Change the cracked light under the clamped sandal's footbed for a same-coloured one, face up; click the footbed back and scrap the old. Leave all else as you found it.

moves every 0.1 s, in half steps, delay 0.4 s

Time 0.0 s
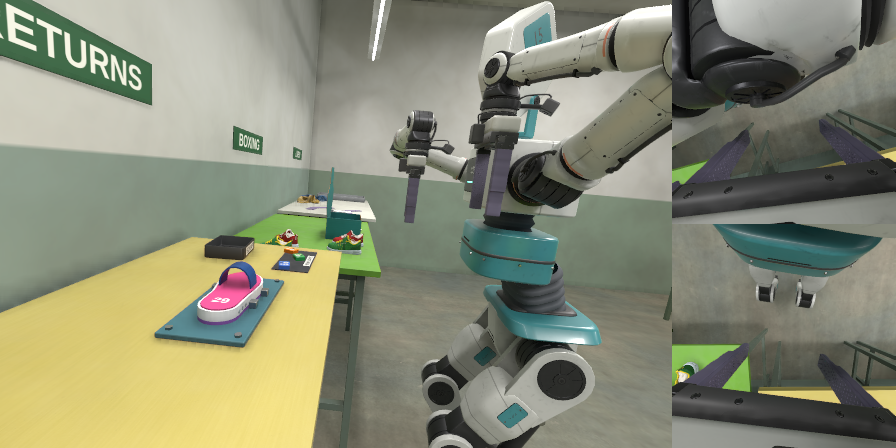C509 R554526472500600500480500402128e559469547 L575511407500600500480500402128e601453337

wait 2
L496498501502500500500
L489494502506498501500
L485490505512498502500e502522488
L478486506516496501500e503526486
L473482504518496502500e499534484
L465480503520496502500e495540483
L461480502524496503500e492550482
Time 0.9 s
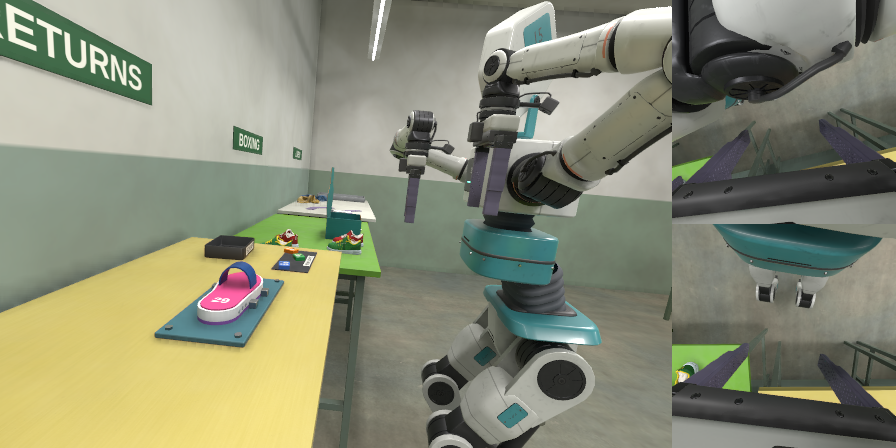C509 R554526472500600500480500402128e559469547 L573510407499600505481504402128e600456335

L455480501526496503500e486558481
L451480500528498504500e480560486
L445480501528498502500e474560488
L441484500528500502500e465564493
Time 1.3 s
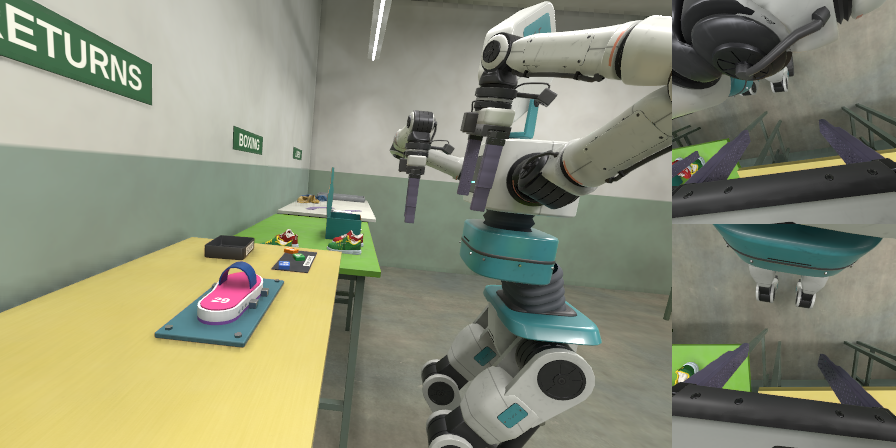C509 R554526473500600500480500402128e559469547 L566505408498598521484520403128e599465331

L436490501527502499500e456564497
L434496505525504499500e444562505
Re500500498 L432504510521506498500e438560512
L433510519517508497500e429554518
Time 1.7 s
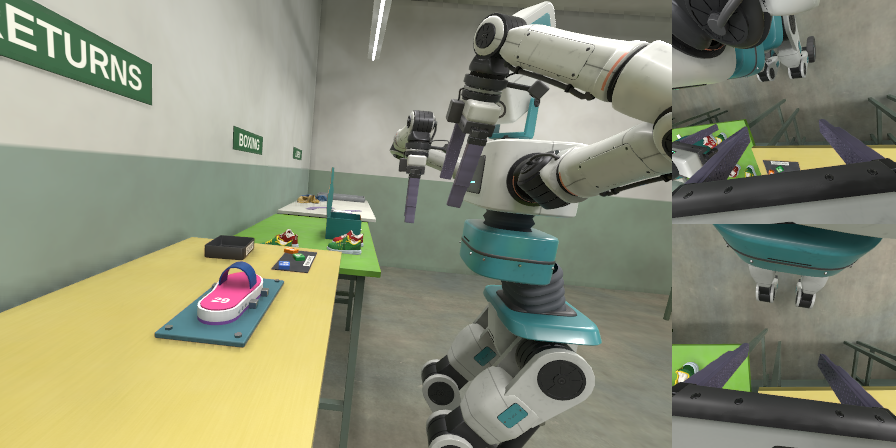C509 R554526472500600500480500402128e559469547 L554501408496591542484541410128e593480328

L431512529513512497500e421542528
L433518537509514496500e421532535
L435522546503514496500e420520543
L438526552496516497500e418508550
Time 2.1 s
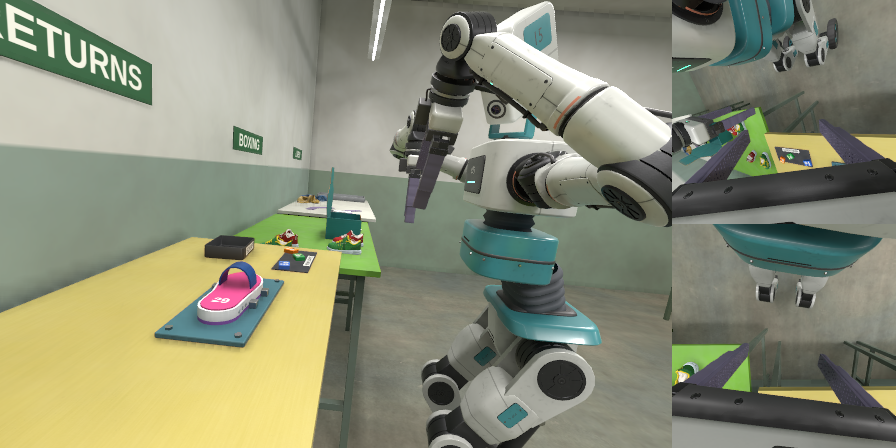C509 R554526472500600500480500402128e559469547 L539501411501582557481556419128e579493331

L443528558492518500500e424494554
L449528559487518503500e426486560
L451526557483516505500e434474560
L456526554478514506500e440464561
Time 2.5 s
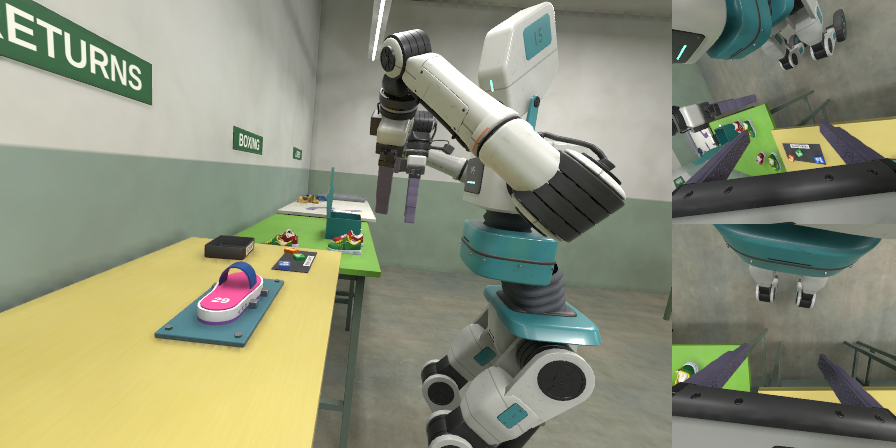C509 R554526472500600500480500402128e559469547 L524506420511580559474559424128e560498341

Re500504500 L459522549476514509500e448458563
L461518539473512511500e456456562
L463514531471510512500e468450557
L465512523473508513500e474450554
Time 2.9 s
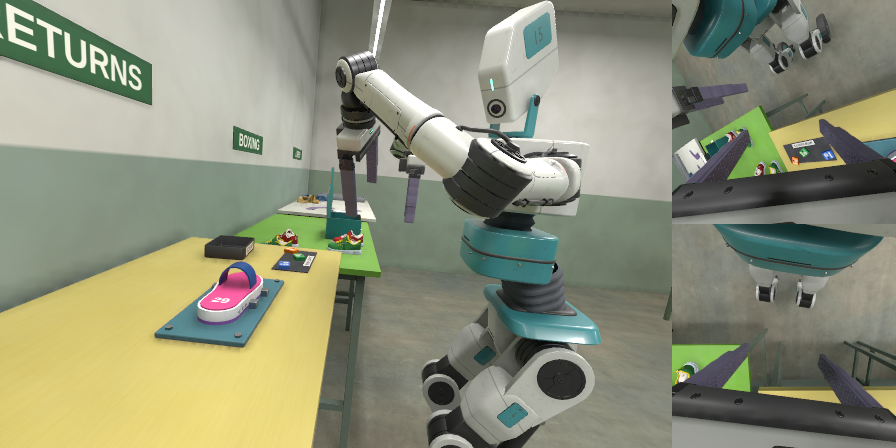C509 R554527472500600500480500402128e559469547 L513512433517587546462548421128e545493355

L464506517475506513500e482454549
L467502510475504513500e486456546
L473498504477504514500e492460539
L475496501481502512500e495466532
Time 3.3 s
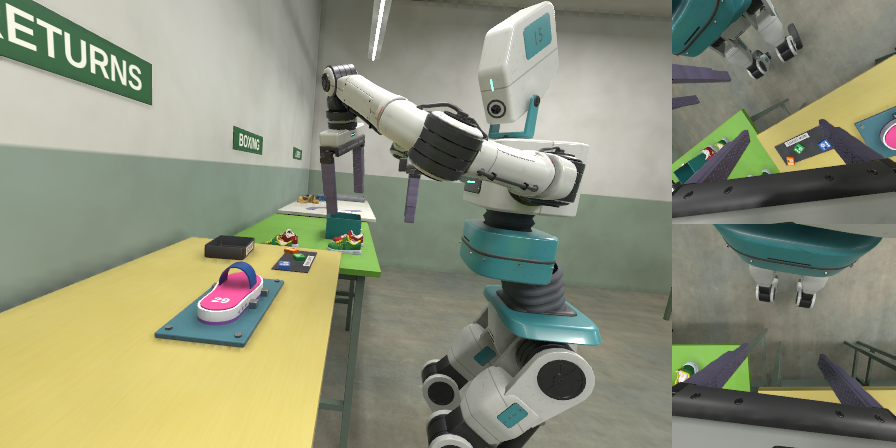C509 R554527473500600500480500402128e559469547 L505515440513596524452527417128e537482369

L478494499484500509500e499470526
L484494499488500508500
L490496500493502505500
L496498501497502504500
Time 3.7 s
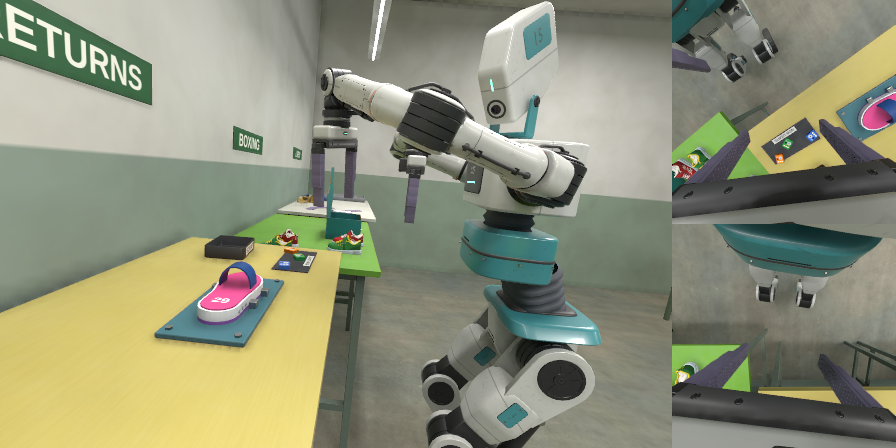C509 R554527473500600500480500402128e559469547 L499515442505600508448510415128e535475376

L498500500500500502500
hold
hold
hold
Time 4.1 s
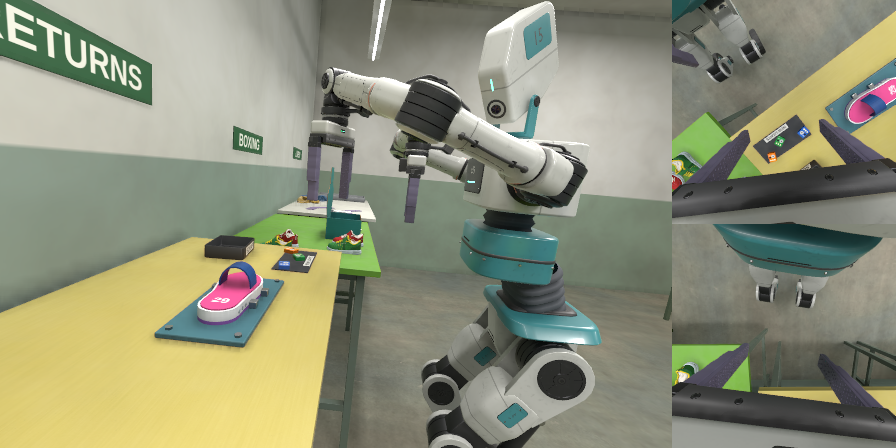C509 R554526472500600500480500402128e559469547 L496514442500600500447500415128e534470381

B500500502
B502500507
B504500516
B505500526
L500500498 B507500535
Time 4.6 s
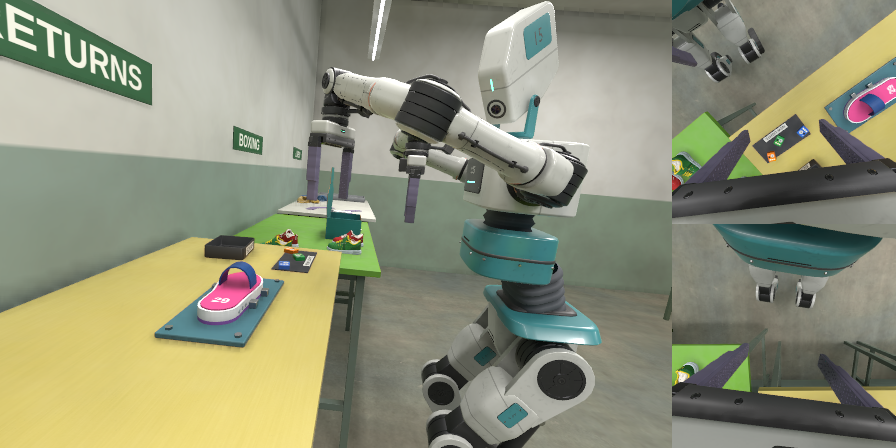C509 R554526472500600500480500402128e559469547 L496514441500600500447500415128e534470381

R500500498 B509500542
B511501549
B512501557
L500500498 B513501563
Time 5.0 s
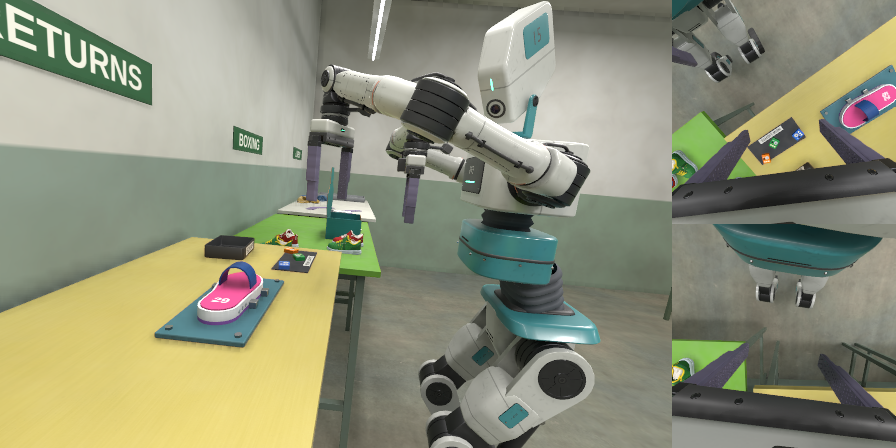C509 R551526468500600500486500401128e550469542 L496514434500600500453500412128e538470374

B514501568
B515501572
R500500498 B516501576
B516501578
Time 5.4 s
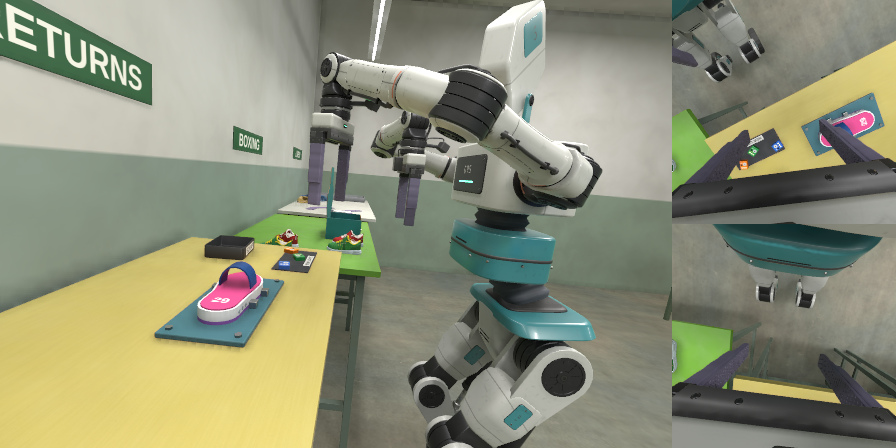C509 R546527456500600500502500400128e532469527 L497514413500600500467500405128e549470360

L500500498 B517501579
B517501579
B516501578
B516501577
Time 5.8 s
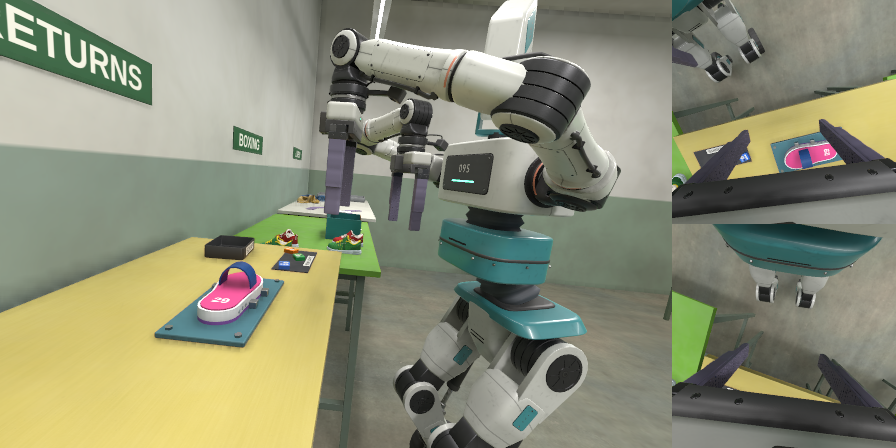C509 R543527438500600500525500403128e513469504 L504514385500600500490500401128e568470345

B516501574
B515501570
B513501565
B512501559
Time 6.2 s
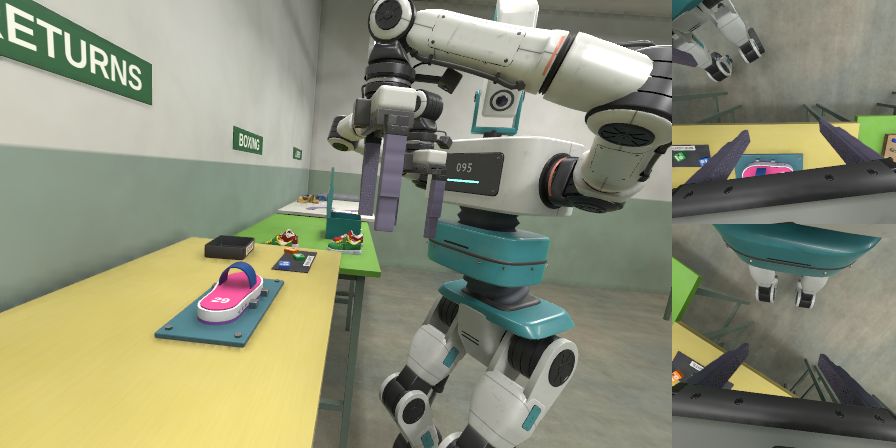C509 R544527418500600500547500412128e498469475 L519514357500600500514500401128e590470334

L500500502 B511501553
B510500546
B508500538
R498500502 B506500529
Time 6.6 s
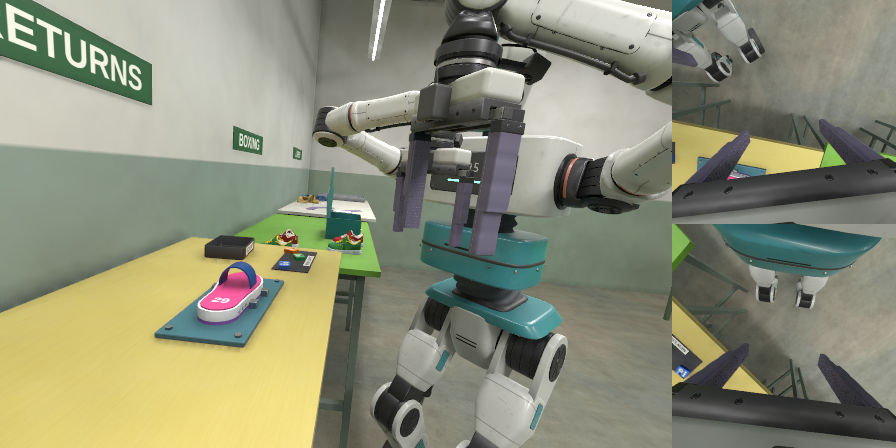C509 R548527402500600500565500424128e492469448 L537514337500600500535500406128e611470329

B504500520
L498500502 B503500511
R500500502 B502500502
B505500489
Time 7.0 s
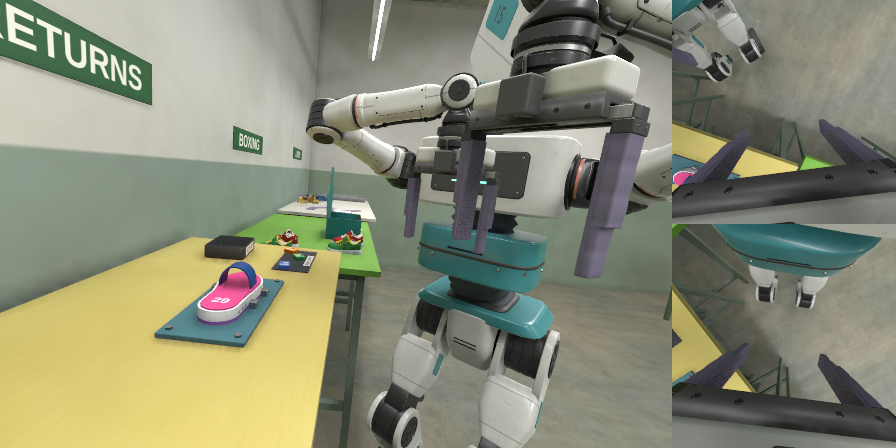C509 R553527392500600500575500433128e491469432 L550514326500600500547500412128e623470329

B510500475
L496500499 B517500461
R496500499 B523499449
L496500501 B527498439
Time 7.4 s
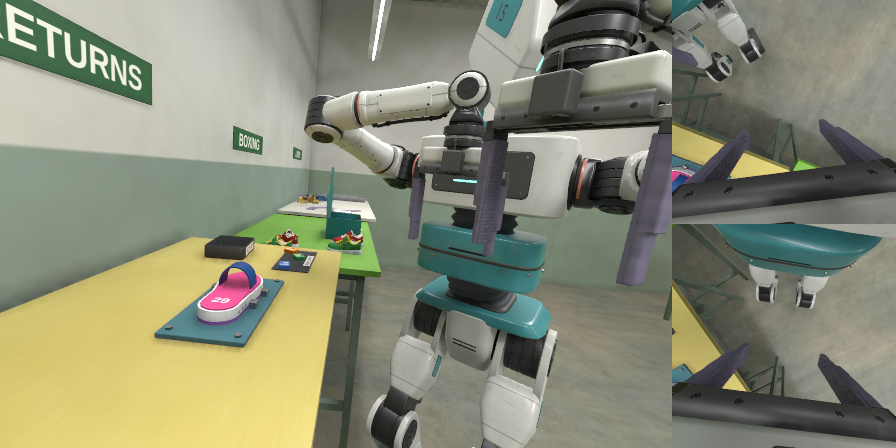C509 R553527390500600500576500435128e490469431 L552514324500600500549500413128e623470328

R498500502 B529498433
B530498429
B531498429
B530498432
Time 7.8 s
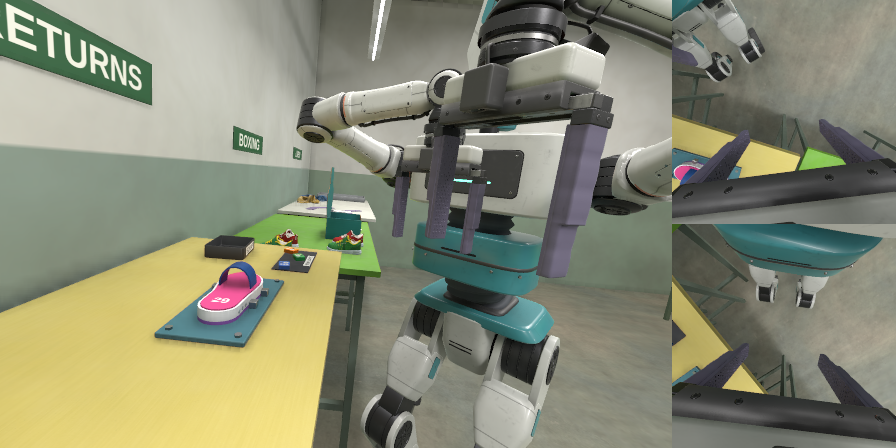C509 R540526391500600500567500426128e482469441 L530514326500600500537500407128e597470319

B527499438
B522499447
B518499458
L502500498 B512499471
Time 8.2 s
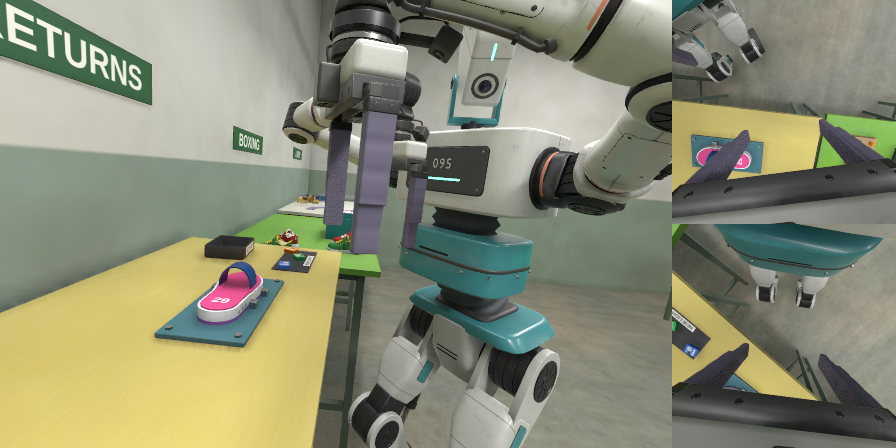C509 R518526396500600500549500413128e472469457 L495514335500600500516500401128e559470314

B506500486
R502500498 L505500497
hold
hold
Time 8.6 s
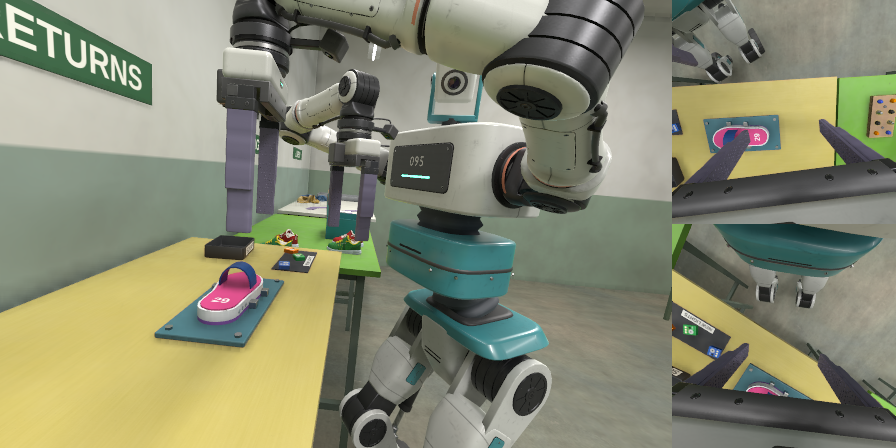C509 R504526402500600500535500406128e469469469 L472514345500600500501500400128e535470315

R500500500
hold
hold
R498500502500500500460 L500500502500500500460
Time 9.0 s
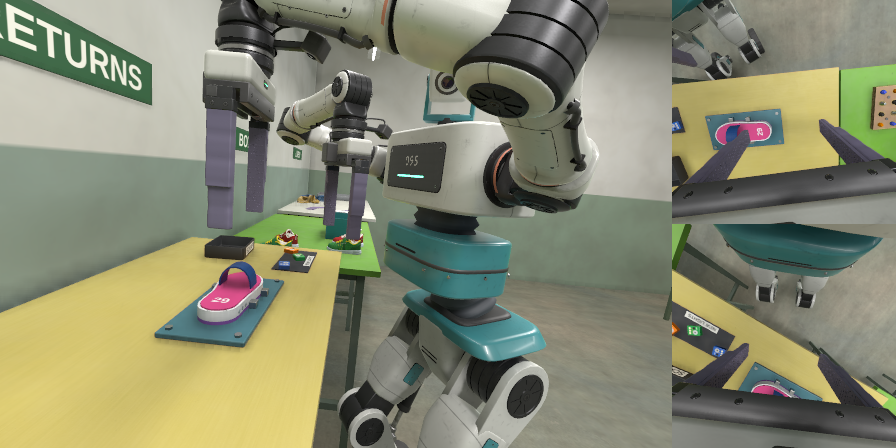C509 R504526403500600500534500406128e469469469 L471514346500600500500500400128e535470314

R492502511500502500460 L498504510500500500460
R481504521500506500460 L494510521500500500460e494492509
R461504539500510500500 L487520542500502500500e486486518
R445506558500514500500 L482526559500502500460e474492527
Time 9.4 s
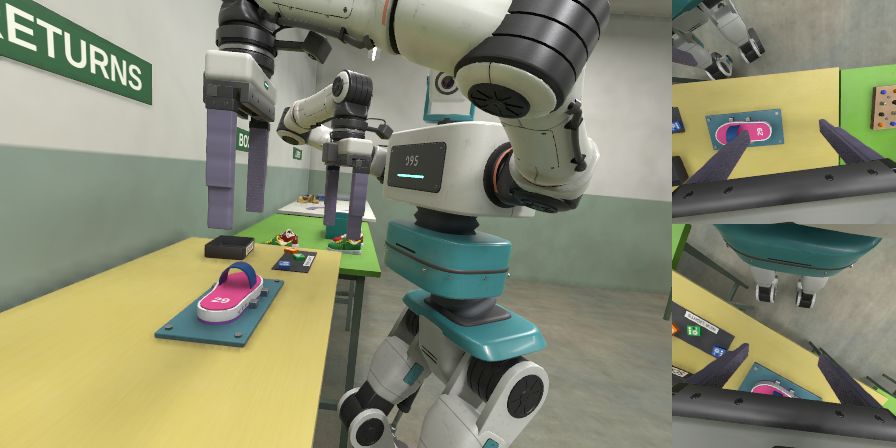C509 R503526403500600500534500406128e469469469 L470514346500600500500500400128e535470314

R434508570500518500460 L478532575500502500464
R429510575500520500460 L477538581500502500500
R429510575502520500471 L474538585500504500500
R429510577502520500500 L474538585
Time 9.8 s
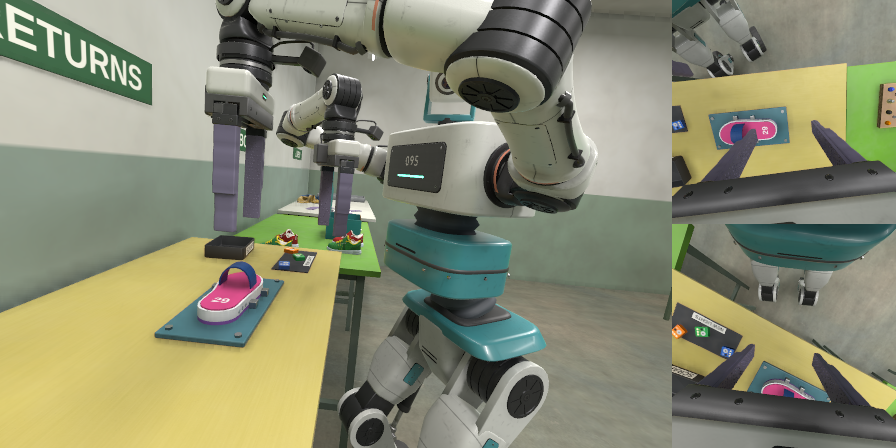C509 R495527411500600499527499404088e467471480 L468518355500600500499500400081e531468318

R427508577502520500500 L477542583500502500500
R429508575502520500500e520514580 L478546575500504500500
R434508570502518500500e522512570 L484556558
R440508563500516502500e523512558 L490566539
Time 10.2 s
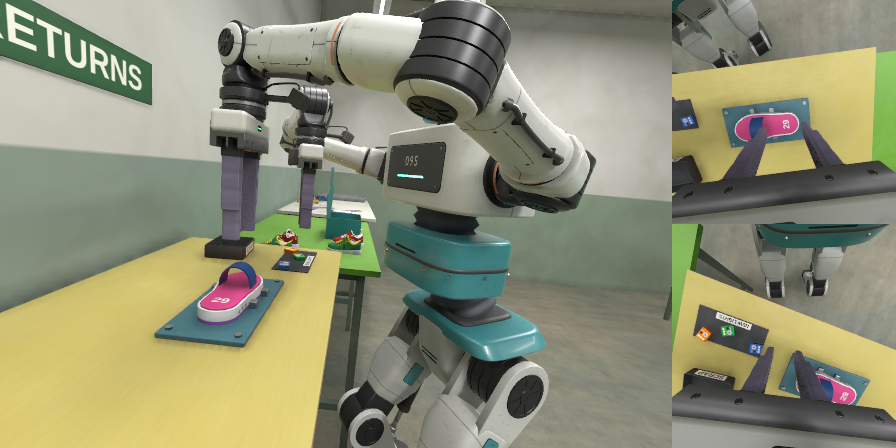C509 R480530428500600500512499401038e467477501 L462527373500600500497500400064e521471329

R456506544500512502500e517508538 L494572519
R474502525502508500500 L497568505
R489502512 L500550500
L500530500
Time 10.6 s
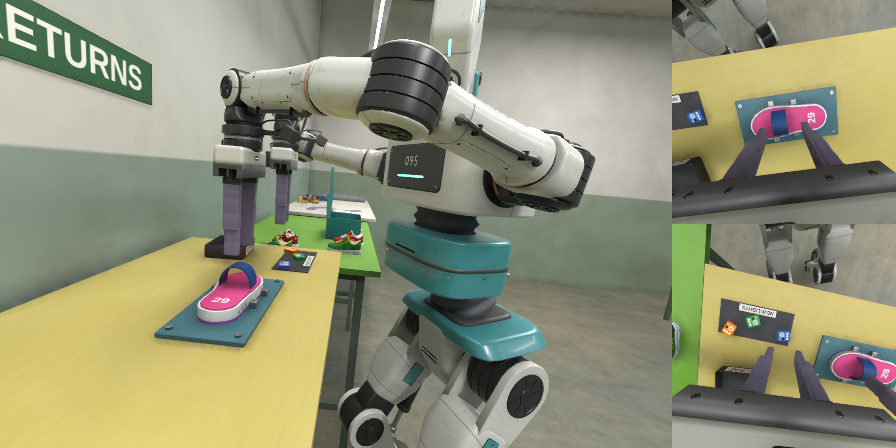C509 R465532444500600499498499400038e472480517 L459539386501600499495499400064e515477337

R500500500 L500514500
hold
hold
hold
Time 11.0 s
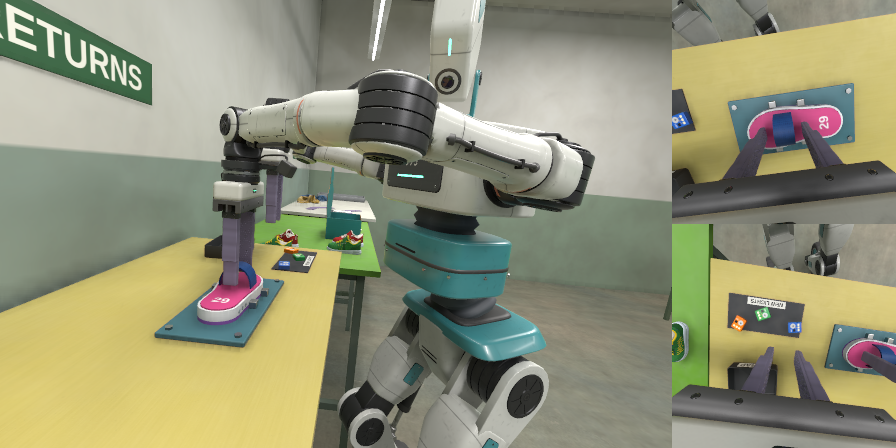C509 R461532447500600500495500400038e473481520 L458551387500600500495500400064e514482337

L500502498500500500460
L500504498500500500460
L500504500500500500460
hold
L500500500500500500460
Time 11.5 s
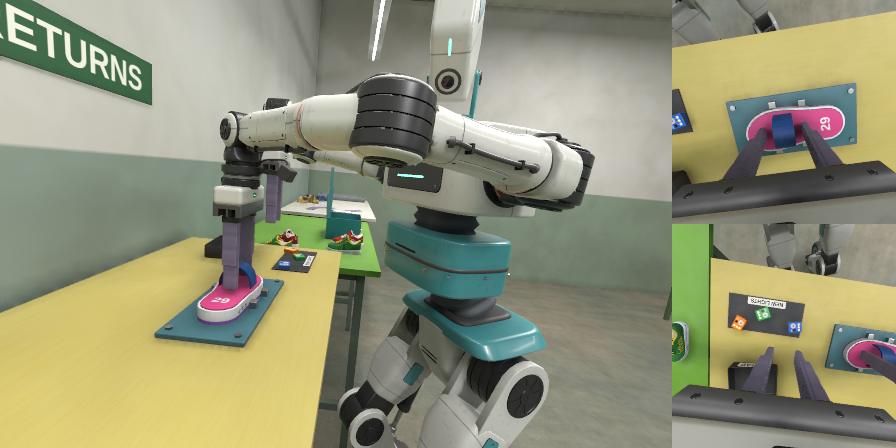C509 R461532447500600500495500400038e473481519 L458551387500600500495500400064e514483337

L500500500500500500490
L500500500500500500490
L500500500500500500490
hold
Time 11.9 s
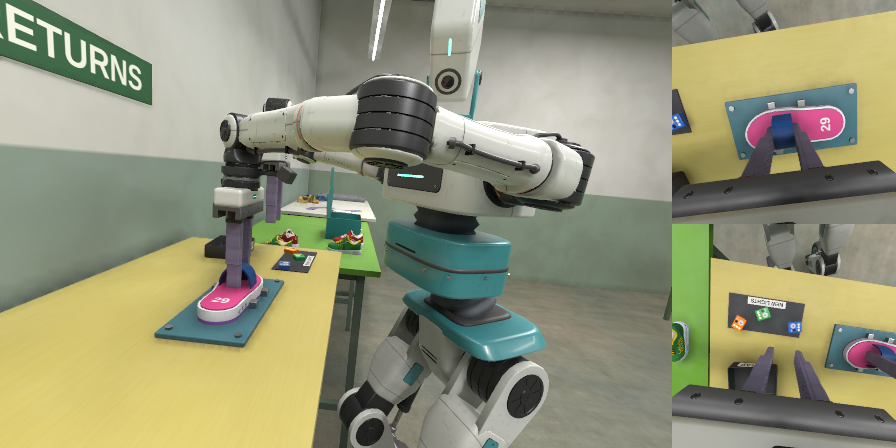C509 R461532447500600500495500400038e473481519 L458552387500600500495500400032e514483337

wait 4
L500492500
L500484500
L500474500
L500462500
R502498490 L500440500
R501502476 L504444493
R496506452 L498458463500496500500
R496506432 L494464429500492500500
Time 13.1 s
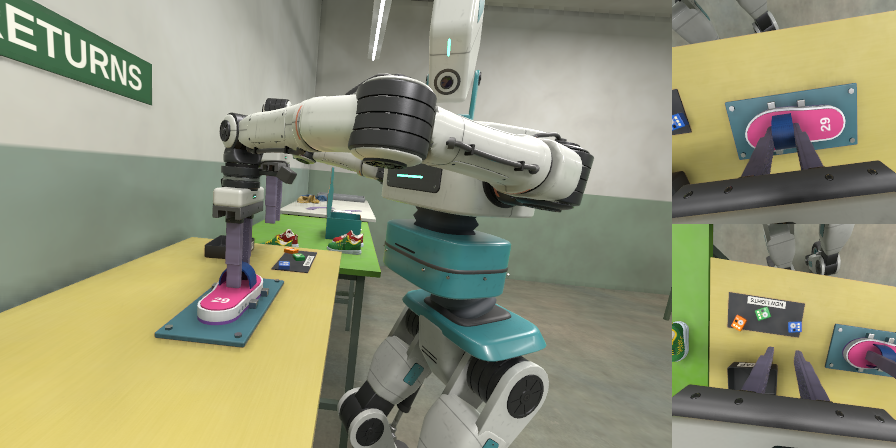C509 R461532447501600500495500400038e473481519 L458551387500600500495500400032e514481336

R497506416 L495478407500490498500
R495508407 L495494397500490498500
R493508405 L495502395500488500500
R496506403 L495502395498488500500
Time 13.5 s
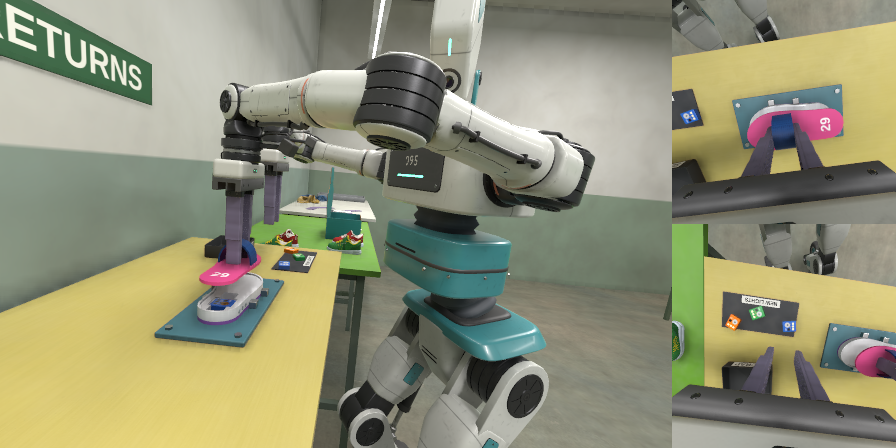C509 R461533439500600500495500400038e469480510 L458539382500600500497500400032e517476333

R496506403e496490411 L495500395498488500500e527498467
R493506405498500502500 L495500395500488500500e525500470
R493506405 L493500394500488502500e522504474
R495506405 L493500396498490502500e518502481
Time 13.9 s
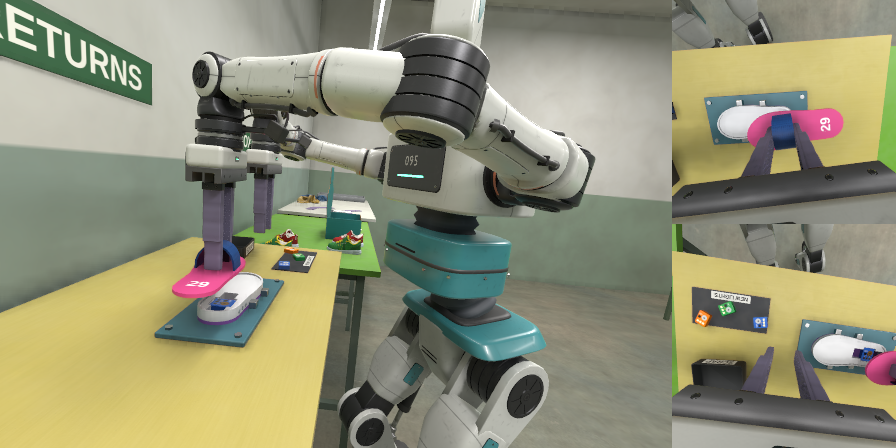C509 R460534419501600501495501400038e465479489 L457537359500600500506500400032e523477323

R496506413 L493500405498490500500
R495506425 L495500415498490500500
R495504448 L497500438
R496502469 L498500463500496502500
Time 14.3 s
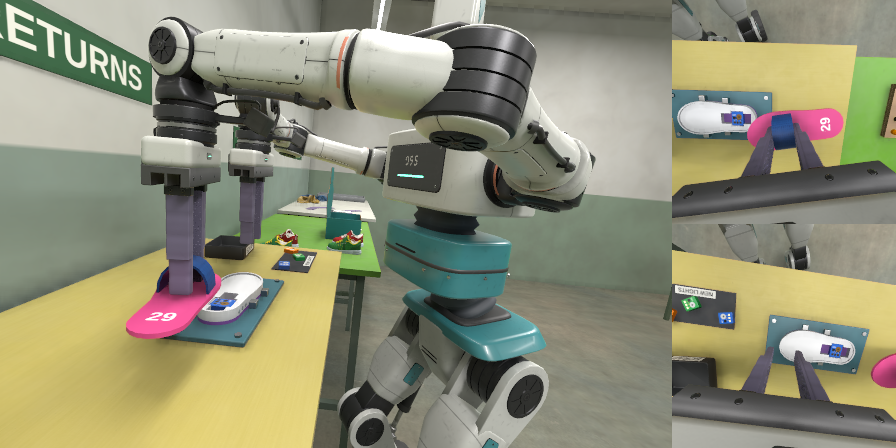C509 R459536397501600501495501400038e467478468 L456537335500600500514500401032e528478317

R499500485 L499500484
hold
hold
hold
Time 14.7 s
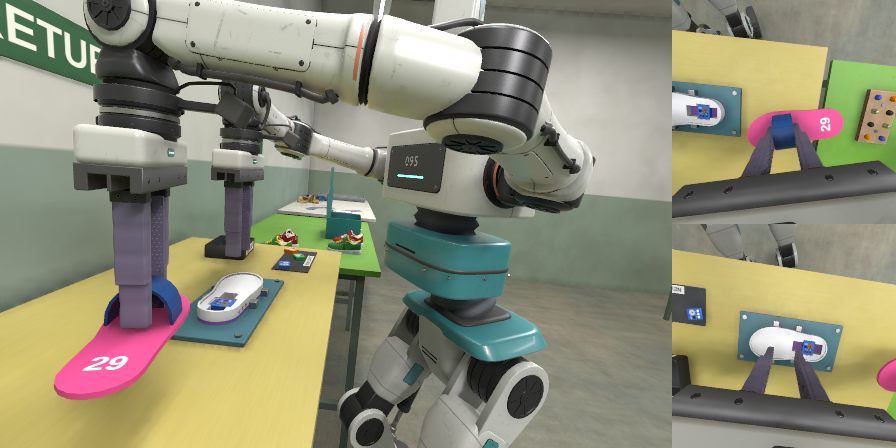C509 R458537383500600501495501400038e470479456 L455537319500600500520500402032e529478317

R500500500
hold
R500502498
R500504490
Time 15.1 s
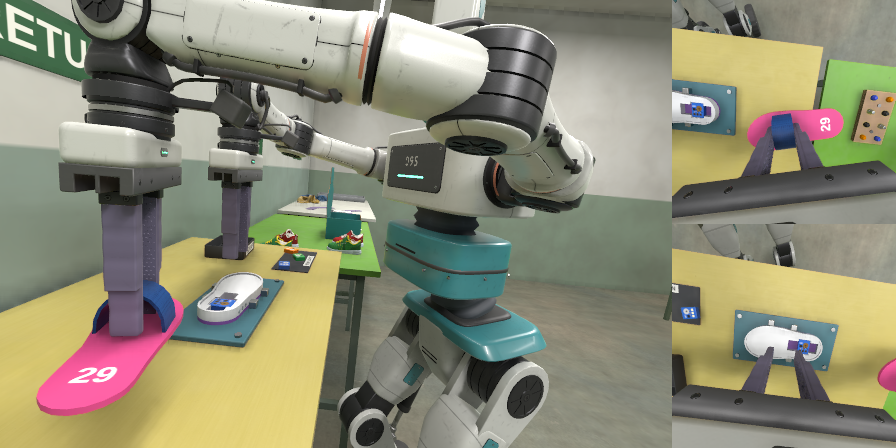C509 R458537382500600500495500400038e470479456 L455537318500600500521500402032e530479316

R498510479
R496520462
R496530448
R497538454
R498544469
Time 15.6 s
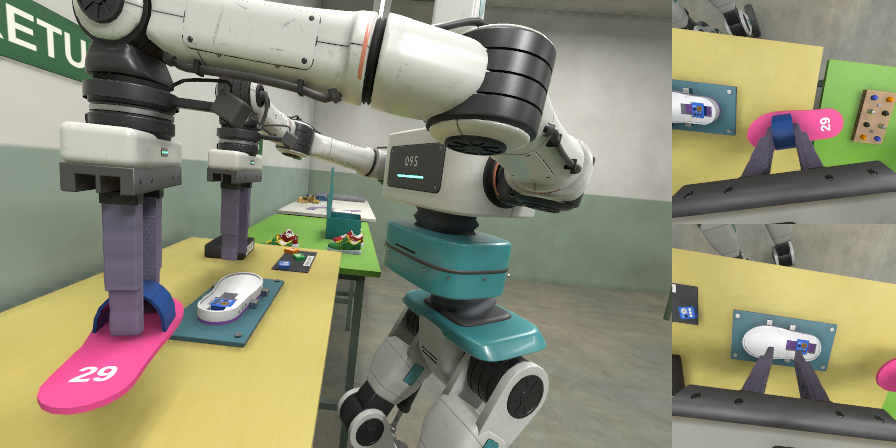C509 R458538380500600500495500400038e471479453 L455537318500600500521500402032e529479316

R499544485
R499542496
R500534500
R500526500
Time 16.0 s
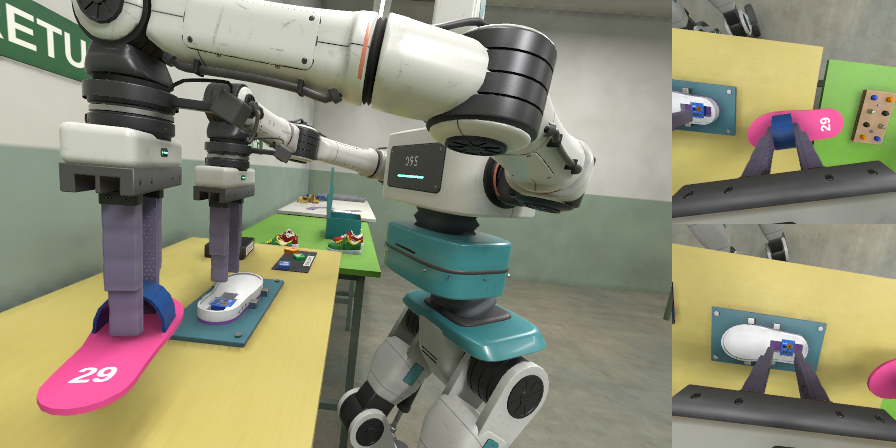C509 R457546371500600501495501400038e476484443 L455537318500600500521500402032e530479316

R500522500
R500518500
hold
R500502500
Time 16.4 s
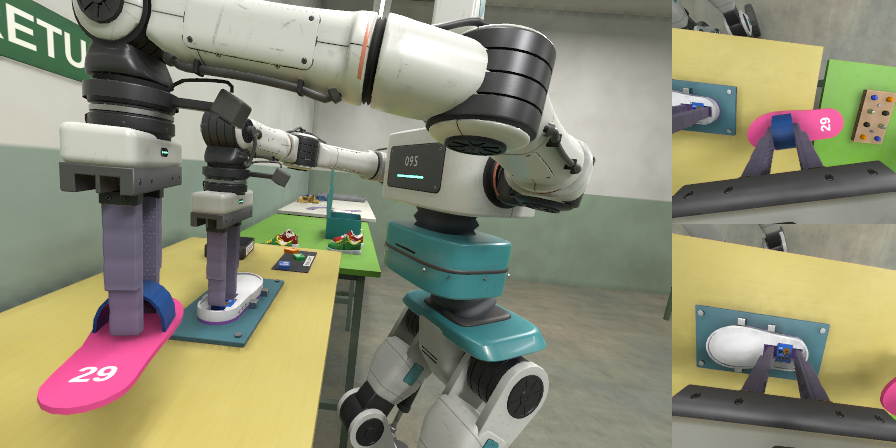C509 R457554370500600500495500400038e476488443 L455537318500600500521500402032e529479316

hold
hold
R500500500500500500484
hold
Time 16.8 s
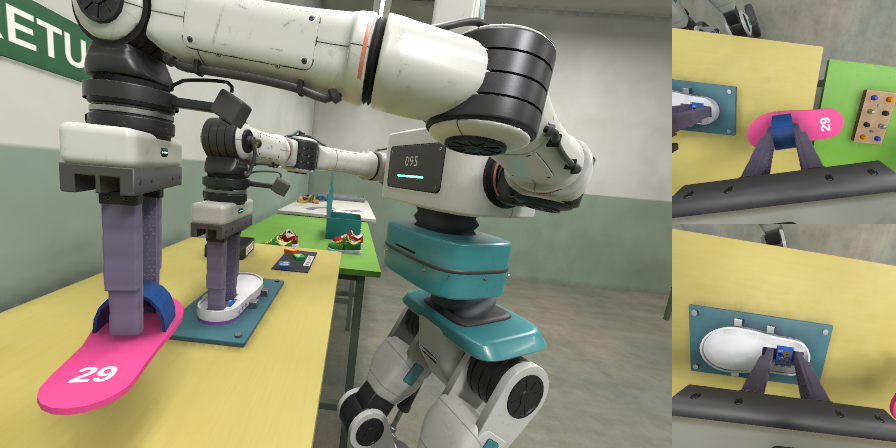C509 R457556370500600500495500400038e476489443 L455537318500600500521500402032e530479316

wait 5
R500500500500500500493
R500500500500500500504
hold
hold
hold
hold
R500490500
R500476500
R500462500
R501454504
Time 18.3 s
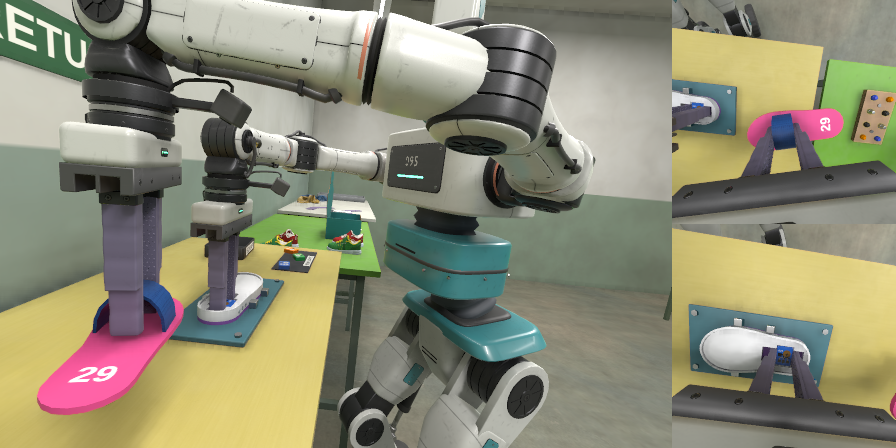C509 R457556370500600500495500400027e476489443 L455537318500600500521500402032e529479316

R498450530
R494452560
R494472587
R494492599
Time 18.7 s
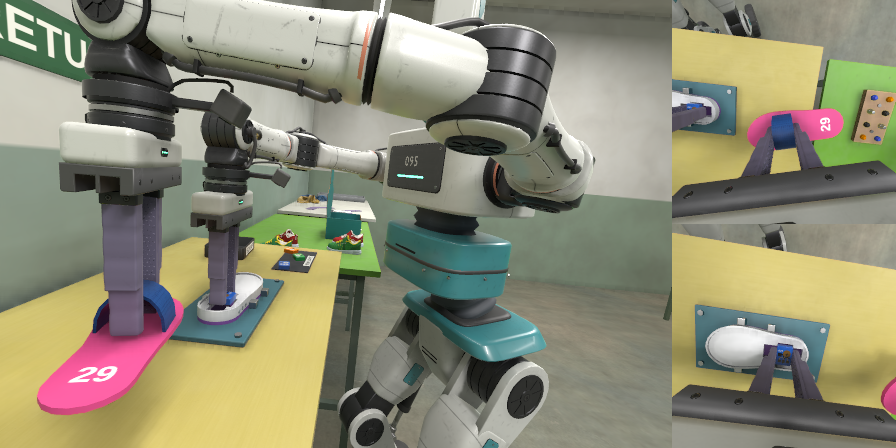C509 R457550370500600500495500400027e476485443 L455537318500600500521500402032e529479316

R493500605
R494502605
R494502605 L500498500
R493502605
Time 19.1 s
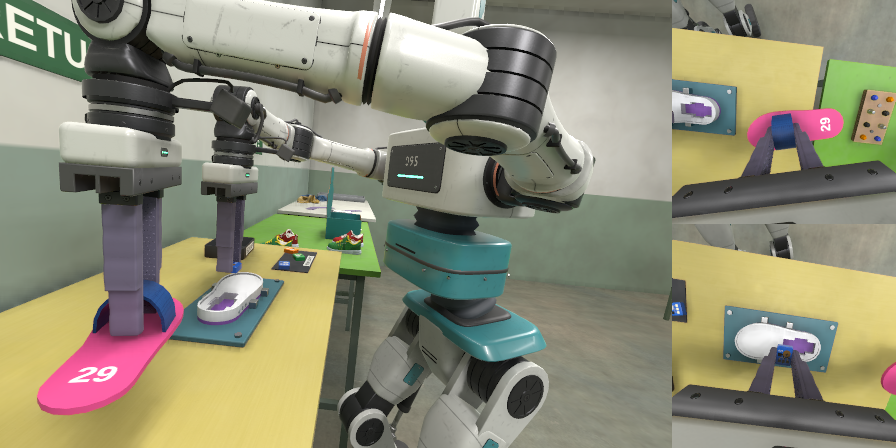C509 R456542385499600499495499400027e468481462 L455537318500600500521500402032e529479316

R492502607
R494502605
R493510603
R493524594
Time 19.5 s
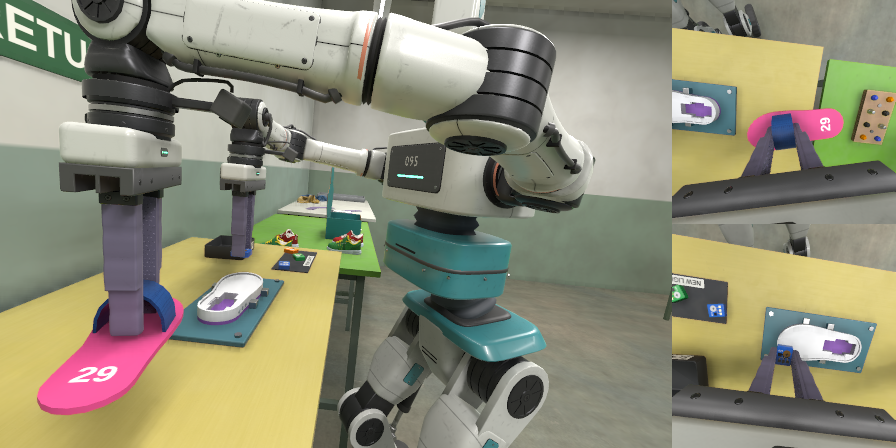C509 R455542408499600499495499400027e464482485 L455537318500600500521500402032e529478316

R496548567e516518561
R499568535
R500562512
R500542502
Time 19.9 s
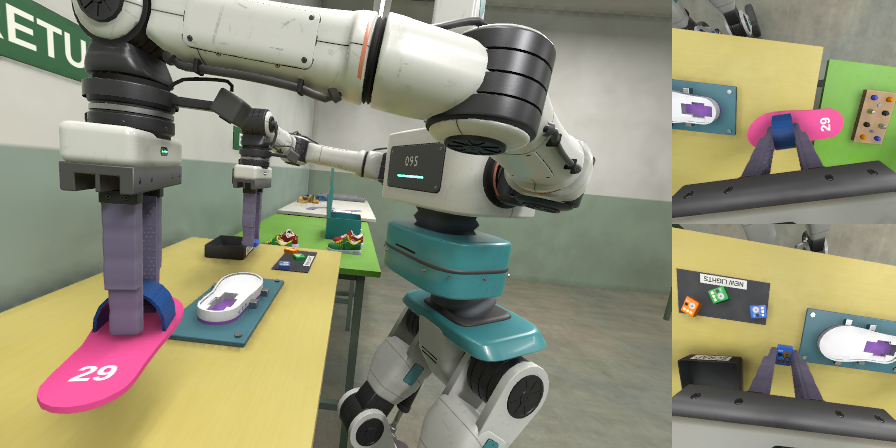C509 R453544431500600499495499400027e467485507 L455537318500600500521500402032e529478316

R498528500
R500522498 L500500500
hold
R500502500
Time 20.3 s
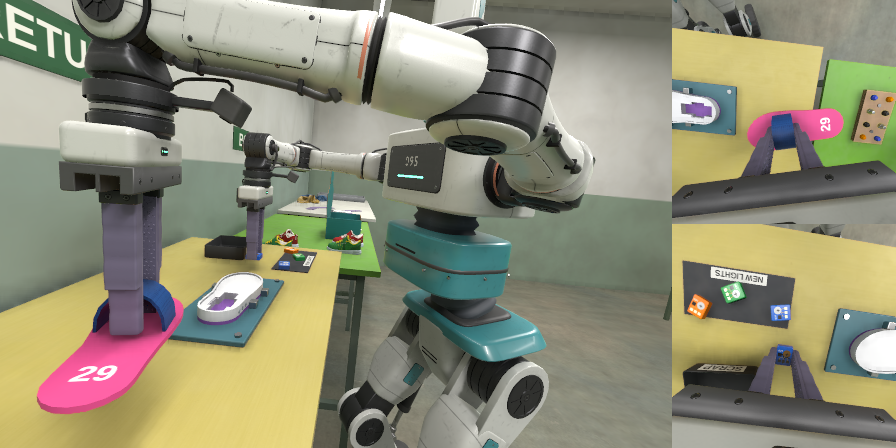C509 R453556438500600500495500400027e468490511 L455537318500600500521500402032e529478316

hold
hold
R500500500500500500511
hold
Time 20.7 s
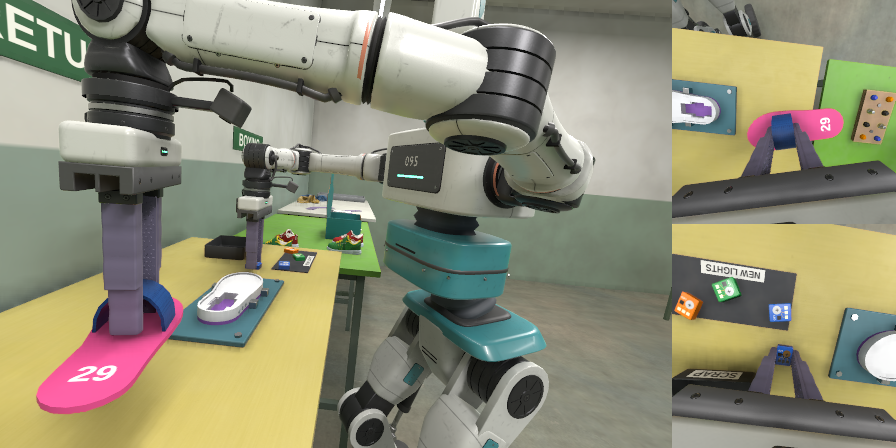C509 R453560437500600500495500400027e468491511 L455537318500600500521500402032e529478316

hold
hold
hold
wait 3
R500488500500500500506
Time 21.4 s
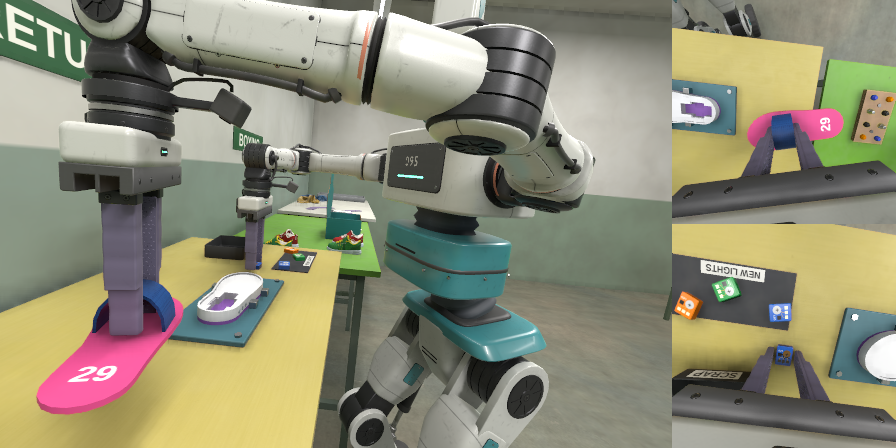C509 R453560438500600500495500400038e468491511 L455537318500600500521500402032e529479316

R500470500500502500500
R502448500500514500500
R506436501500530500500
R514448503500546500500
R523472505500558500500
R530488504500566498500e504486509
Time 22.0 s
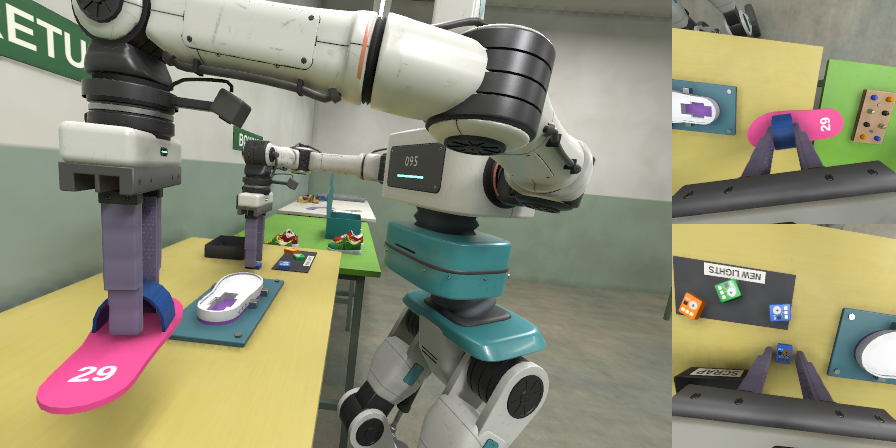C509 R453555437500600500493500400044e468489511 L455537318500600500521500402032e529479316

R534494505500570498500
R536498505500570500500
R538502506500570500500
R537500508500572500500
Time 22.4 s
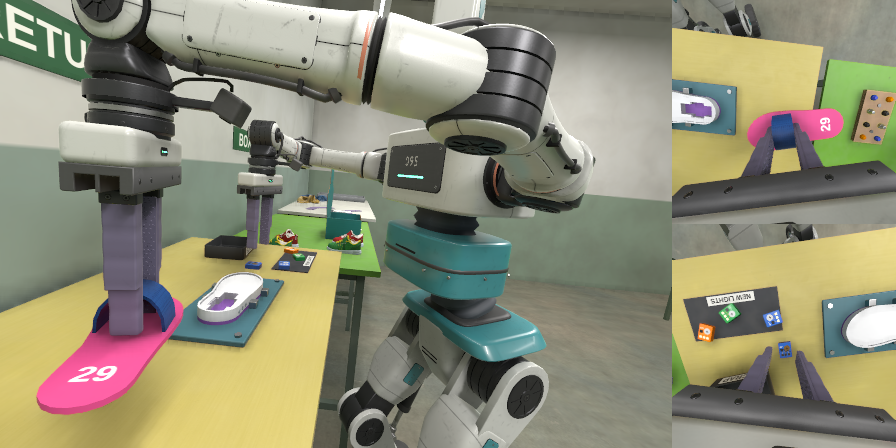C509 R456546438500600500456500410044e469485512 L455537318500600500521500402032e529478316

R535502507500570498500
R532506505500562498500
R524512503500550500500e503496507
R514520503500528500500
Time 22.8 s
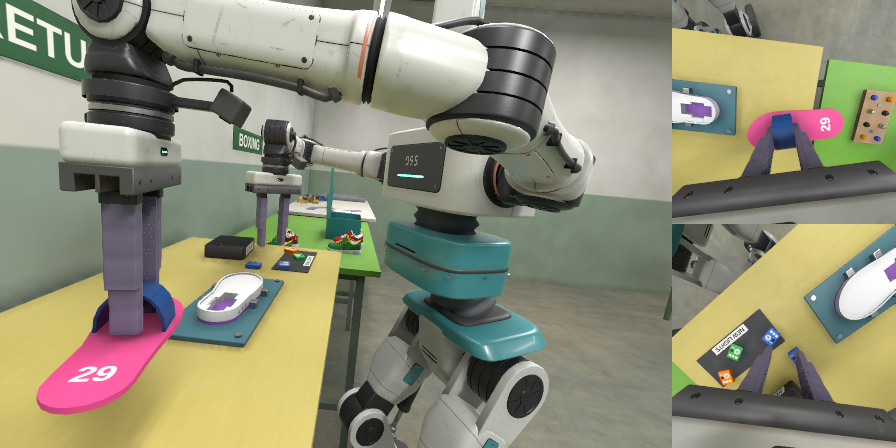C509 R464546439500600500416500445044e470484515 L455537318500600500521500402032e529478316

R508522502
R504516501
R500506500
hold
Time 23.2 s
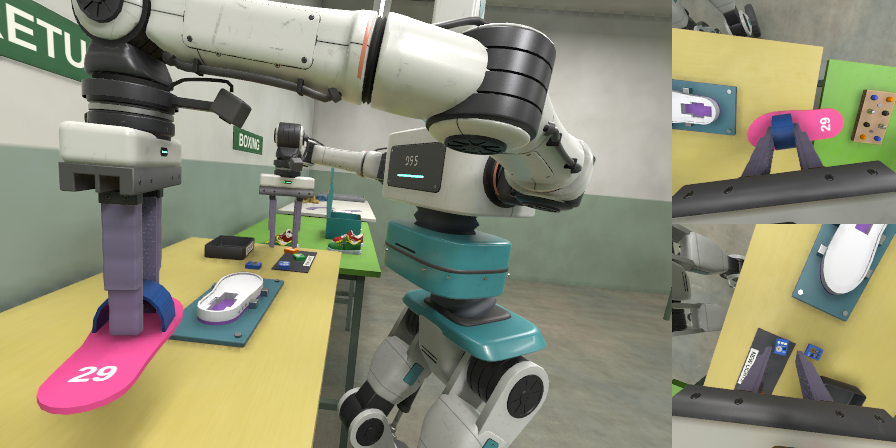C509 R470547441500600500401500485044e471484516 L455537318500600500521500402032e529478316

hold
R500510498
R500522498
R500530498
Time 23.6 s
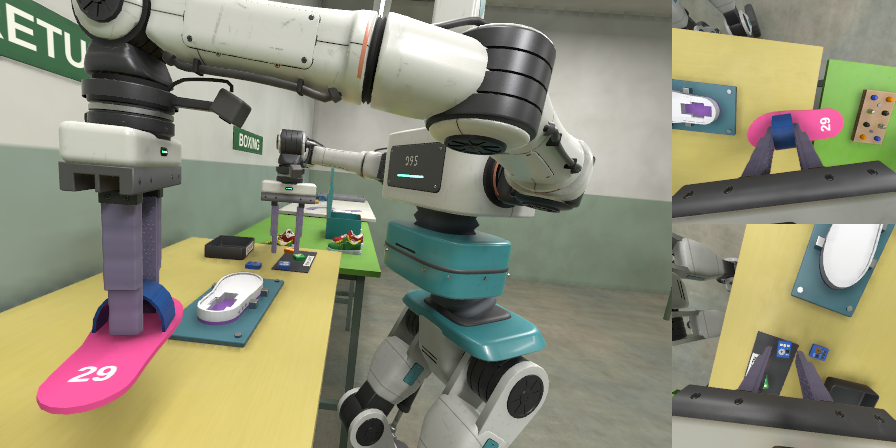C509 R471550441500600500401500486044e471485516 L455537318500600500521500402032e529478316

R502530498
R502528500
R500522500
R500512500
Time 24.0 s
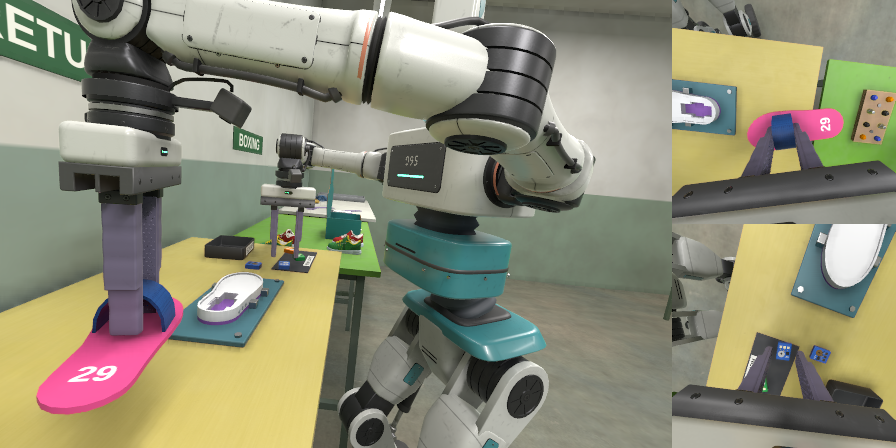C509 R471554440500600500401500486044e470487515 L455537318500600500521500402032e529478316

R500504500
hold
hold
R500500500500500500478
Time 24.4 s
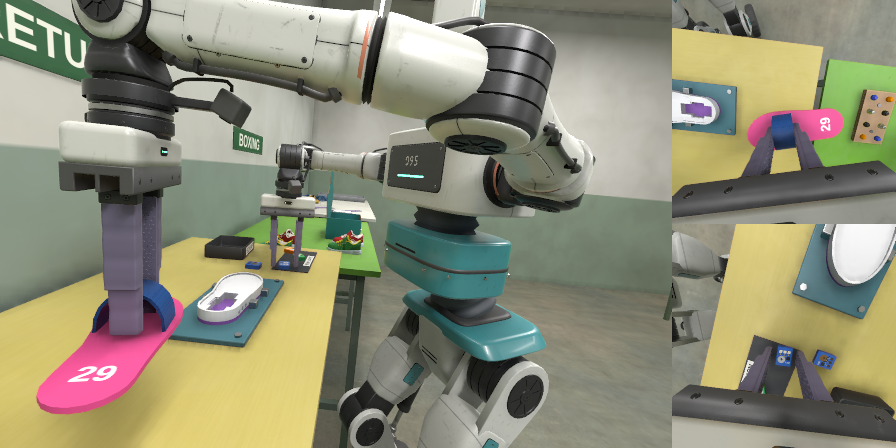C509 R471559440500600500401500486044e470489515 L455537318500600500521500402032e529478316

hold
hold
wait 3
R500500500500500500493
R500500500500500500504
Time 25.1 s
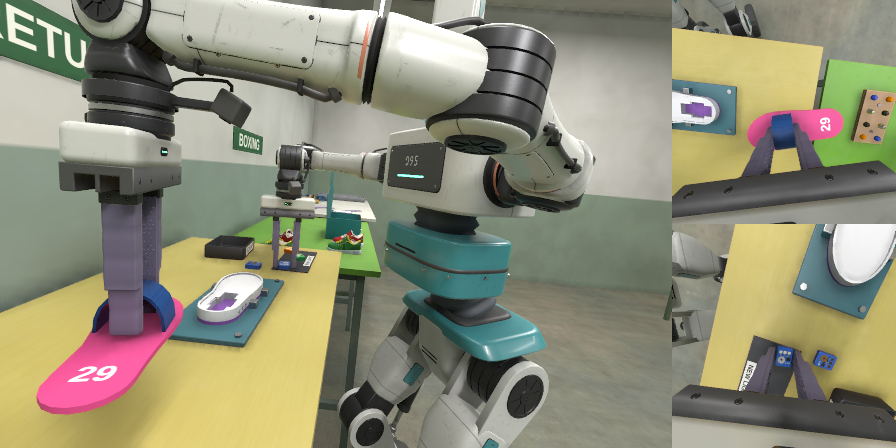C509 R471559440500600500401500486027e470489515 L455537318500600500521500402032e529478316

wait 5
R500486500
R500472500
R500454500500490500500
R499442496500476500500
R495440476500464500500
R490446449500454500500e483472445
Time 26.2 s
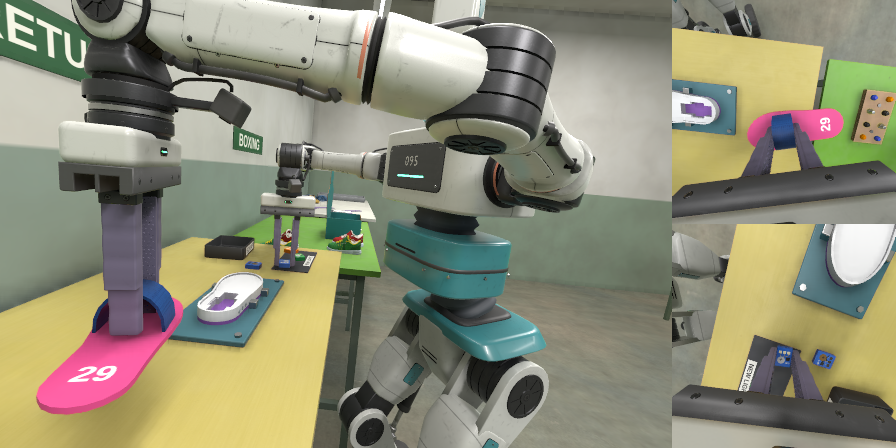C509 R471556440500600500401500486027e470488515 L455537318500600500521500402032e529478316

R486468421500448500500e477476422
R481490404500446500500
R478500397500448500500
R479500396500450502500
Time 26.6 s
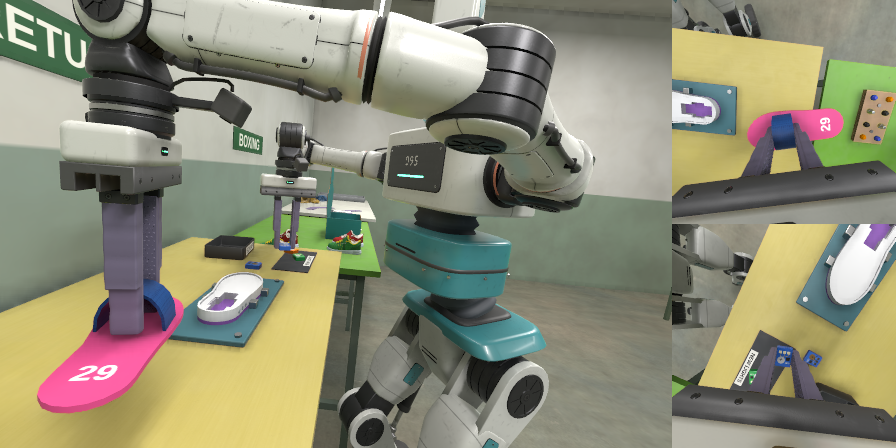C509 R470544435500600500408500461027e469482510 L455537318500600500521500402032e529478316

R479500394498450502500
R479500394498450502500
R477502393498450502500
R477502395498450502500
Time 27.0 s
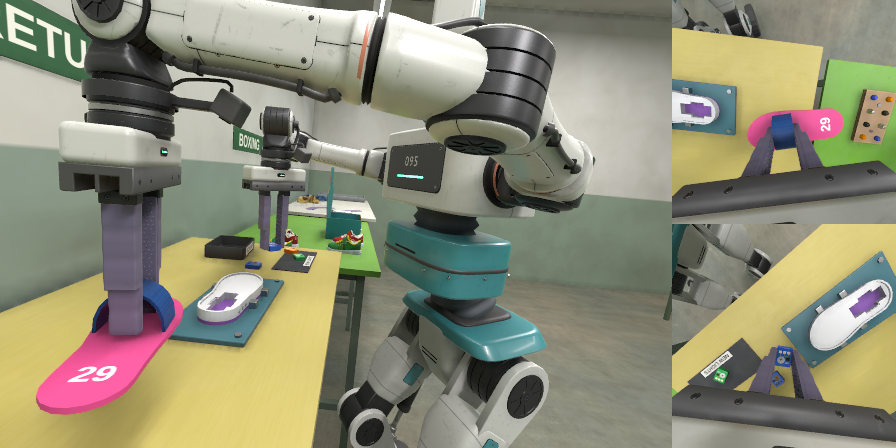C509 R466542413501600501431501428027e465481487 L455537318500600500521500402032e529478316

R478500397498450502500
R481502404498454502500
R484508427498462502500
R488516450497470504500
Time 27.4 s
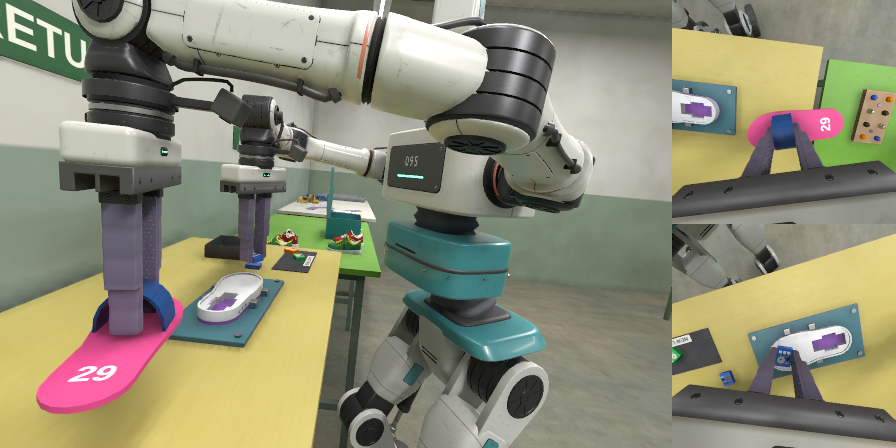C509 R462542389501600501463501407027e467482463 L455537318500600500521500402032e529478316

R490528467498484502500
R494540480
R496540489
R498530498
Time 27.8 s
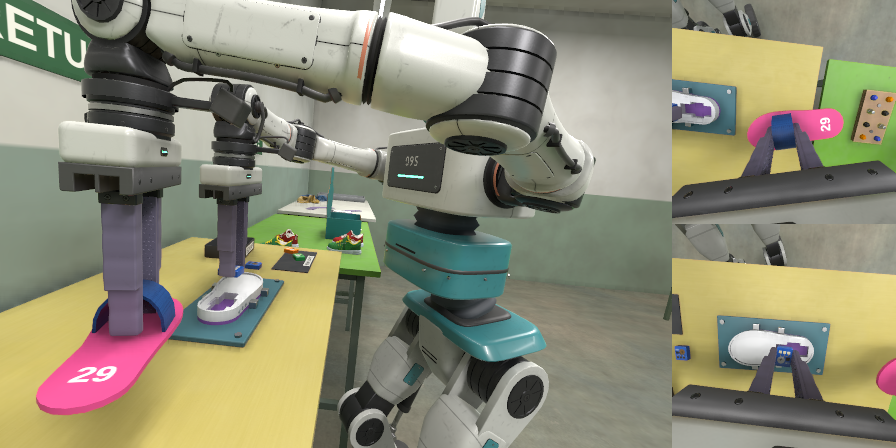C509 R459544373500600500493500400027e475483446 L455537318500600500521500402032e529478316

R500516500
hold
hold
hold
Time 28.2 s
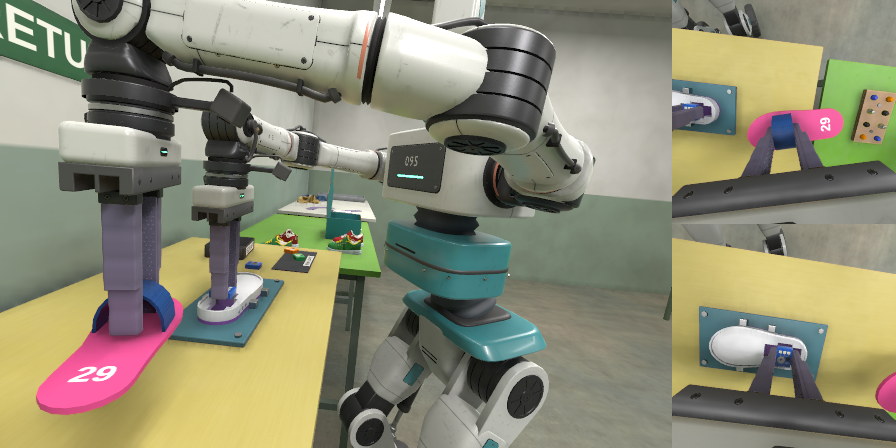C509 R458552370500600500494500400027e476487443 L455537318500600500521500402032e529478316

R500500500
R500504500
R500508500
R500510500
R500510500
R500512500
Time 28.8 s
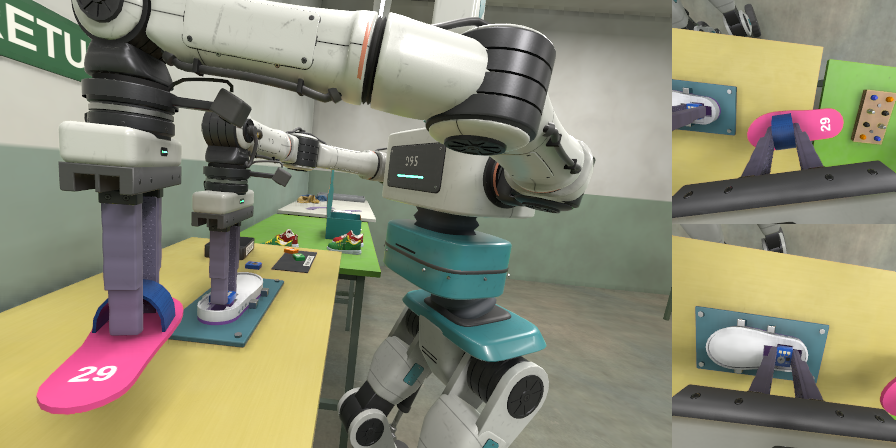C509 R458553370500600500494500400027e476488443 L455537318500600500521500402032e529479316

R500516500
R500518500
R500500500
hold
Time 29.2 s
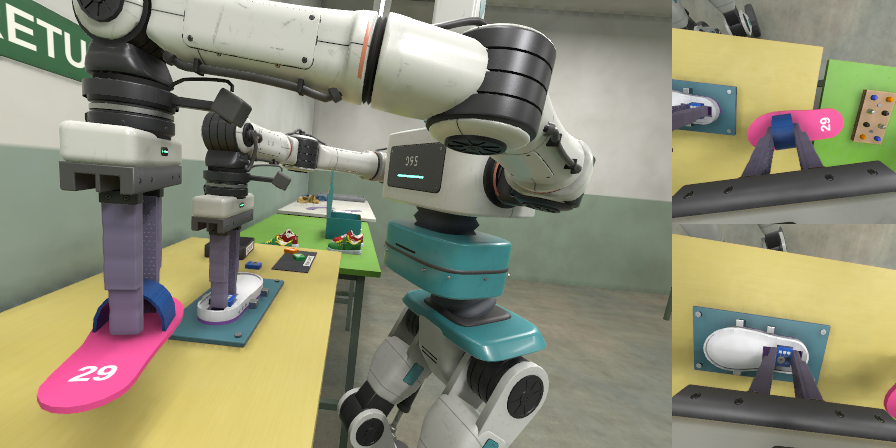C509 R458554370500600500494500400027e476488443 L455537318500600500521500402032e529478316

hold
hold
hold
hold
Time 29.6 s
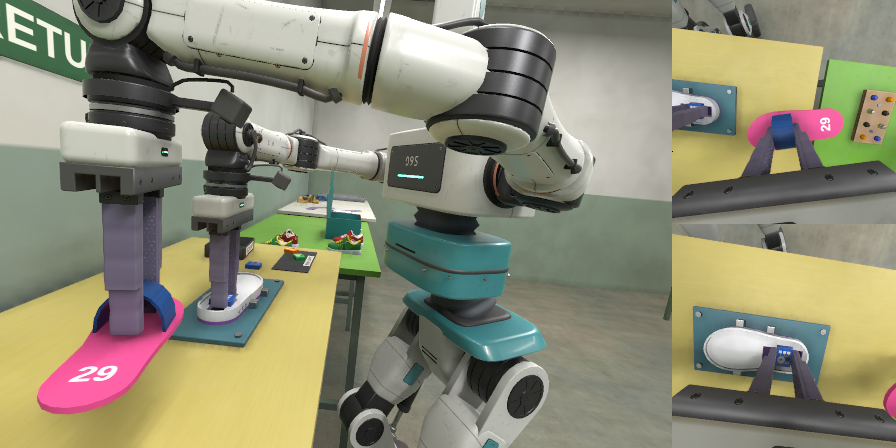C509 R458554370500600500494500400027e476488443 L455537318500600500521500402032e529479316

hold
R500500502
R498502502
hold
R498504500
R498508500
R498512500
R498518500
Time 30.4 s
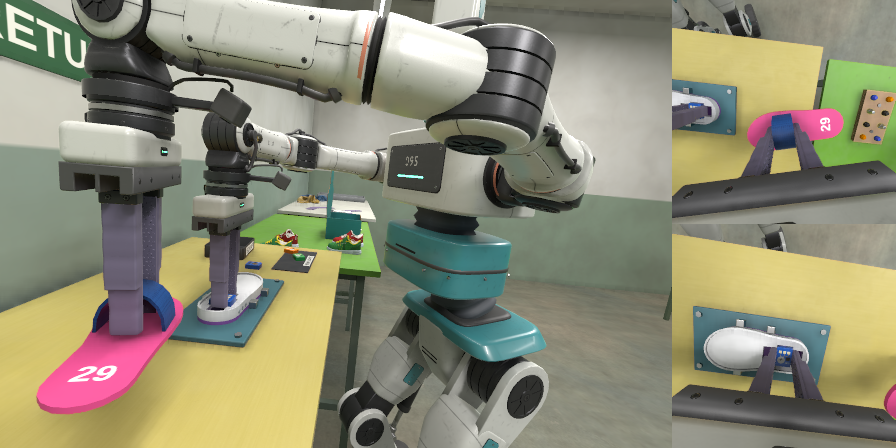C509 R458554370501600500494500400027e476488443 L455537318500600500521500402032e529478316

R498502500500500500500
hold
hold
hold
hold
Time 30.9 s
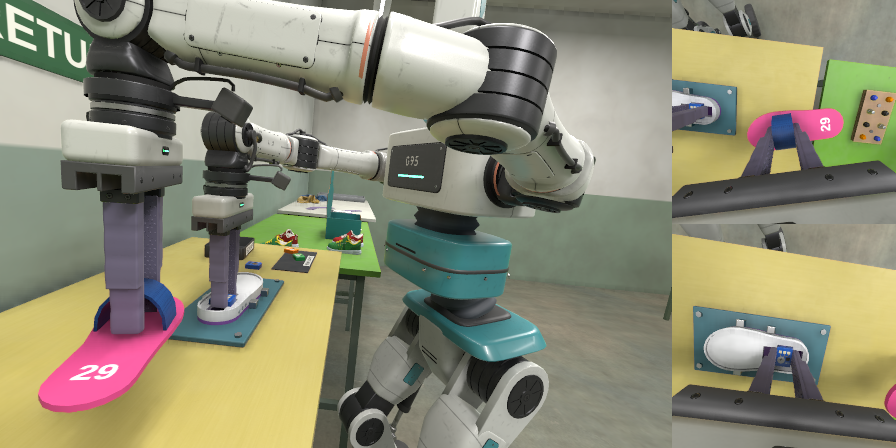C509 R458554370501600500494500400027e476488443 L455537318500600500521500402032e529479316

hold
R498500500500500502500
hold
R498500502
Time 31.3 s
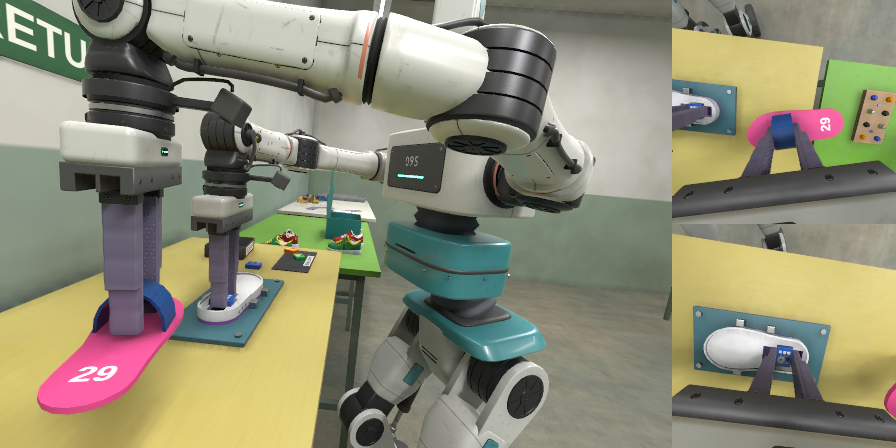C509 R458554370501600500494500400027e476488443 L455537318500600500521500402032e529479316

hold
hold
R498500500500500500509
R496500501
hold
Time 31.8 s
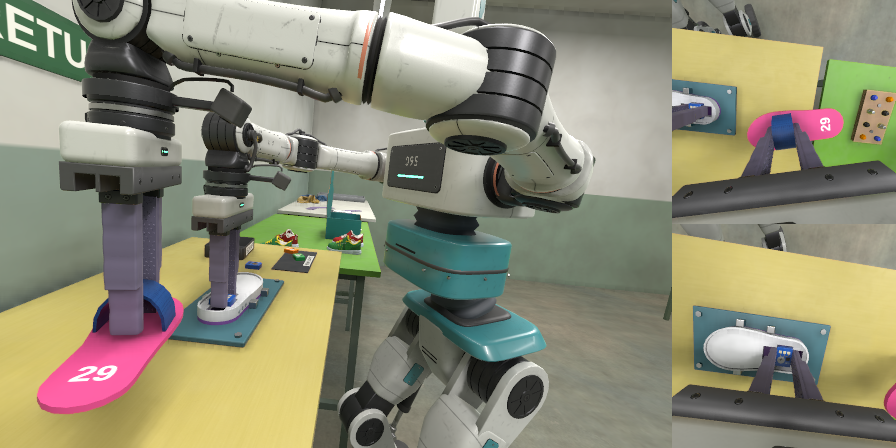C509 R458554370500600500495500400027e476488443 L455537318500600500521500402032e529478316

hold
R494500501
R494500501502500502509
hold
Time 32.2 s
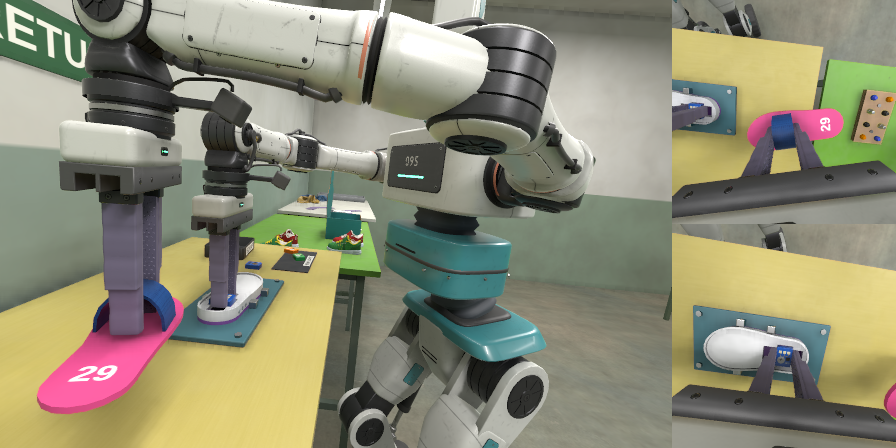C509 R458554370501600500495500400027e476488443 L455537318500600500521500402032e529478316

hold
R494500501500500502509
R492502500
hold
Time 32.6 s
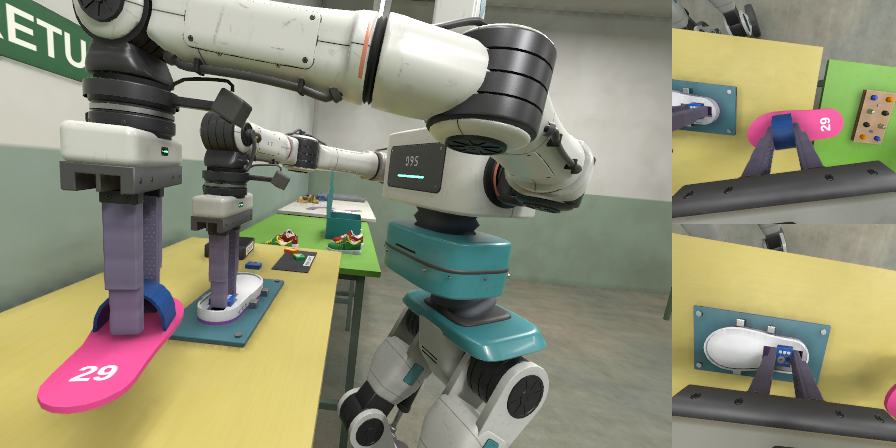C509 R458554370501600500495500400027e476488442 L455537318500600500521500402032e529478316

hold
R490502500
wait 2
R487504501
hold
R485504501
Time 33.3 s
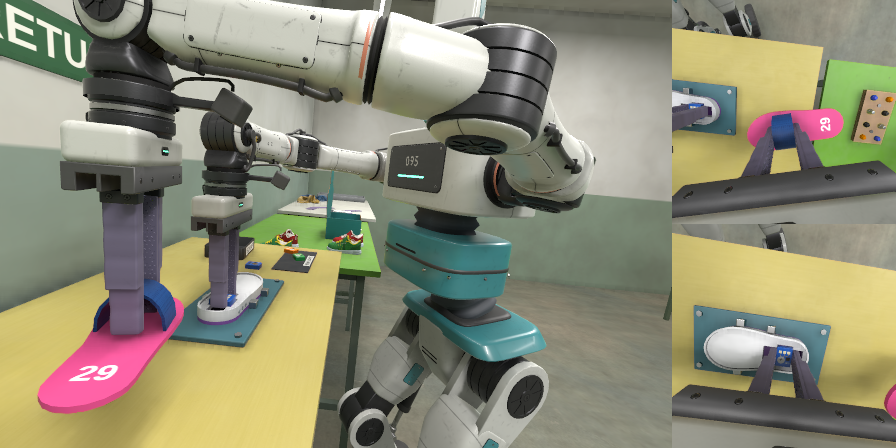C509 R458554370501600500495500400027e476488442 L455537318500600500521500402032e529478316

hold
R485504501499502504509
hold
hold
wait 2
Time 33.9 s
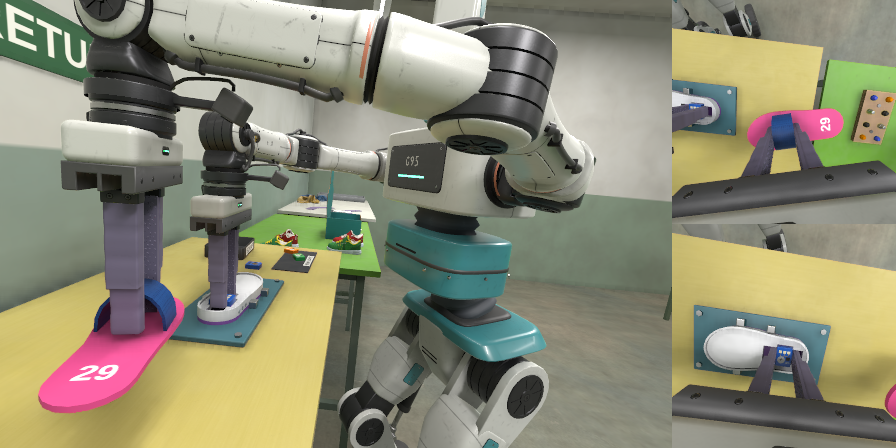C509 R458554370502600500495500400028e476488442 L455537318500600500521500402032e529478316

R487502501499500504509
hold
hold
R496504501502500502492
R500504500
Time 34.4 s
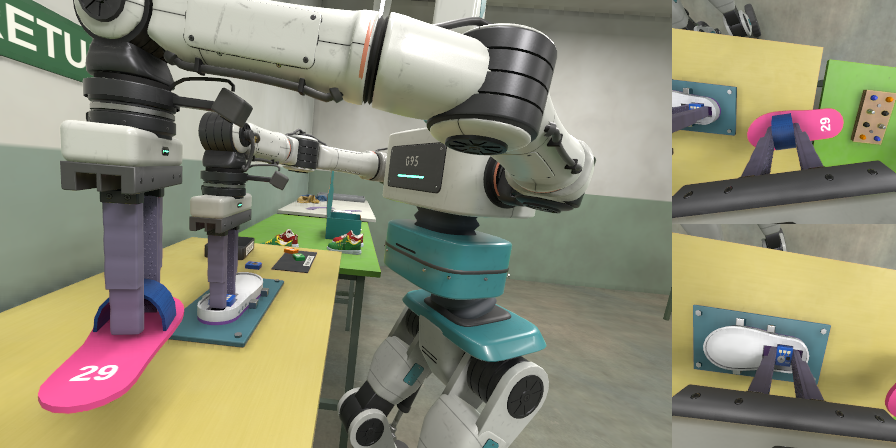C509 R457554370501600500495500400028e476488443 L455537318500600500521500402032e529479316

R502508500
R502510500
R502508498498500500504
R502508498
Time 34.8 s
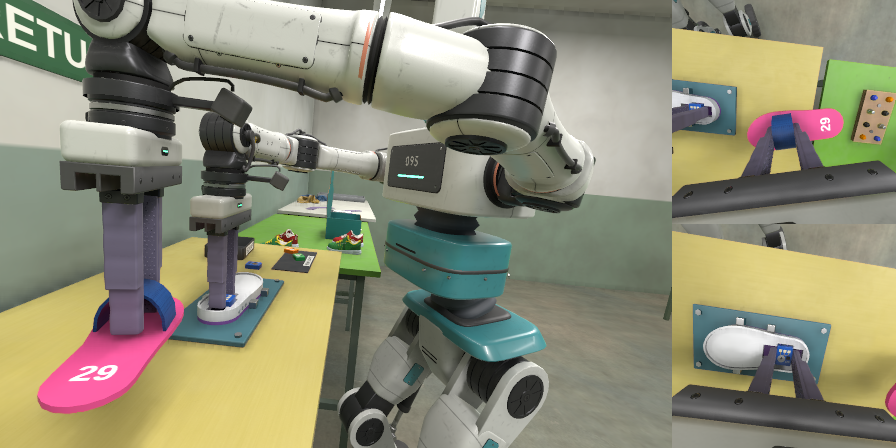C509 R457554370500600500495500400027e476488442 L455537318500600500521500402032e529478316

hold
hold
hold
hold
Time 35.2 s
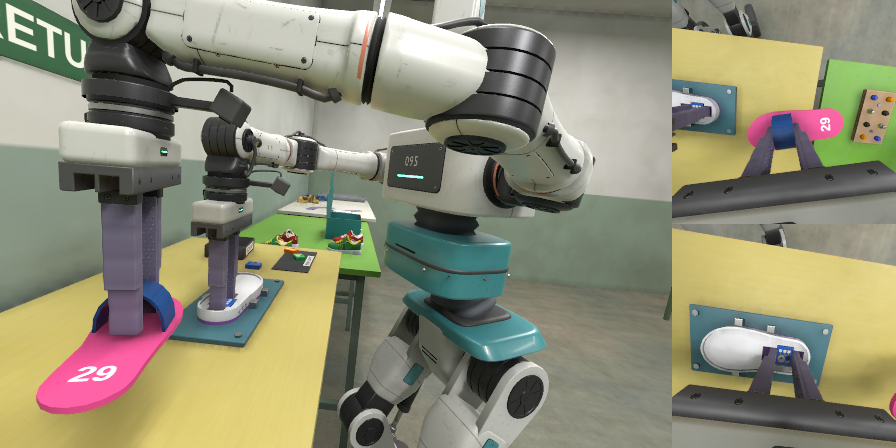C509 R457556370500600500495500400027e476489443 L455537318500600500521500402032e529478316

R500502500500500500511
hold
hold
hold
hold
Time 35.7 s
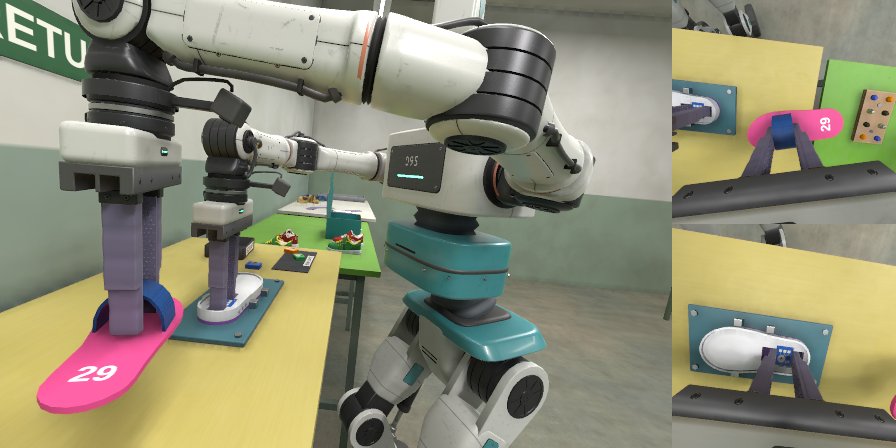C509 R457557370500600500495500400038e476489443 L455537318500600500521500402032e529478316

hold
R500486500
R500470502
R499448506
R499436516 L500500502
R498452551 L501500515500502500500
R495476585 L502500531500504500500
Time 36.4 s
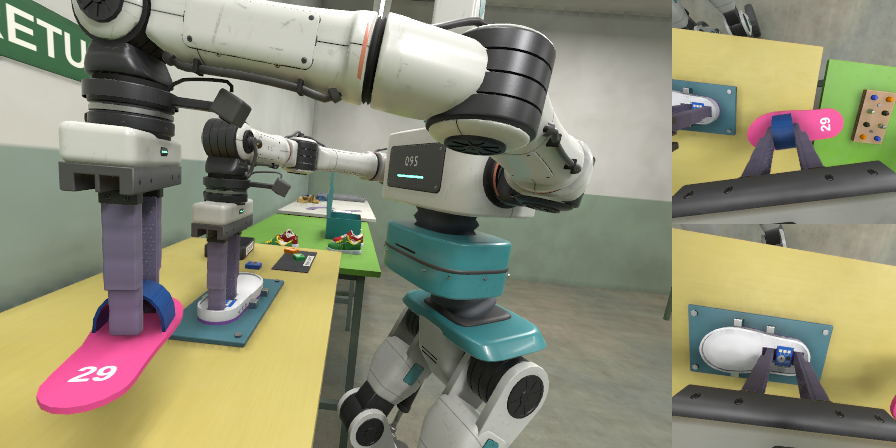C509 R457555370500600500495500400038e476488443 L455537318500600500521500402032e529478316

R491490604 L502500558500506500500
R494496607 L504500580500508500500
R494500607 L506500597500510500500
R494502609 L507500606500512498500
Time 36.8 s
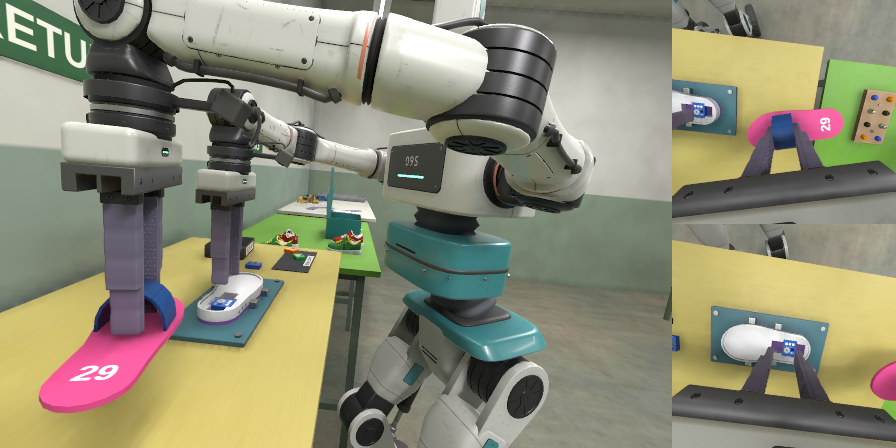C509 R457544378499600500495499400038e470483455 L455537320500600500520500402032e530478316

R494502609 L507502606500512498500
R494502607 L506502608500512500500
R494502607 L506502608502512500500
R493504605 L506502608502512500500
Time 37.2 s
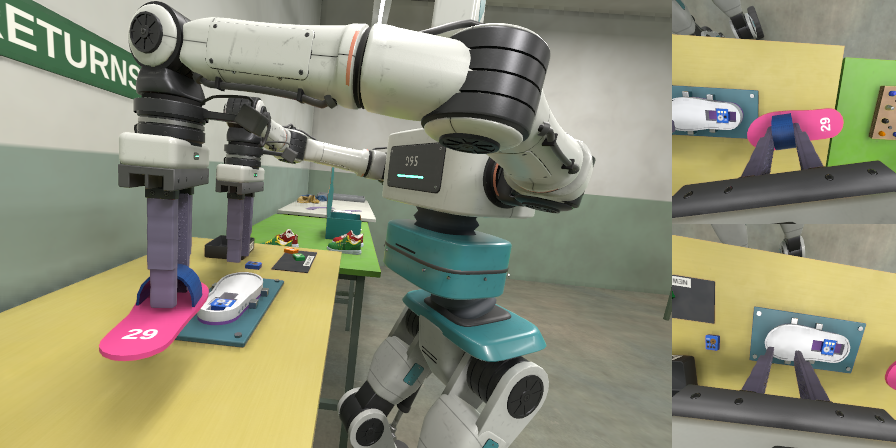C509 R455543401499600499495499400038e464483479 L456537339499600500513500401032e527478319

R493518591502500498500 L507502606500512498500
R496534571 L507502602500512498500e469490551
R498538538 L505508585500510500500
R500530512 L503516564500508500500
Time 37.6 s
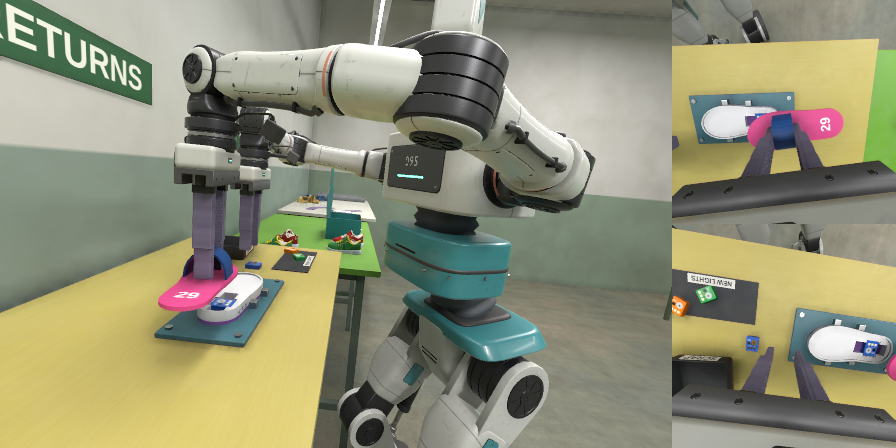C509 R453543425499600499495499400038e466485502 L457537362500600500504500400032e521477326

R500518500 L502532537502504500500
L500542518
L500540508
L500534502
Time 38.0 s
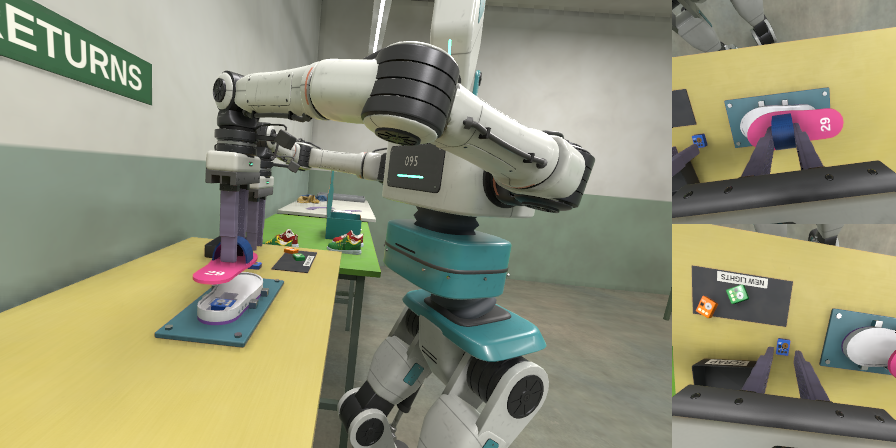C509 R453550438500600499495499400038e468488511 L458539383500600499495499400032e515477336

L500526500
L500518498
L500514498
L500512500
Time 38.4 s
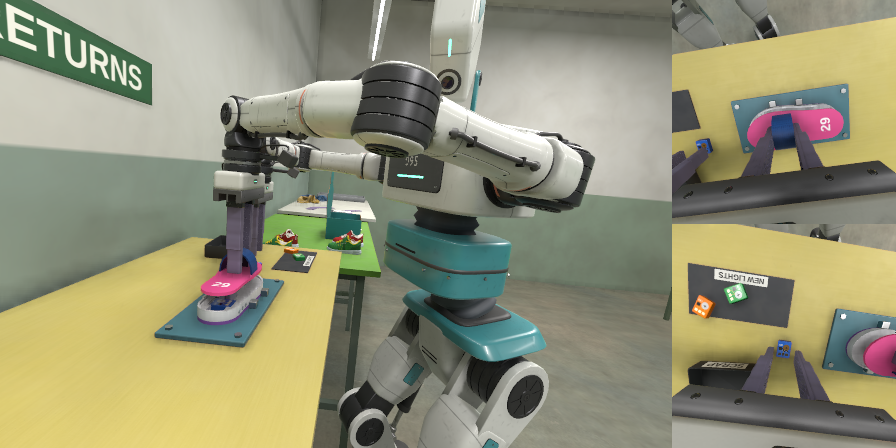C509 R453551437500600500495500400038e468489511 L459547387500600500494500400032e514481337

hold
L500502500
hold
hold
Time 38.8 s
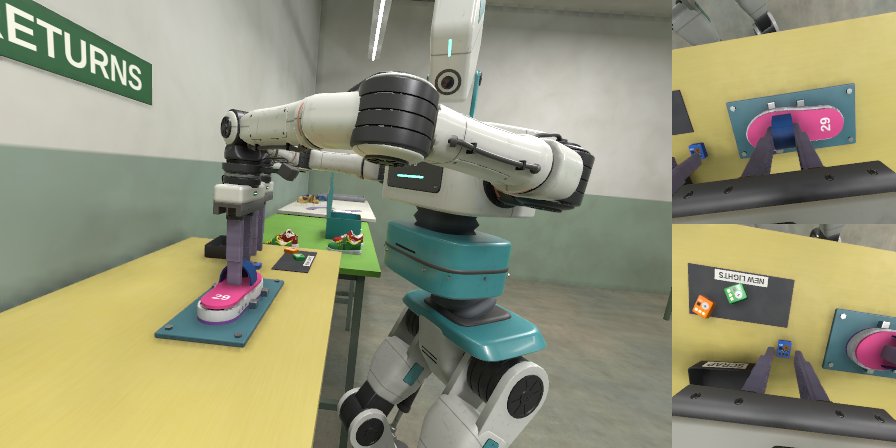C509 R453551437500600500495500400038e468489511 L458551387500600500494500400032e514483336

L500508500
L500512500
L500520500
L500526500
L500532500
L500536500
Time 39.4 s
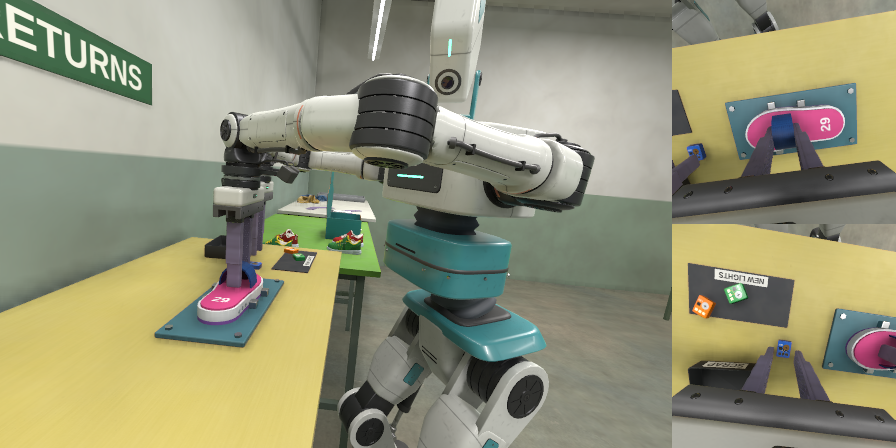C509 R453551437500600500495500400038e468489511 L458552387500600500494500400032e514483337

hold
hold
R496512499 L500526500
R498524500 L500516500
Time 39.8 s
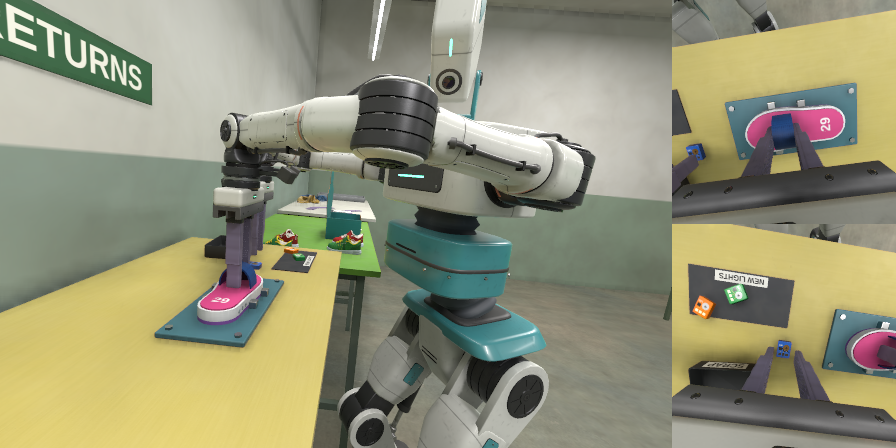C509 R453551437500600500495500400038e468489511 L458552387500600499494499400032e514483337

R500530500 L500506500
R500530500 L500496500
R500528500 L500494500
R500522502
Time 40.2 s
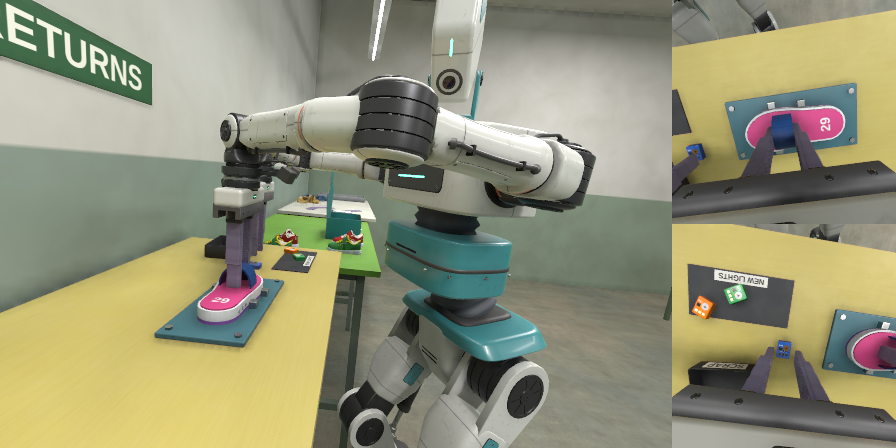C509 R453553437500600500495500400038e468490511 L458552387500600499494499400032e514483337

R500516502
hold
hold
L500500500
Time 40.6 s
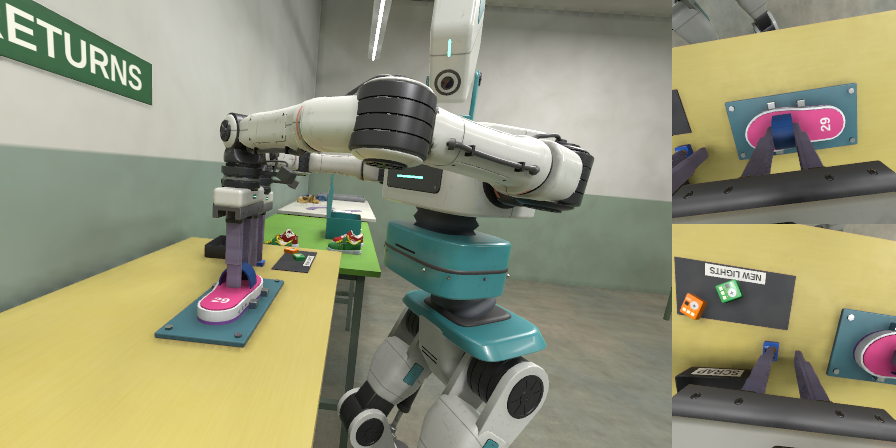C509 R453558437500600500495500400038e468492511 L458552387500600500494500400032e514483337

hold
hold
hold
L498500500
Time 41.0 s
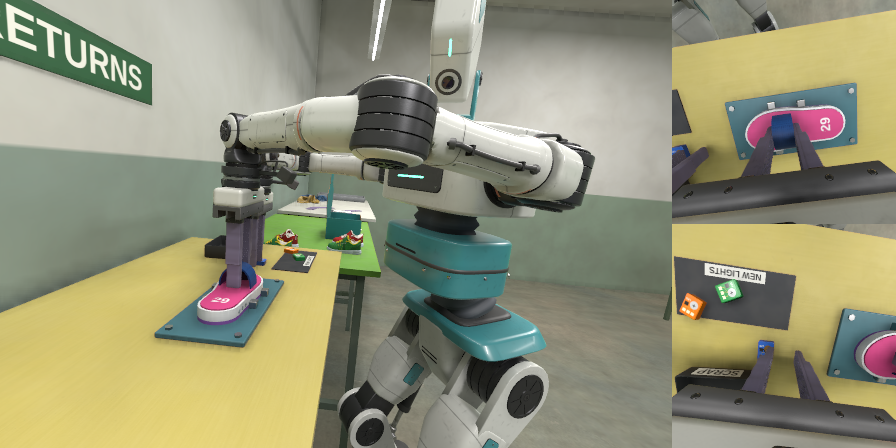C509 R453558437500600501495501400038e468492511 L458552387500600500494500400032e514483337

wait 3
R500502500 L498502500500500500517
R501490504
R504484521
R504486538498498500500
R505500536500496500500
R503514523
R502522511 L500500500
R499522504
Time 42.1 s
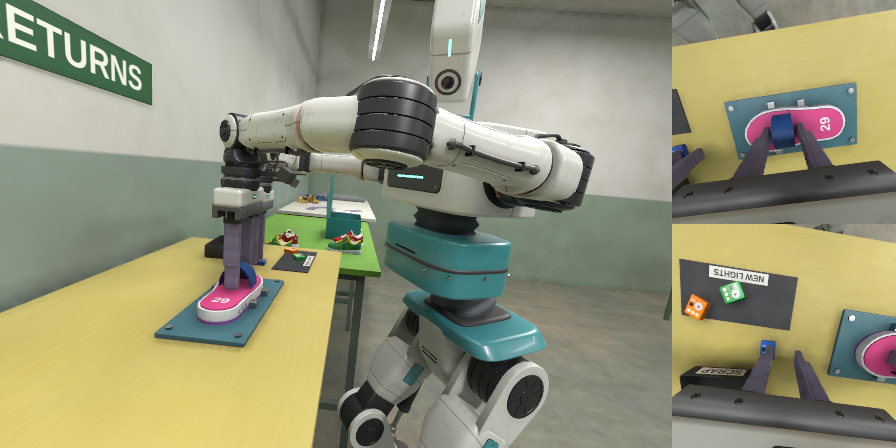C509 R453556441500600500495500400038e470491515 L458552387500600500495500400049e514483337

hold
R500504500
hold
hold
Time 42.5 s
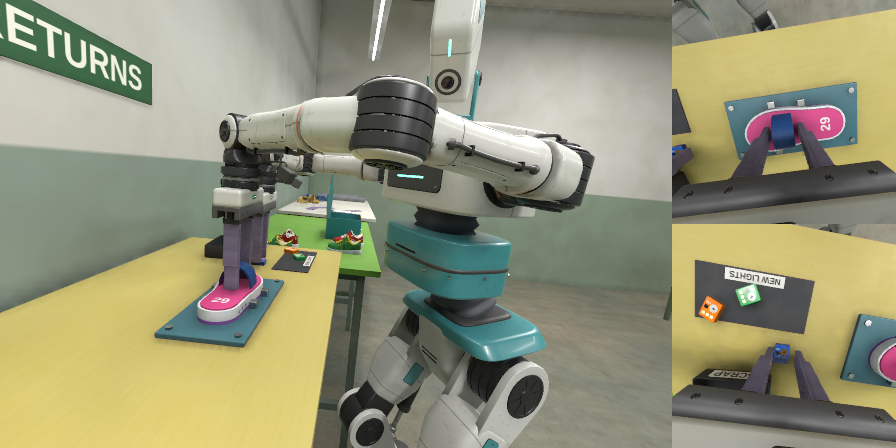C509 R454559445500600500497500400038e471493518 L458552387500600500494500400049e514483337

R500500500500500500484
hold
hold
hold
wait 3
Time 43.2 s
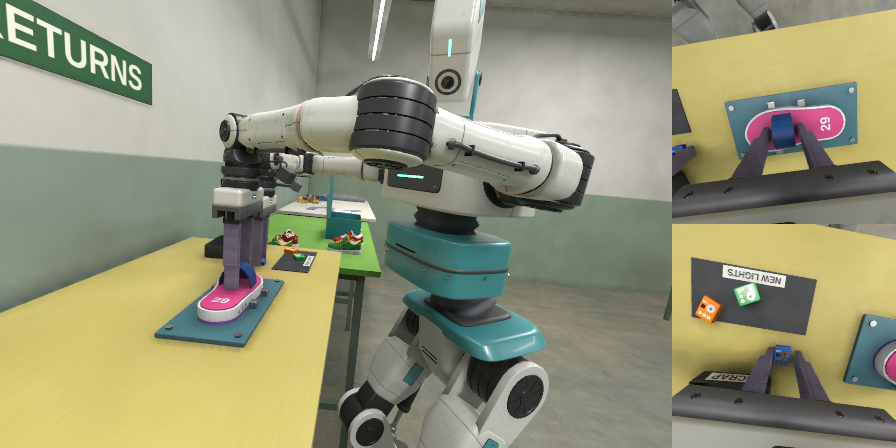C509 R454560445500600500496500400038e471493518 L458552387500600500494500400049e514483337

R500500500500500500493
R500500500500500500504
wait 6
R500490500 L502486500
R500476500 L502466500
R500454500 L502444500
R495436503 L503428496
R476436517 L508420481
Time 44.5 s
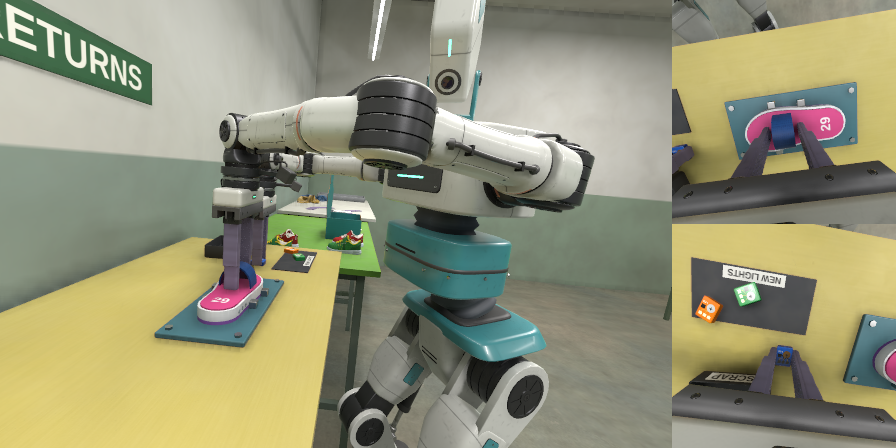C509 R454560445500600500496500400027e471493518 L458552387500600500494500400049e514483337

R456450536 L516426462
R439472549 L524450446
R429492555 L528476436
R432500553 L521490449
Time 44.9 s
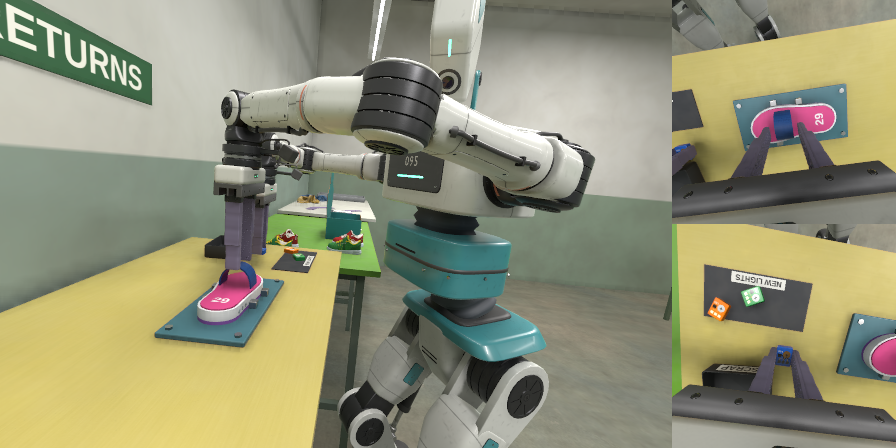C509 R453549446500600500497500400027e472488519 L459538386500600500494500400049e515476336

R441502547 L515494468
R458502534
R475500521e503494505 L503500496
R488500510e502494502
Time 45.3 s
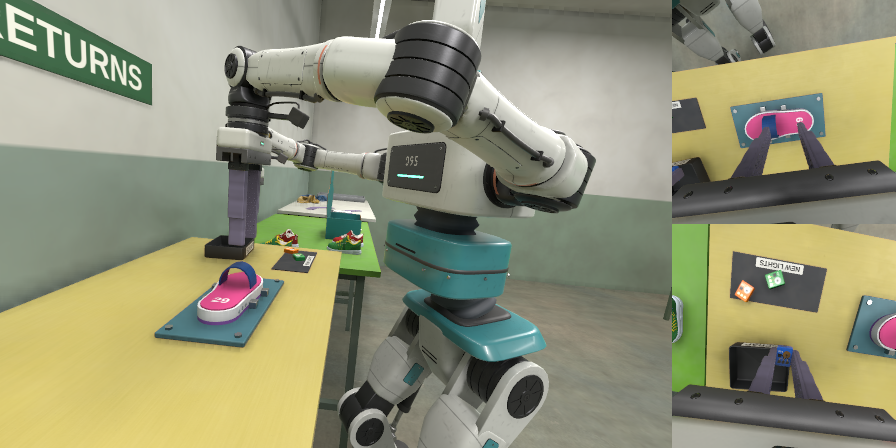C509 R439543457501600500496500400027e474488522 L464529374500600500495500400049e522473327

Re500498500
hold
hold
R498510500
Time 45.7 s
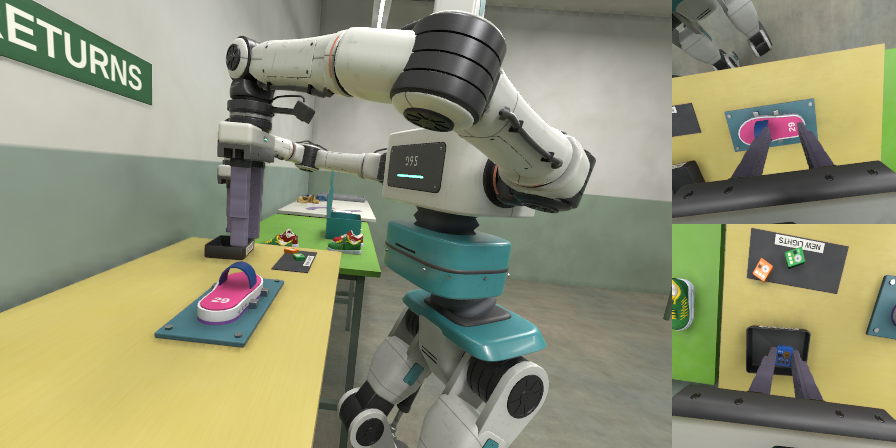C509 R431543463500600500496500400027e474487523 L465528372500600500494500400049e523473325

R498524502
R497542504
R498554502
R498550500
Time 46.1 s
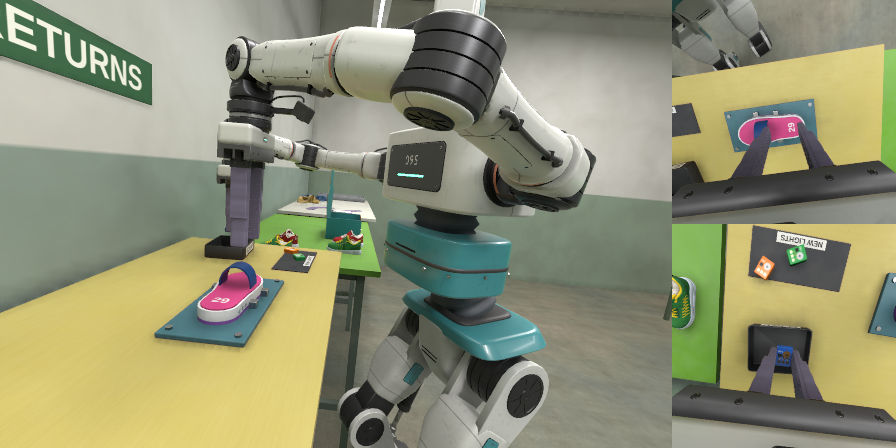C509 R431544463500600500496500400027e474487523 L465528372500600500494500400049e523473325

R500538500
R502526500
R500518500
R500510500
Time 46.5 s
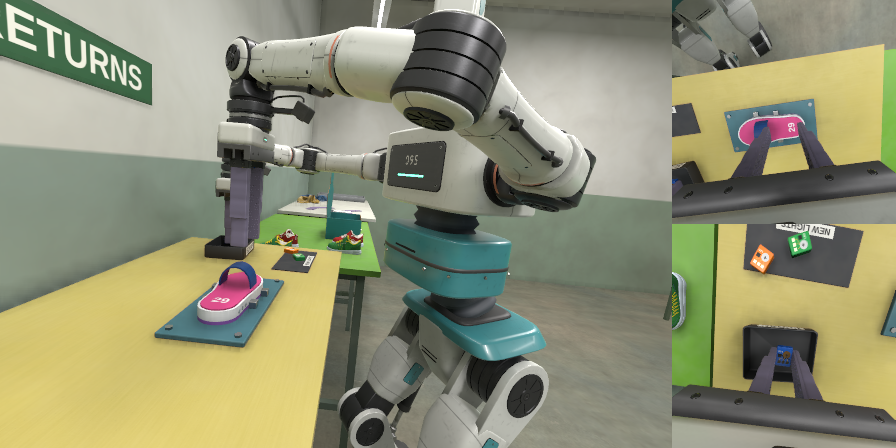C509 R430555464500600500496500400027e474491524 L465528372500600500494500400049e523473325

hold
hold
R500500502500500500511
hold
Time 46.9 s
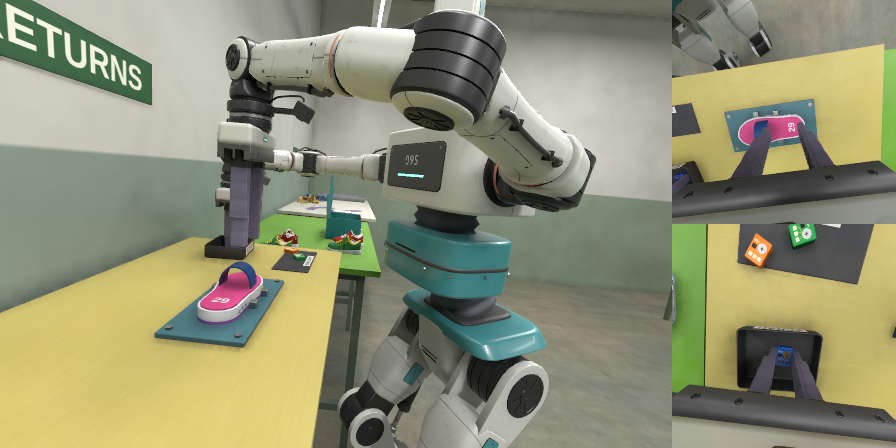C509 R430559464500600500496500400027e475493524 L465528372500600500494500400049e523473325

R500500500
hold
hold
hold
hold
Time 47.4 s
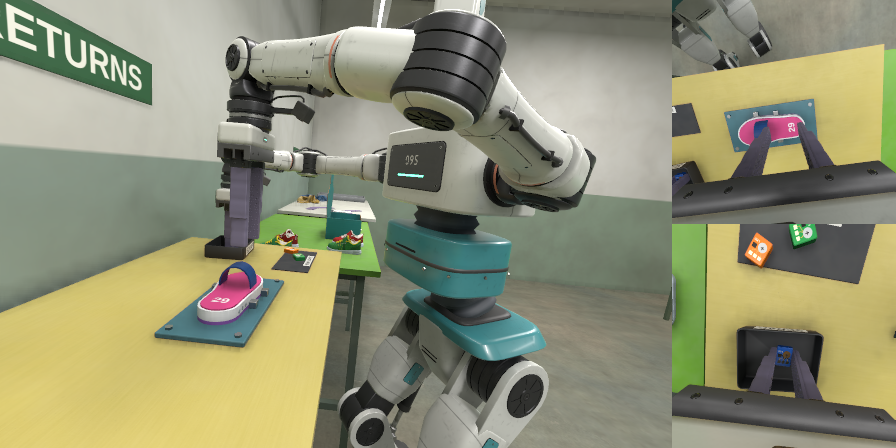C509 R430559464500600500497500400038e475493524 L465528372500600500494500400049e523473325

hold
R500488500
R500472500
R500446500
R502424500
R517418497
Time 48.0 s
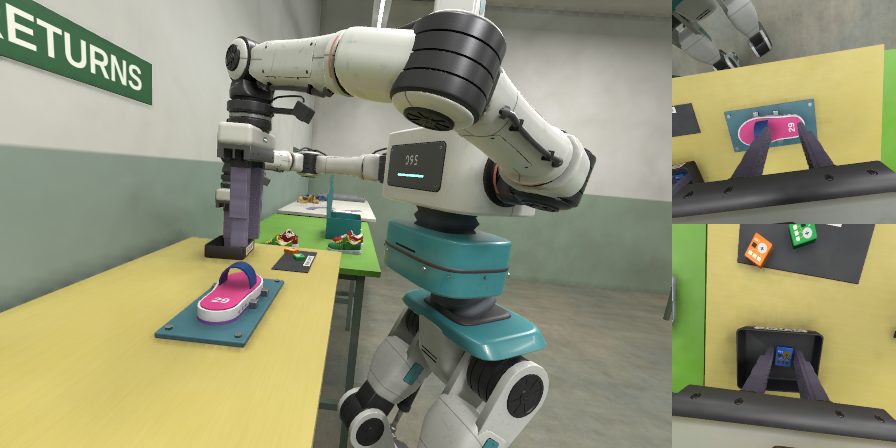C509 R430558464500600500496500400038e475493524 L465528372500600500494500400049e523473325

R529426498
R529448500e507478508
R520470500e505482505
R510488500
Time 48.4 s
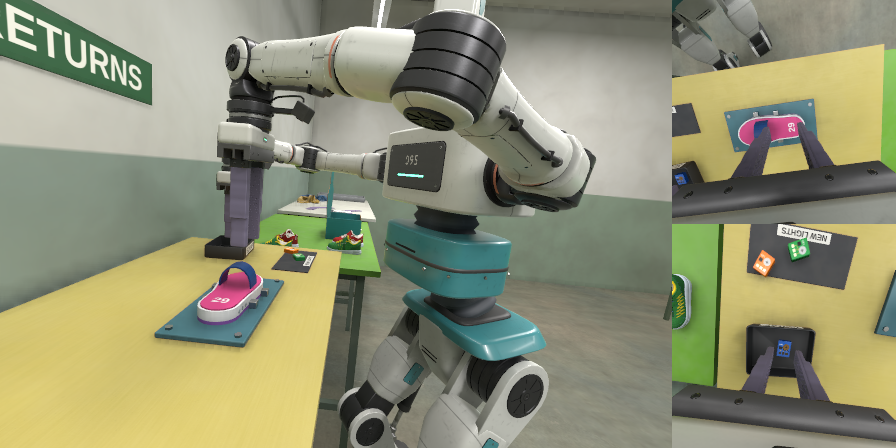C509 R432543464500600500497500400038e475488524 L465528372500600500494500400049e523473325

hold
hold
R500500500
hold
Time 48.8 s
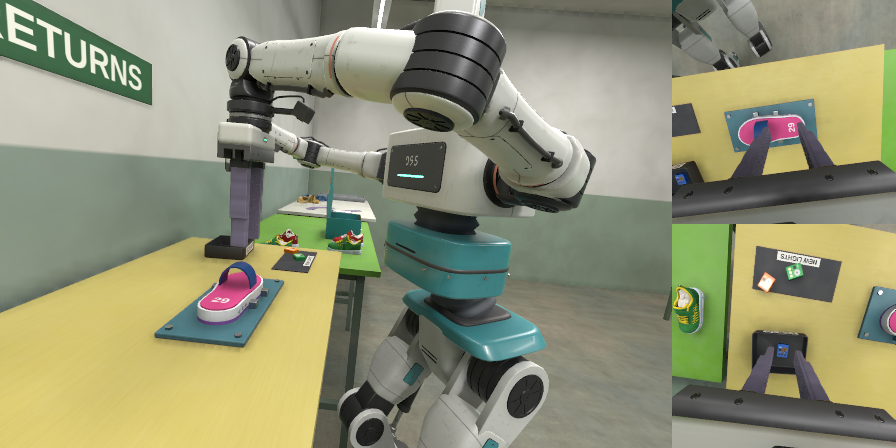C509 R436535464500600500496500400038e476484525 L465528372500600500494500400049e523473325

hold
hold
hold
hold
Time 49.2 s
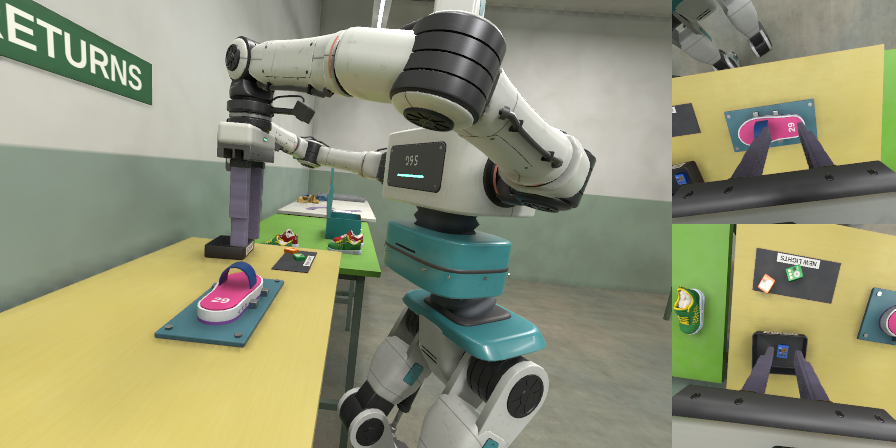C509 R436535464500600500496500400038e476484525 L465528372500600500494500400049e523473325

hold
hold
hold
hold
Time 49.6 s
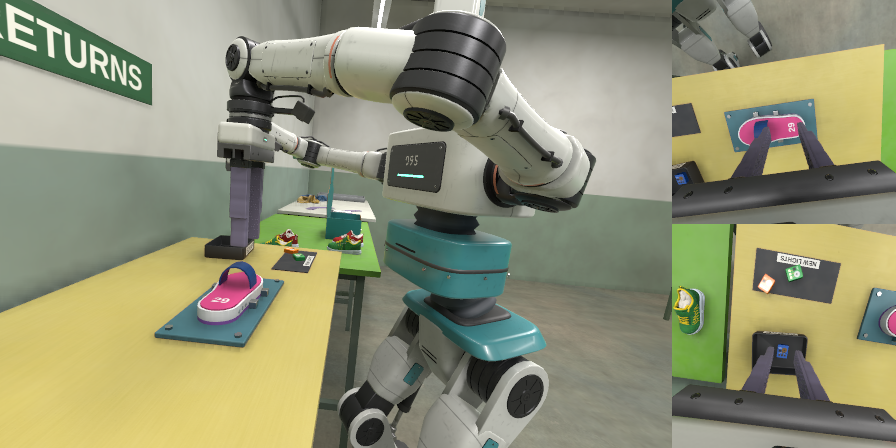C509 R436535464500600500496500400038e476484525 L465528372500600500494500400049e523473325

done
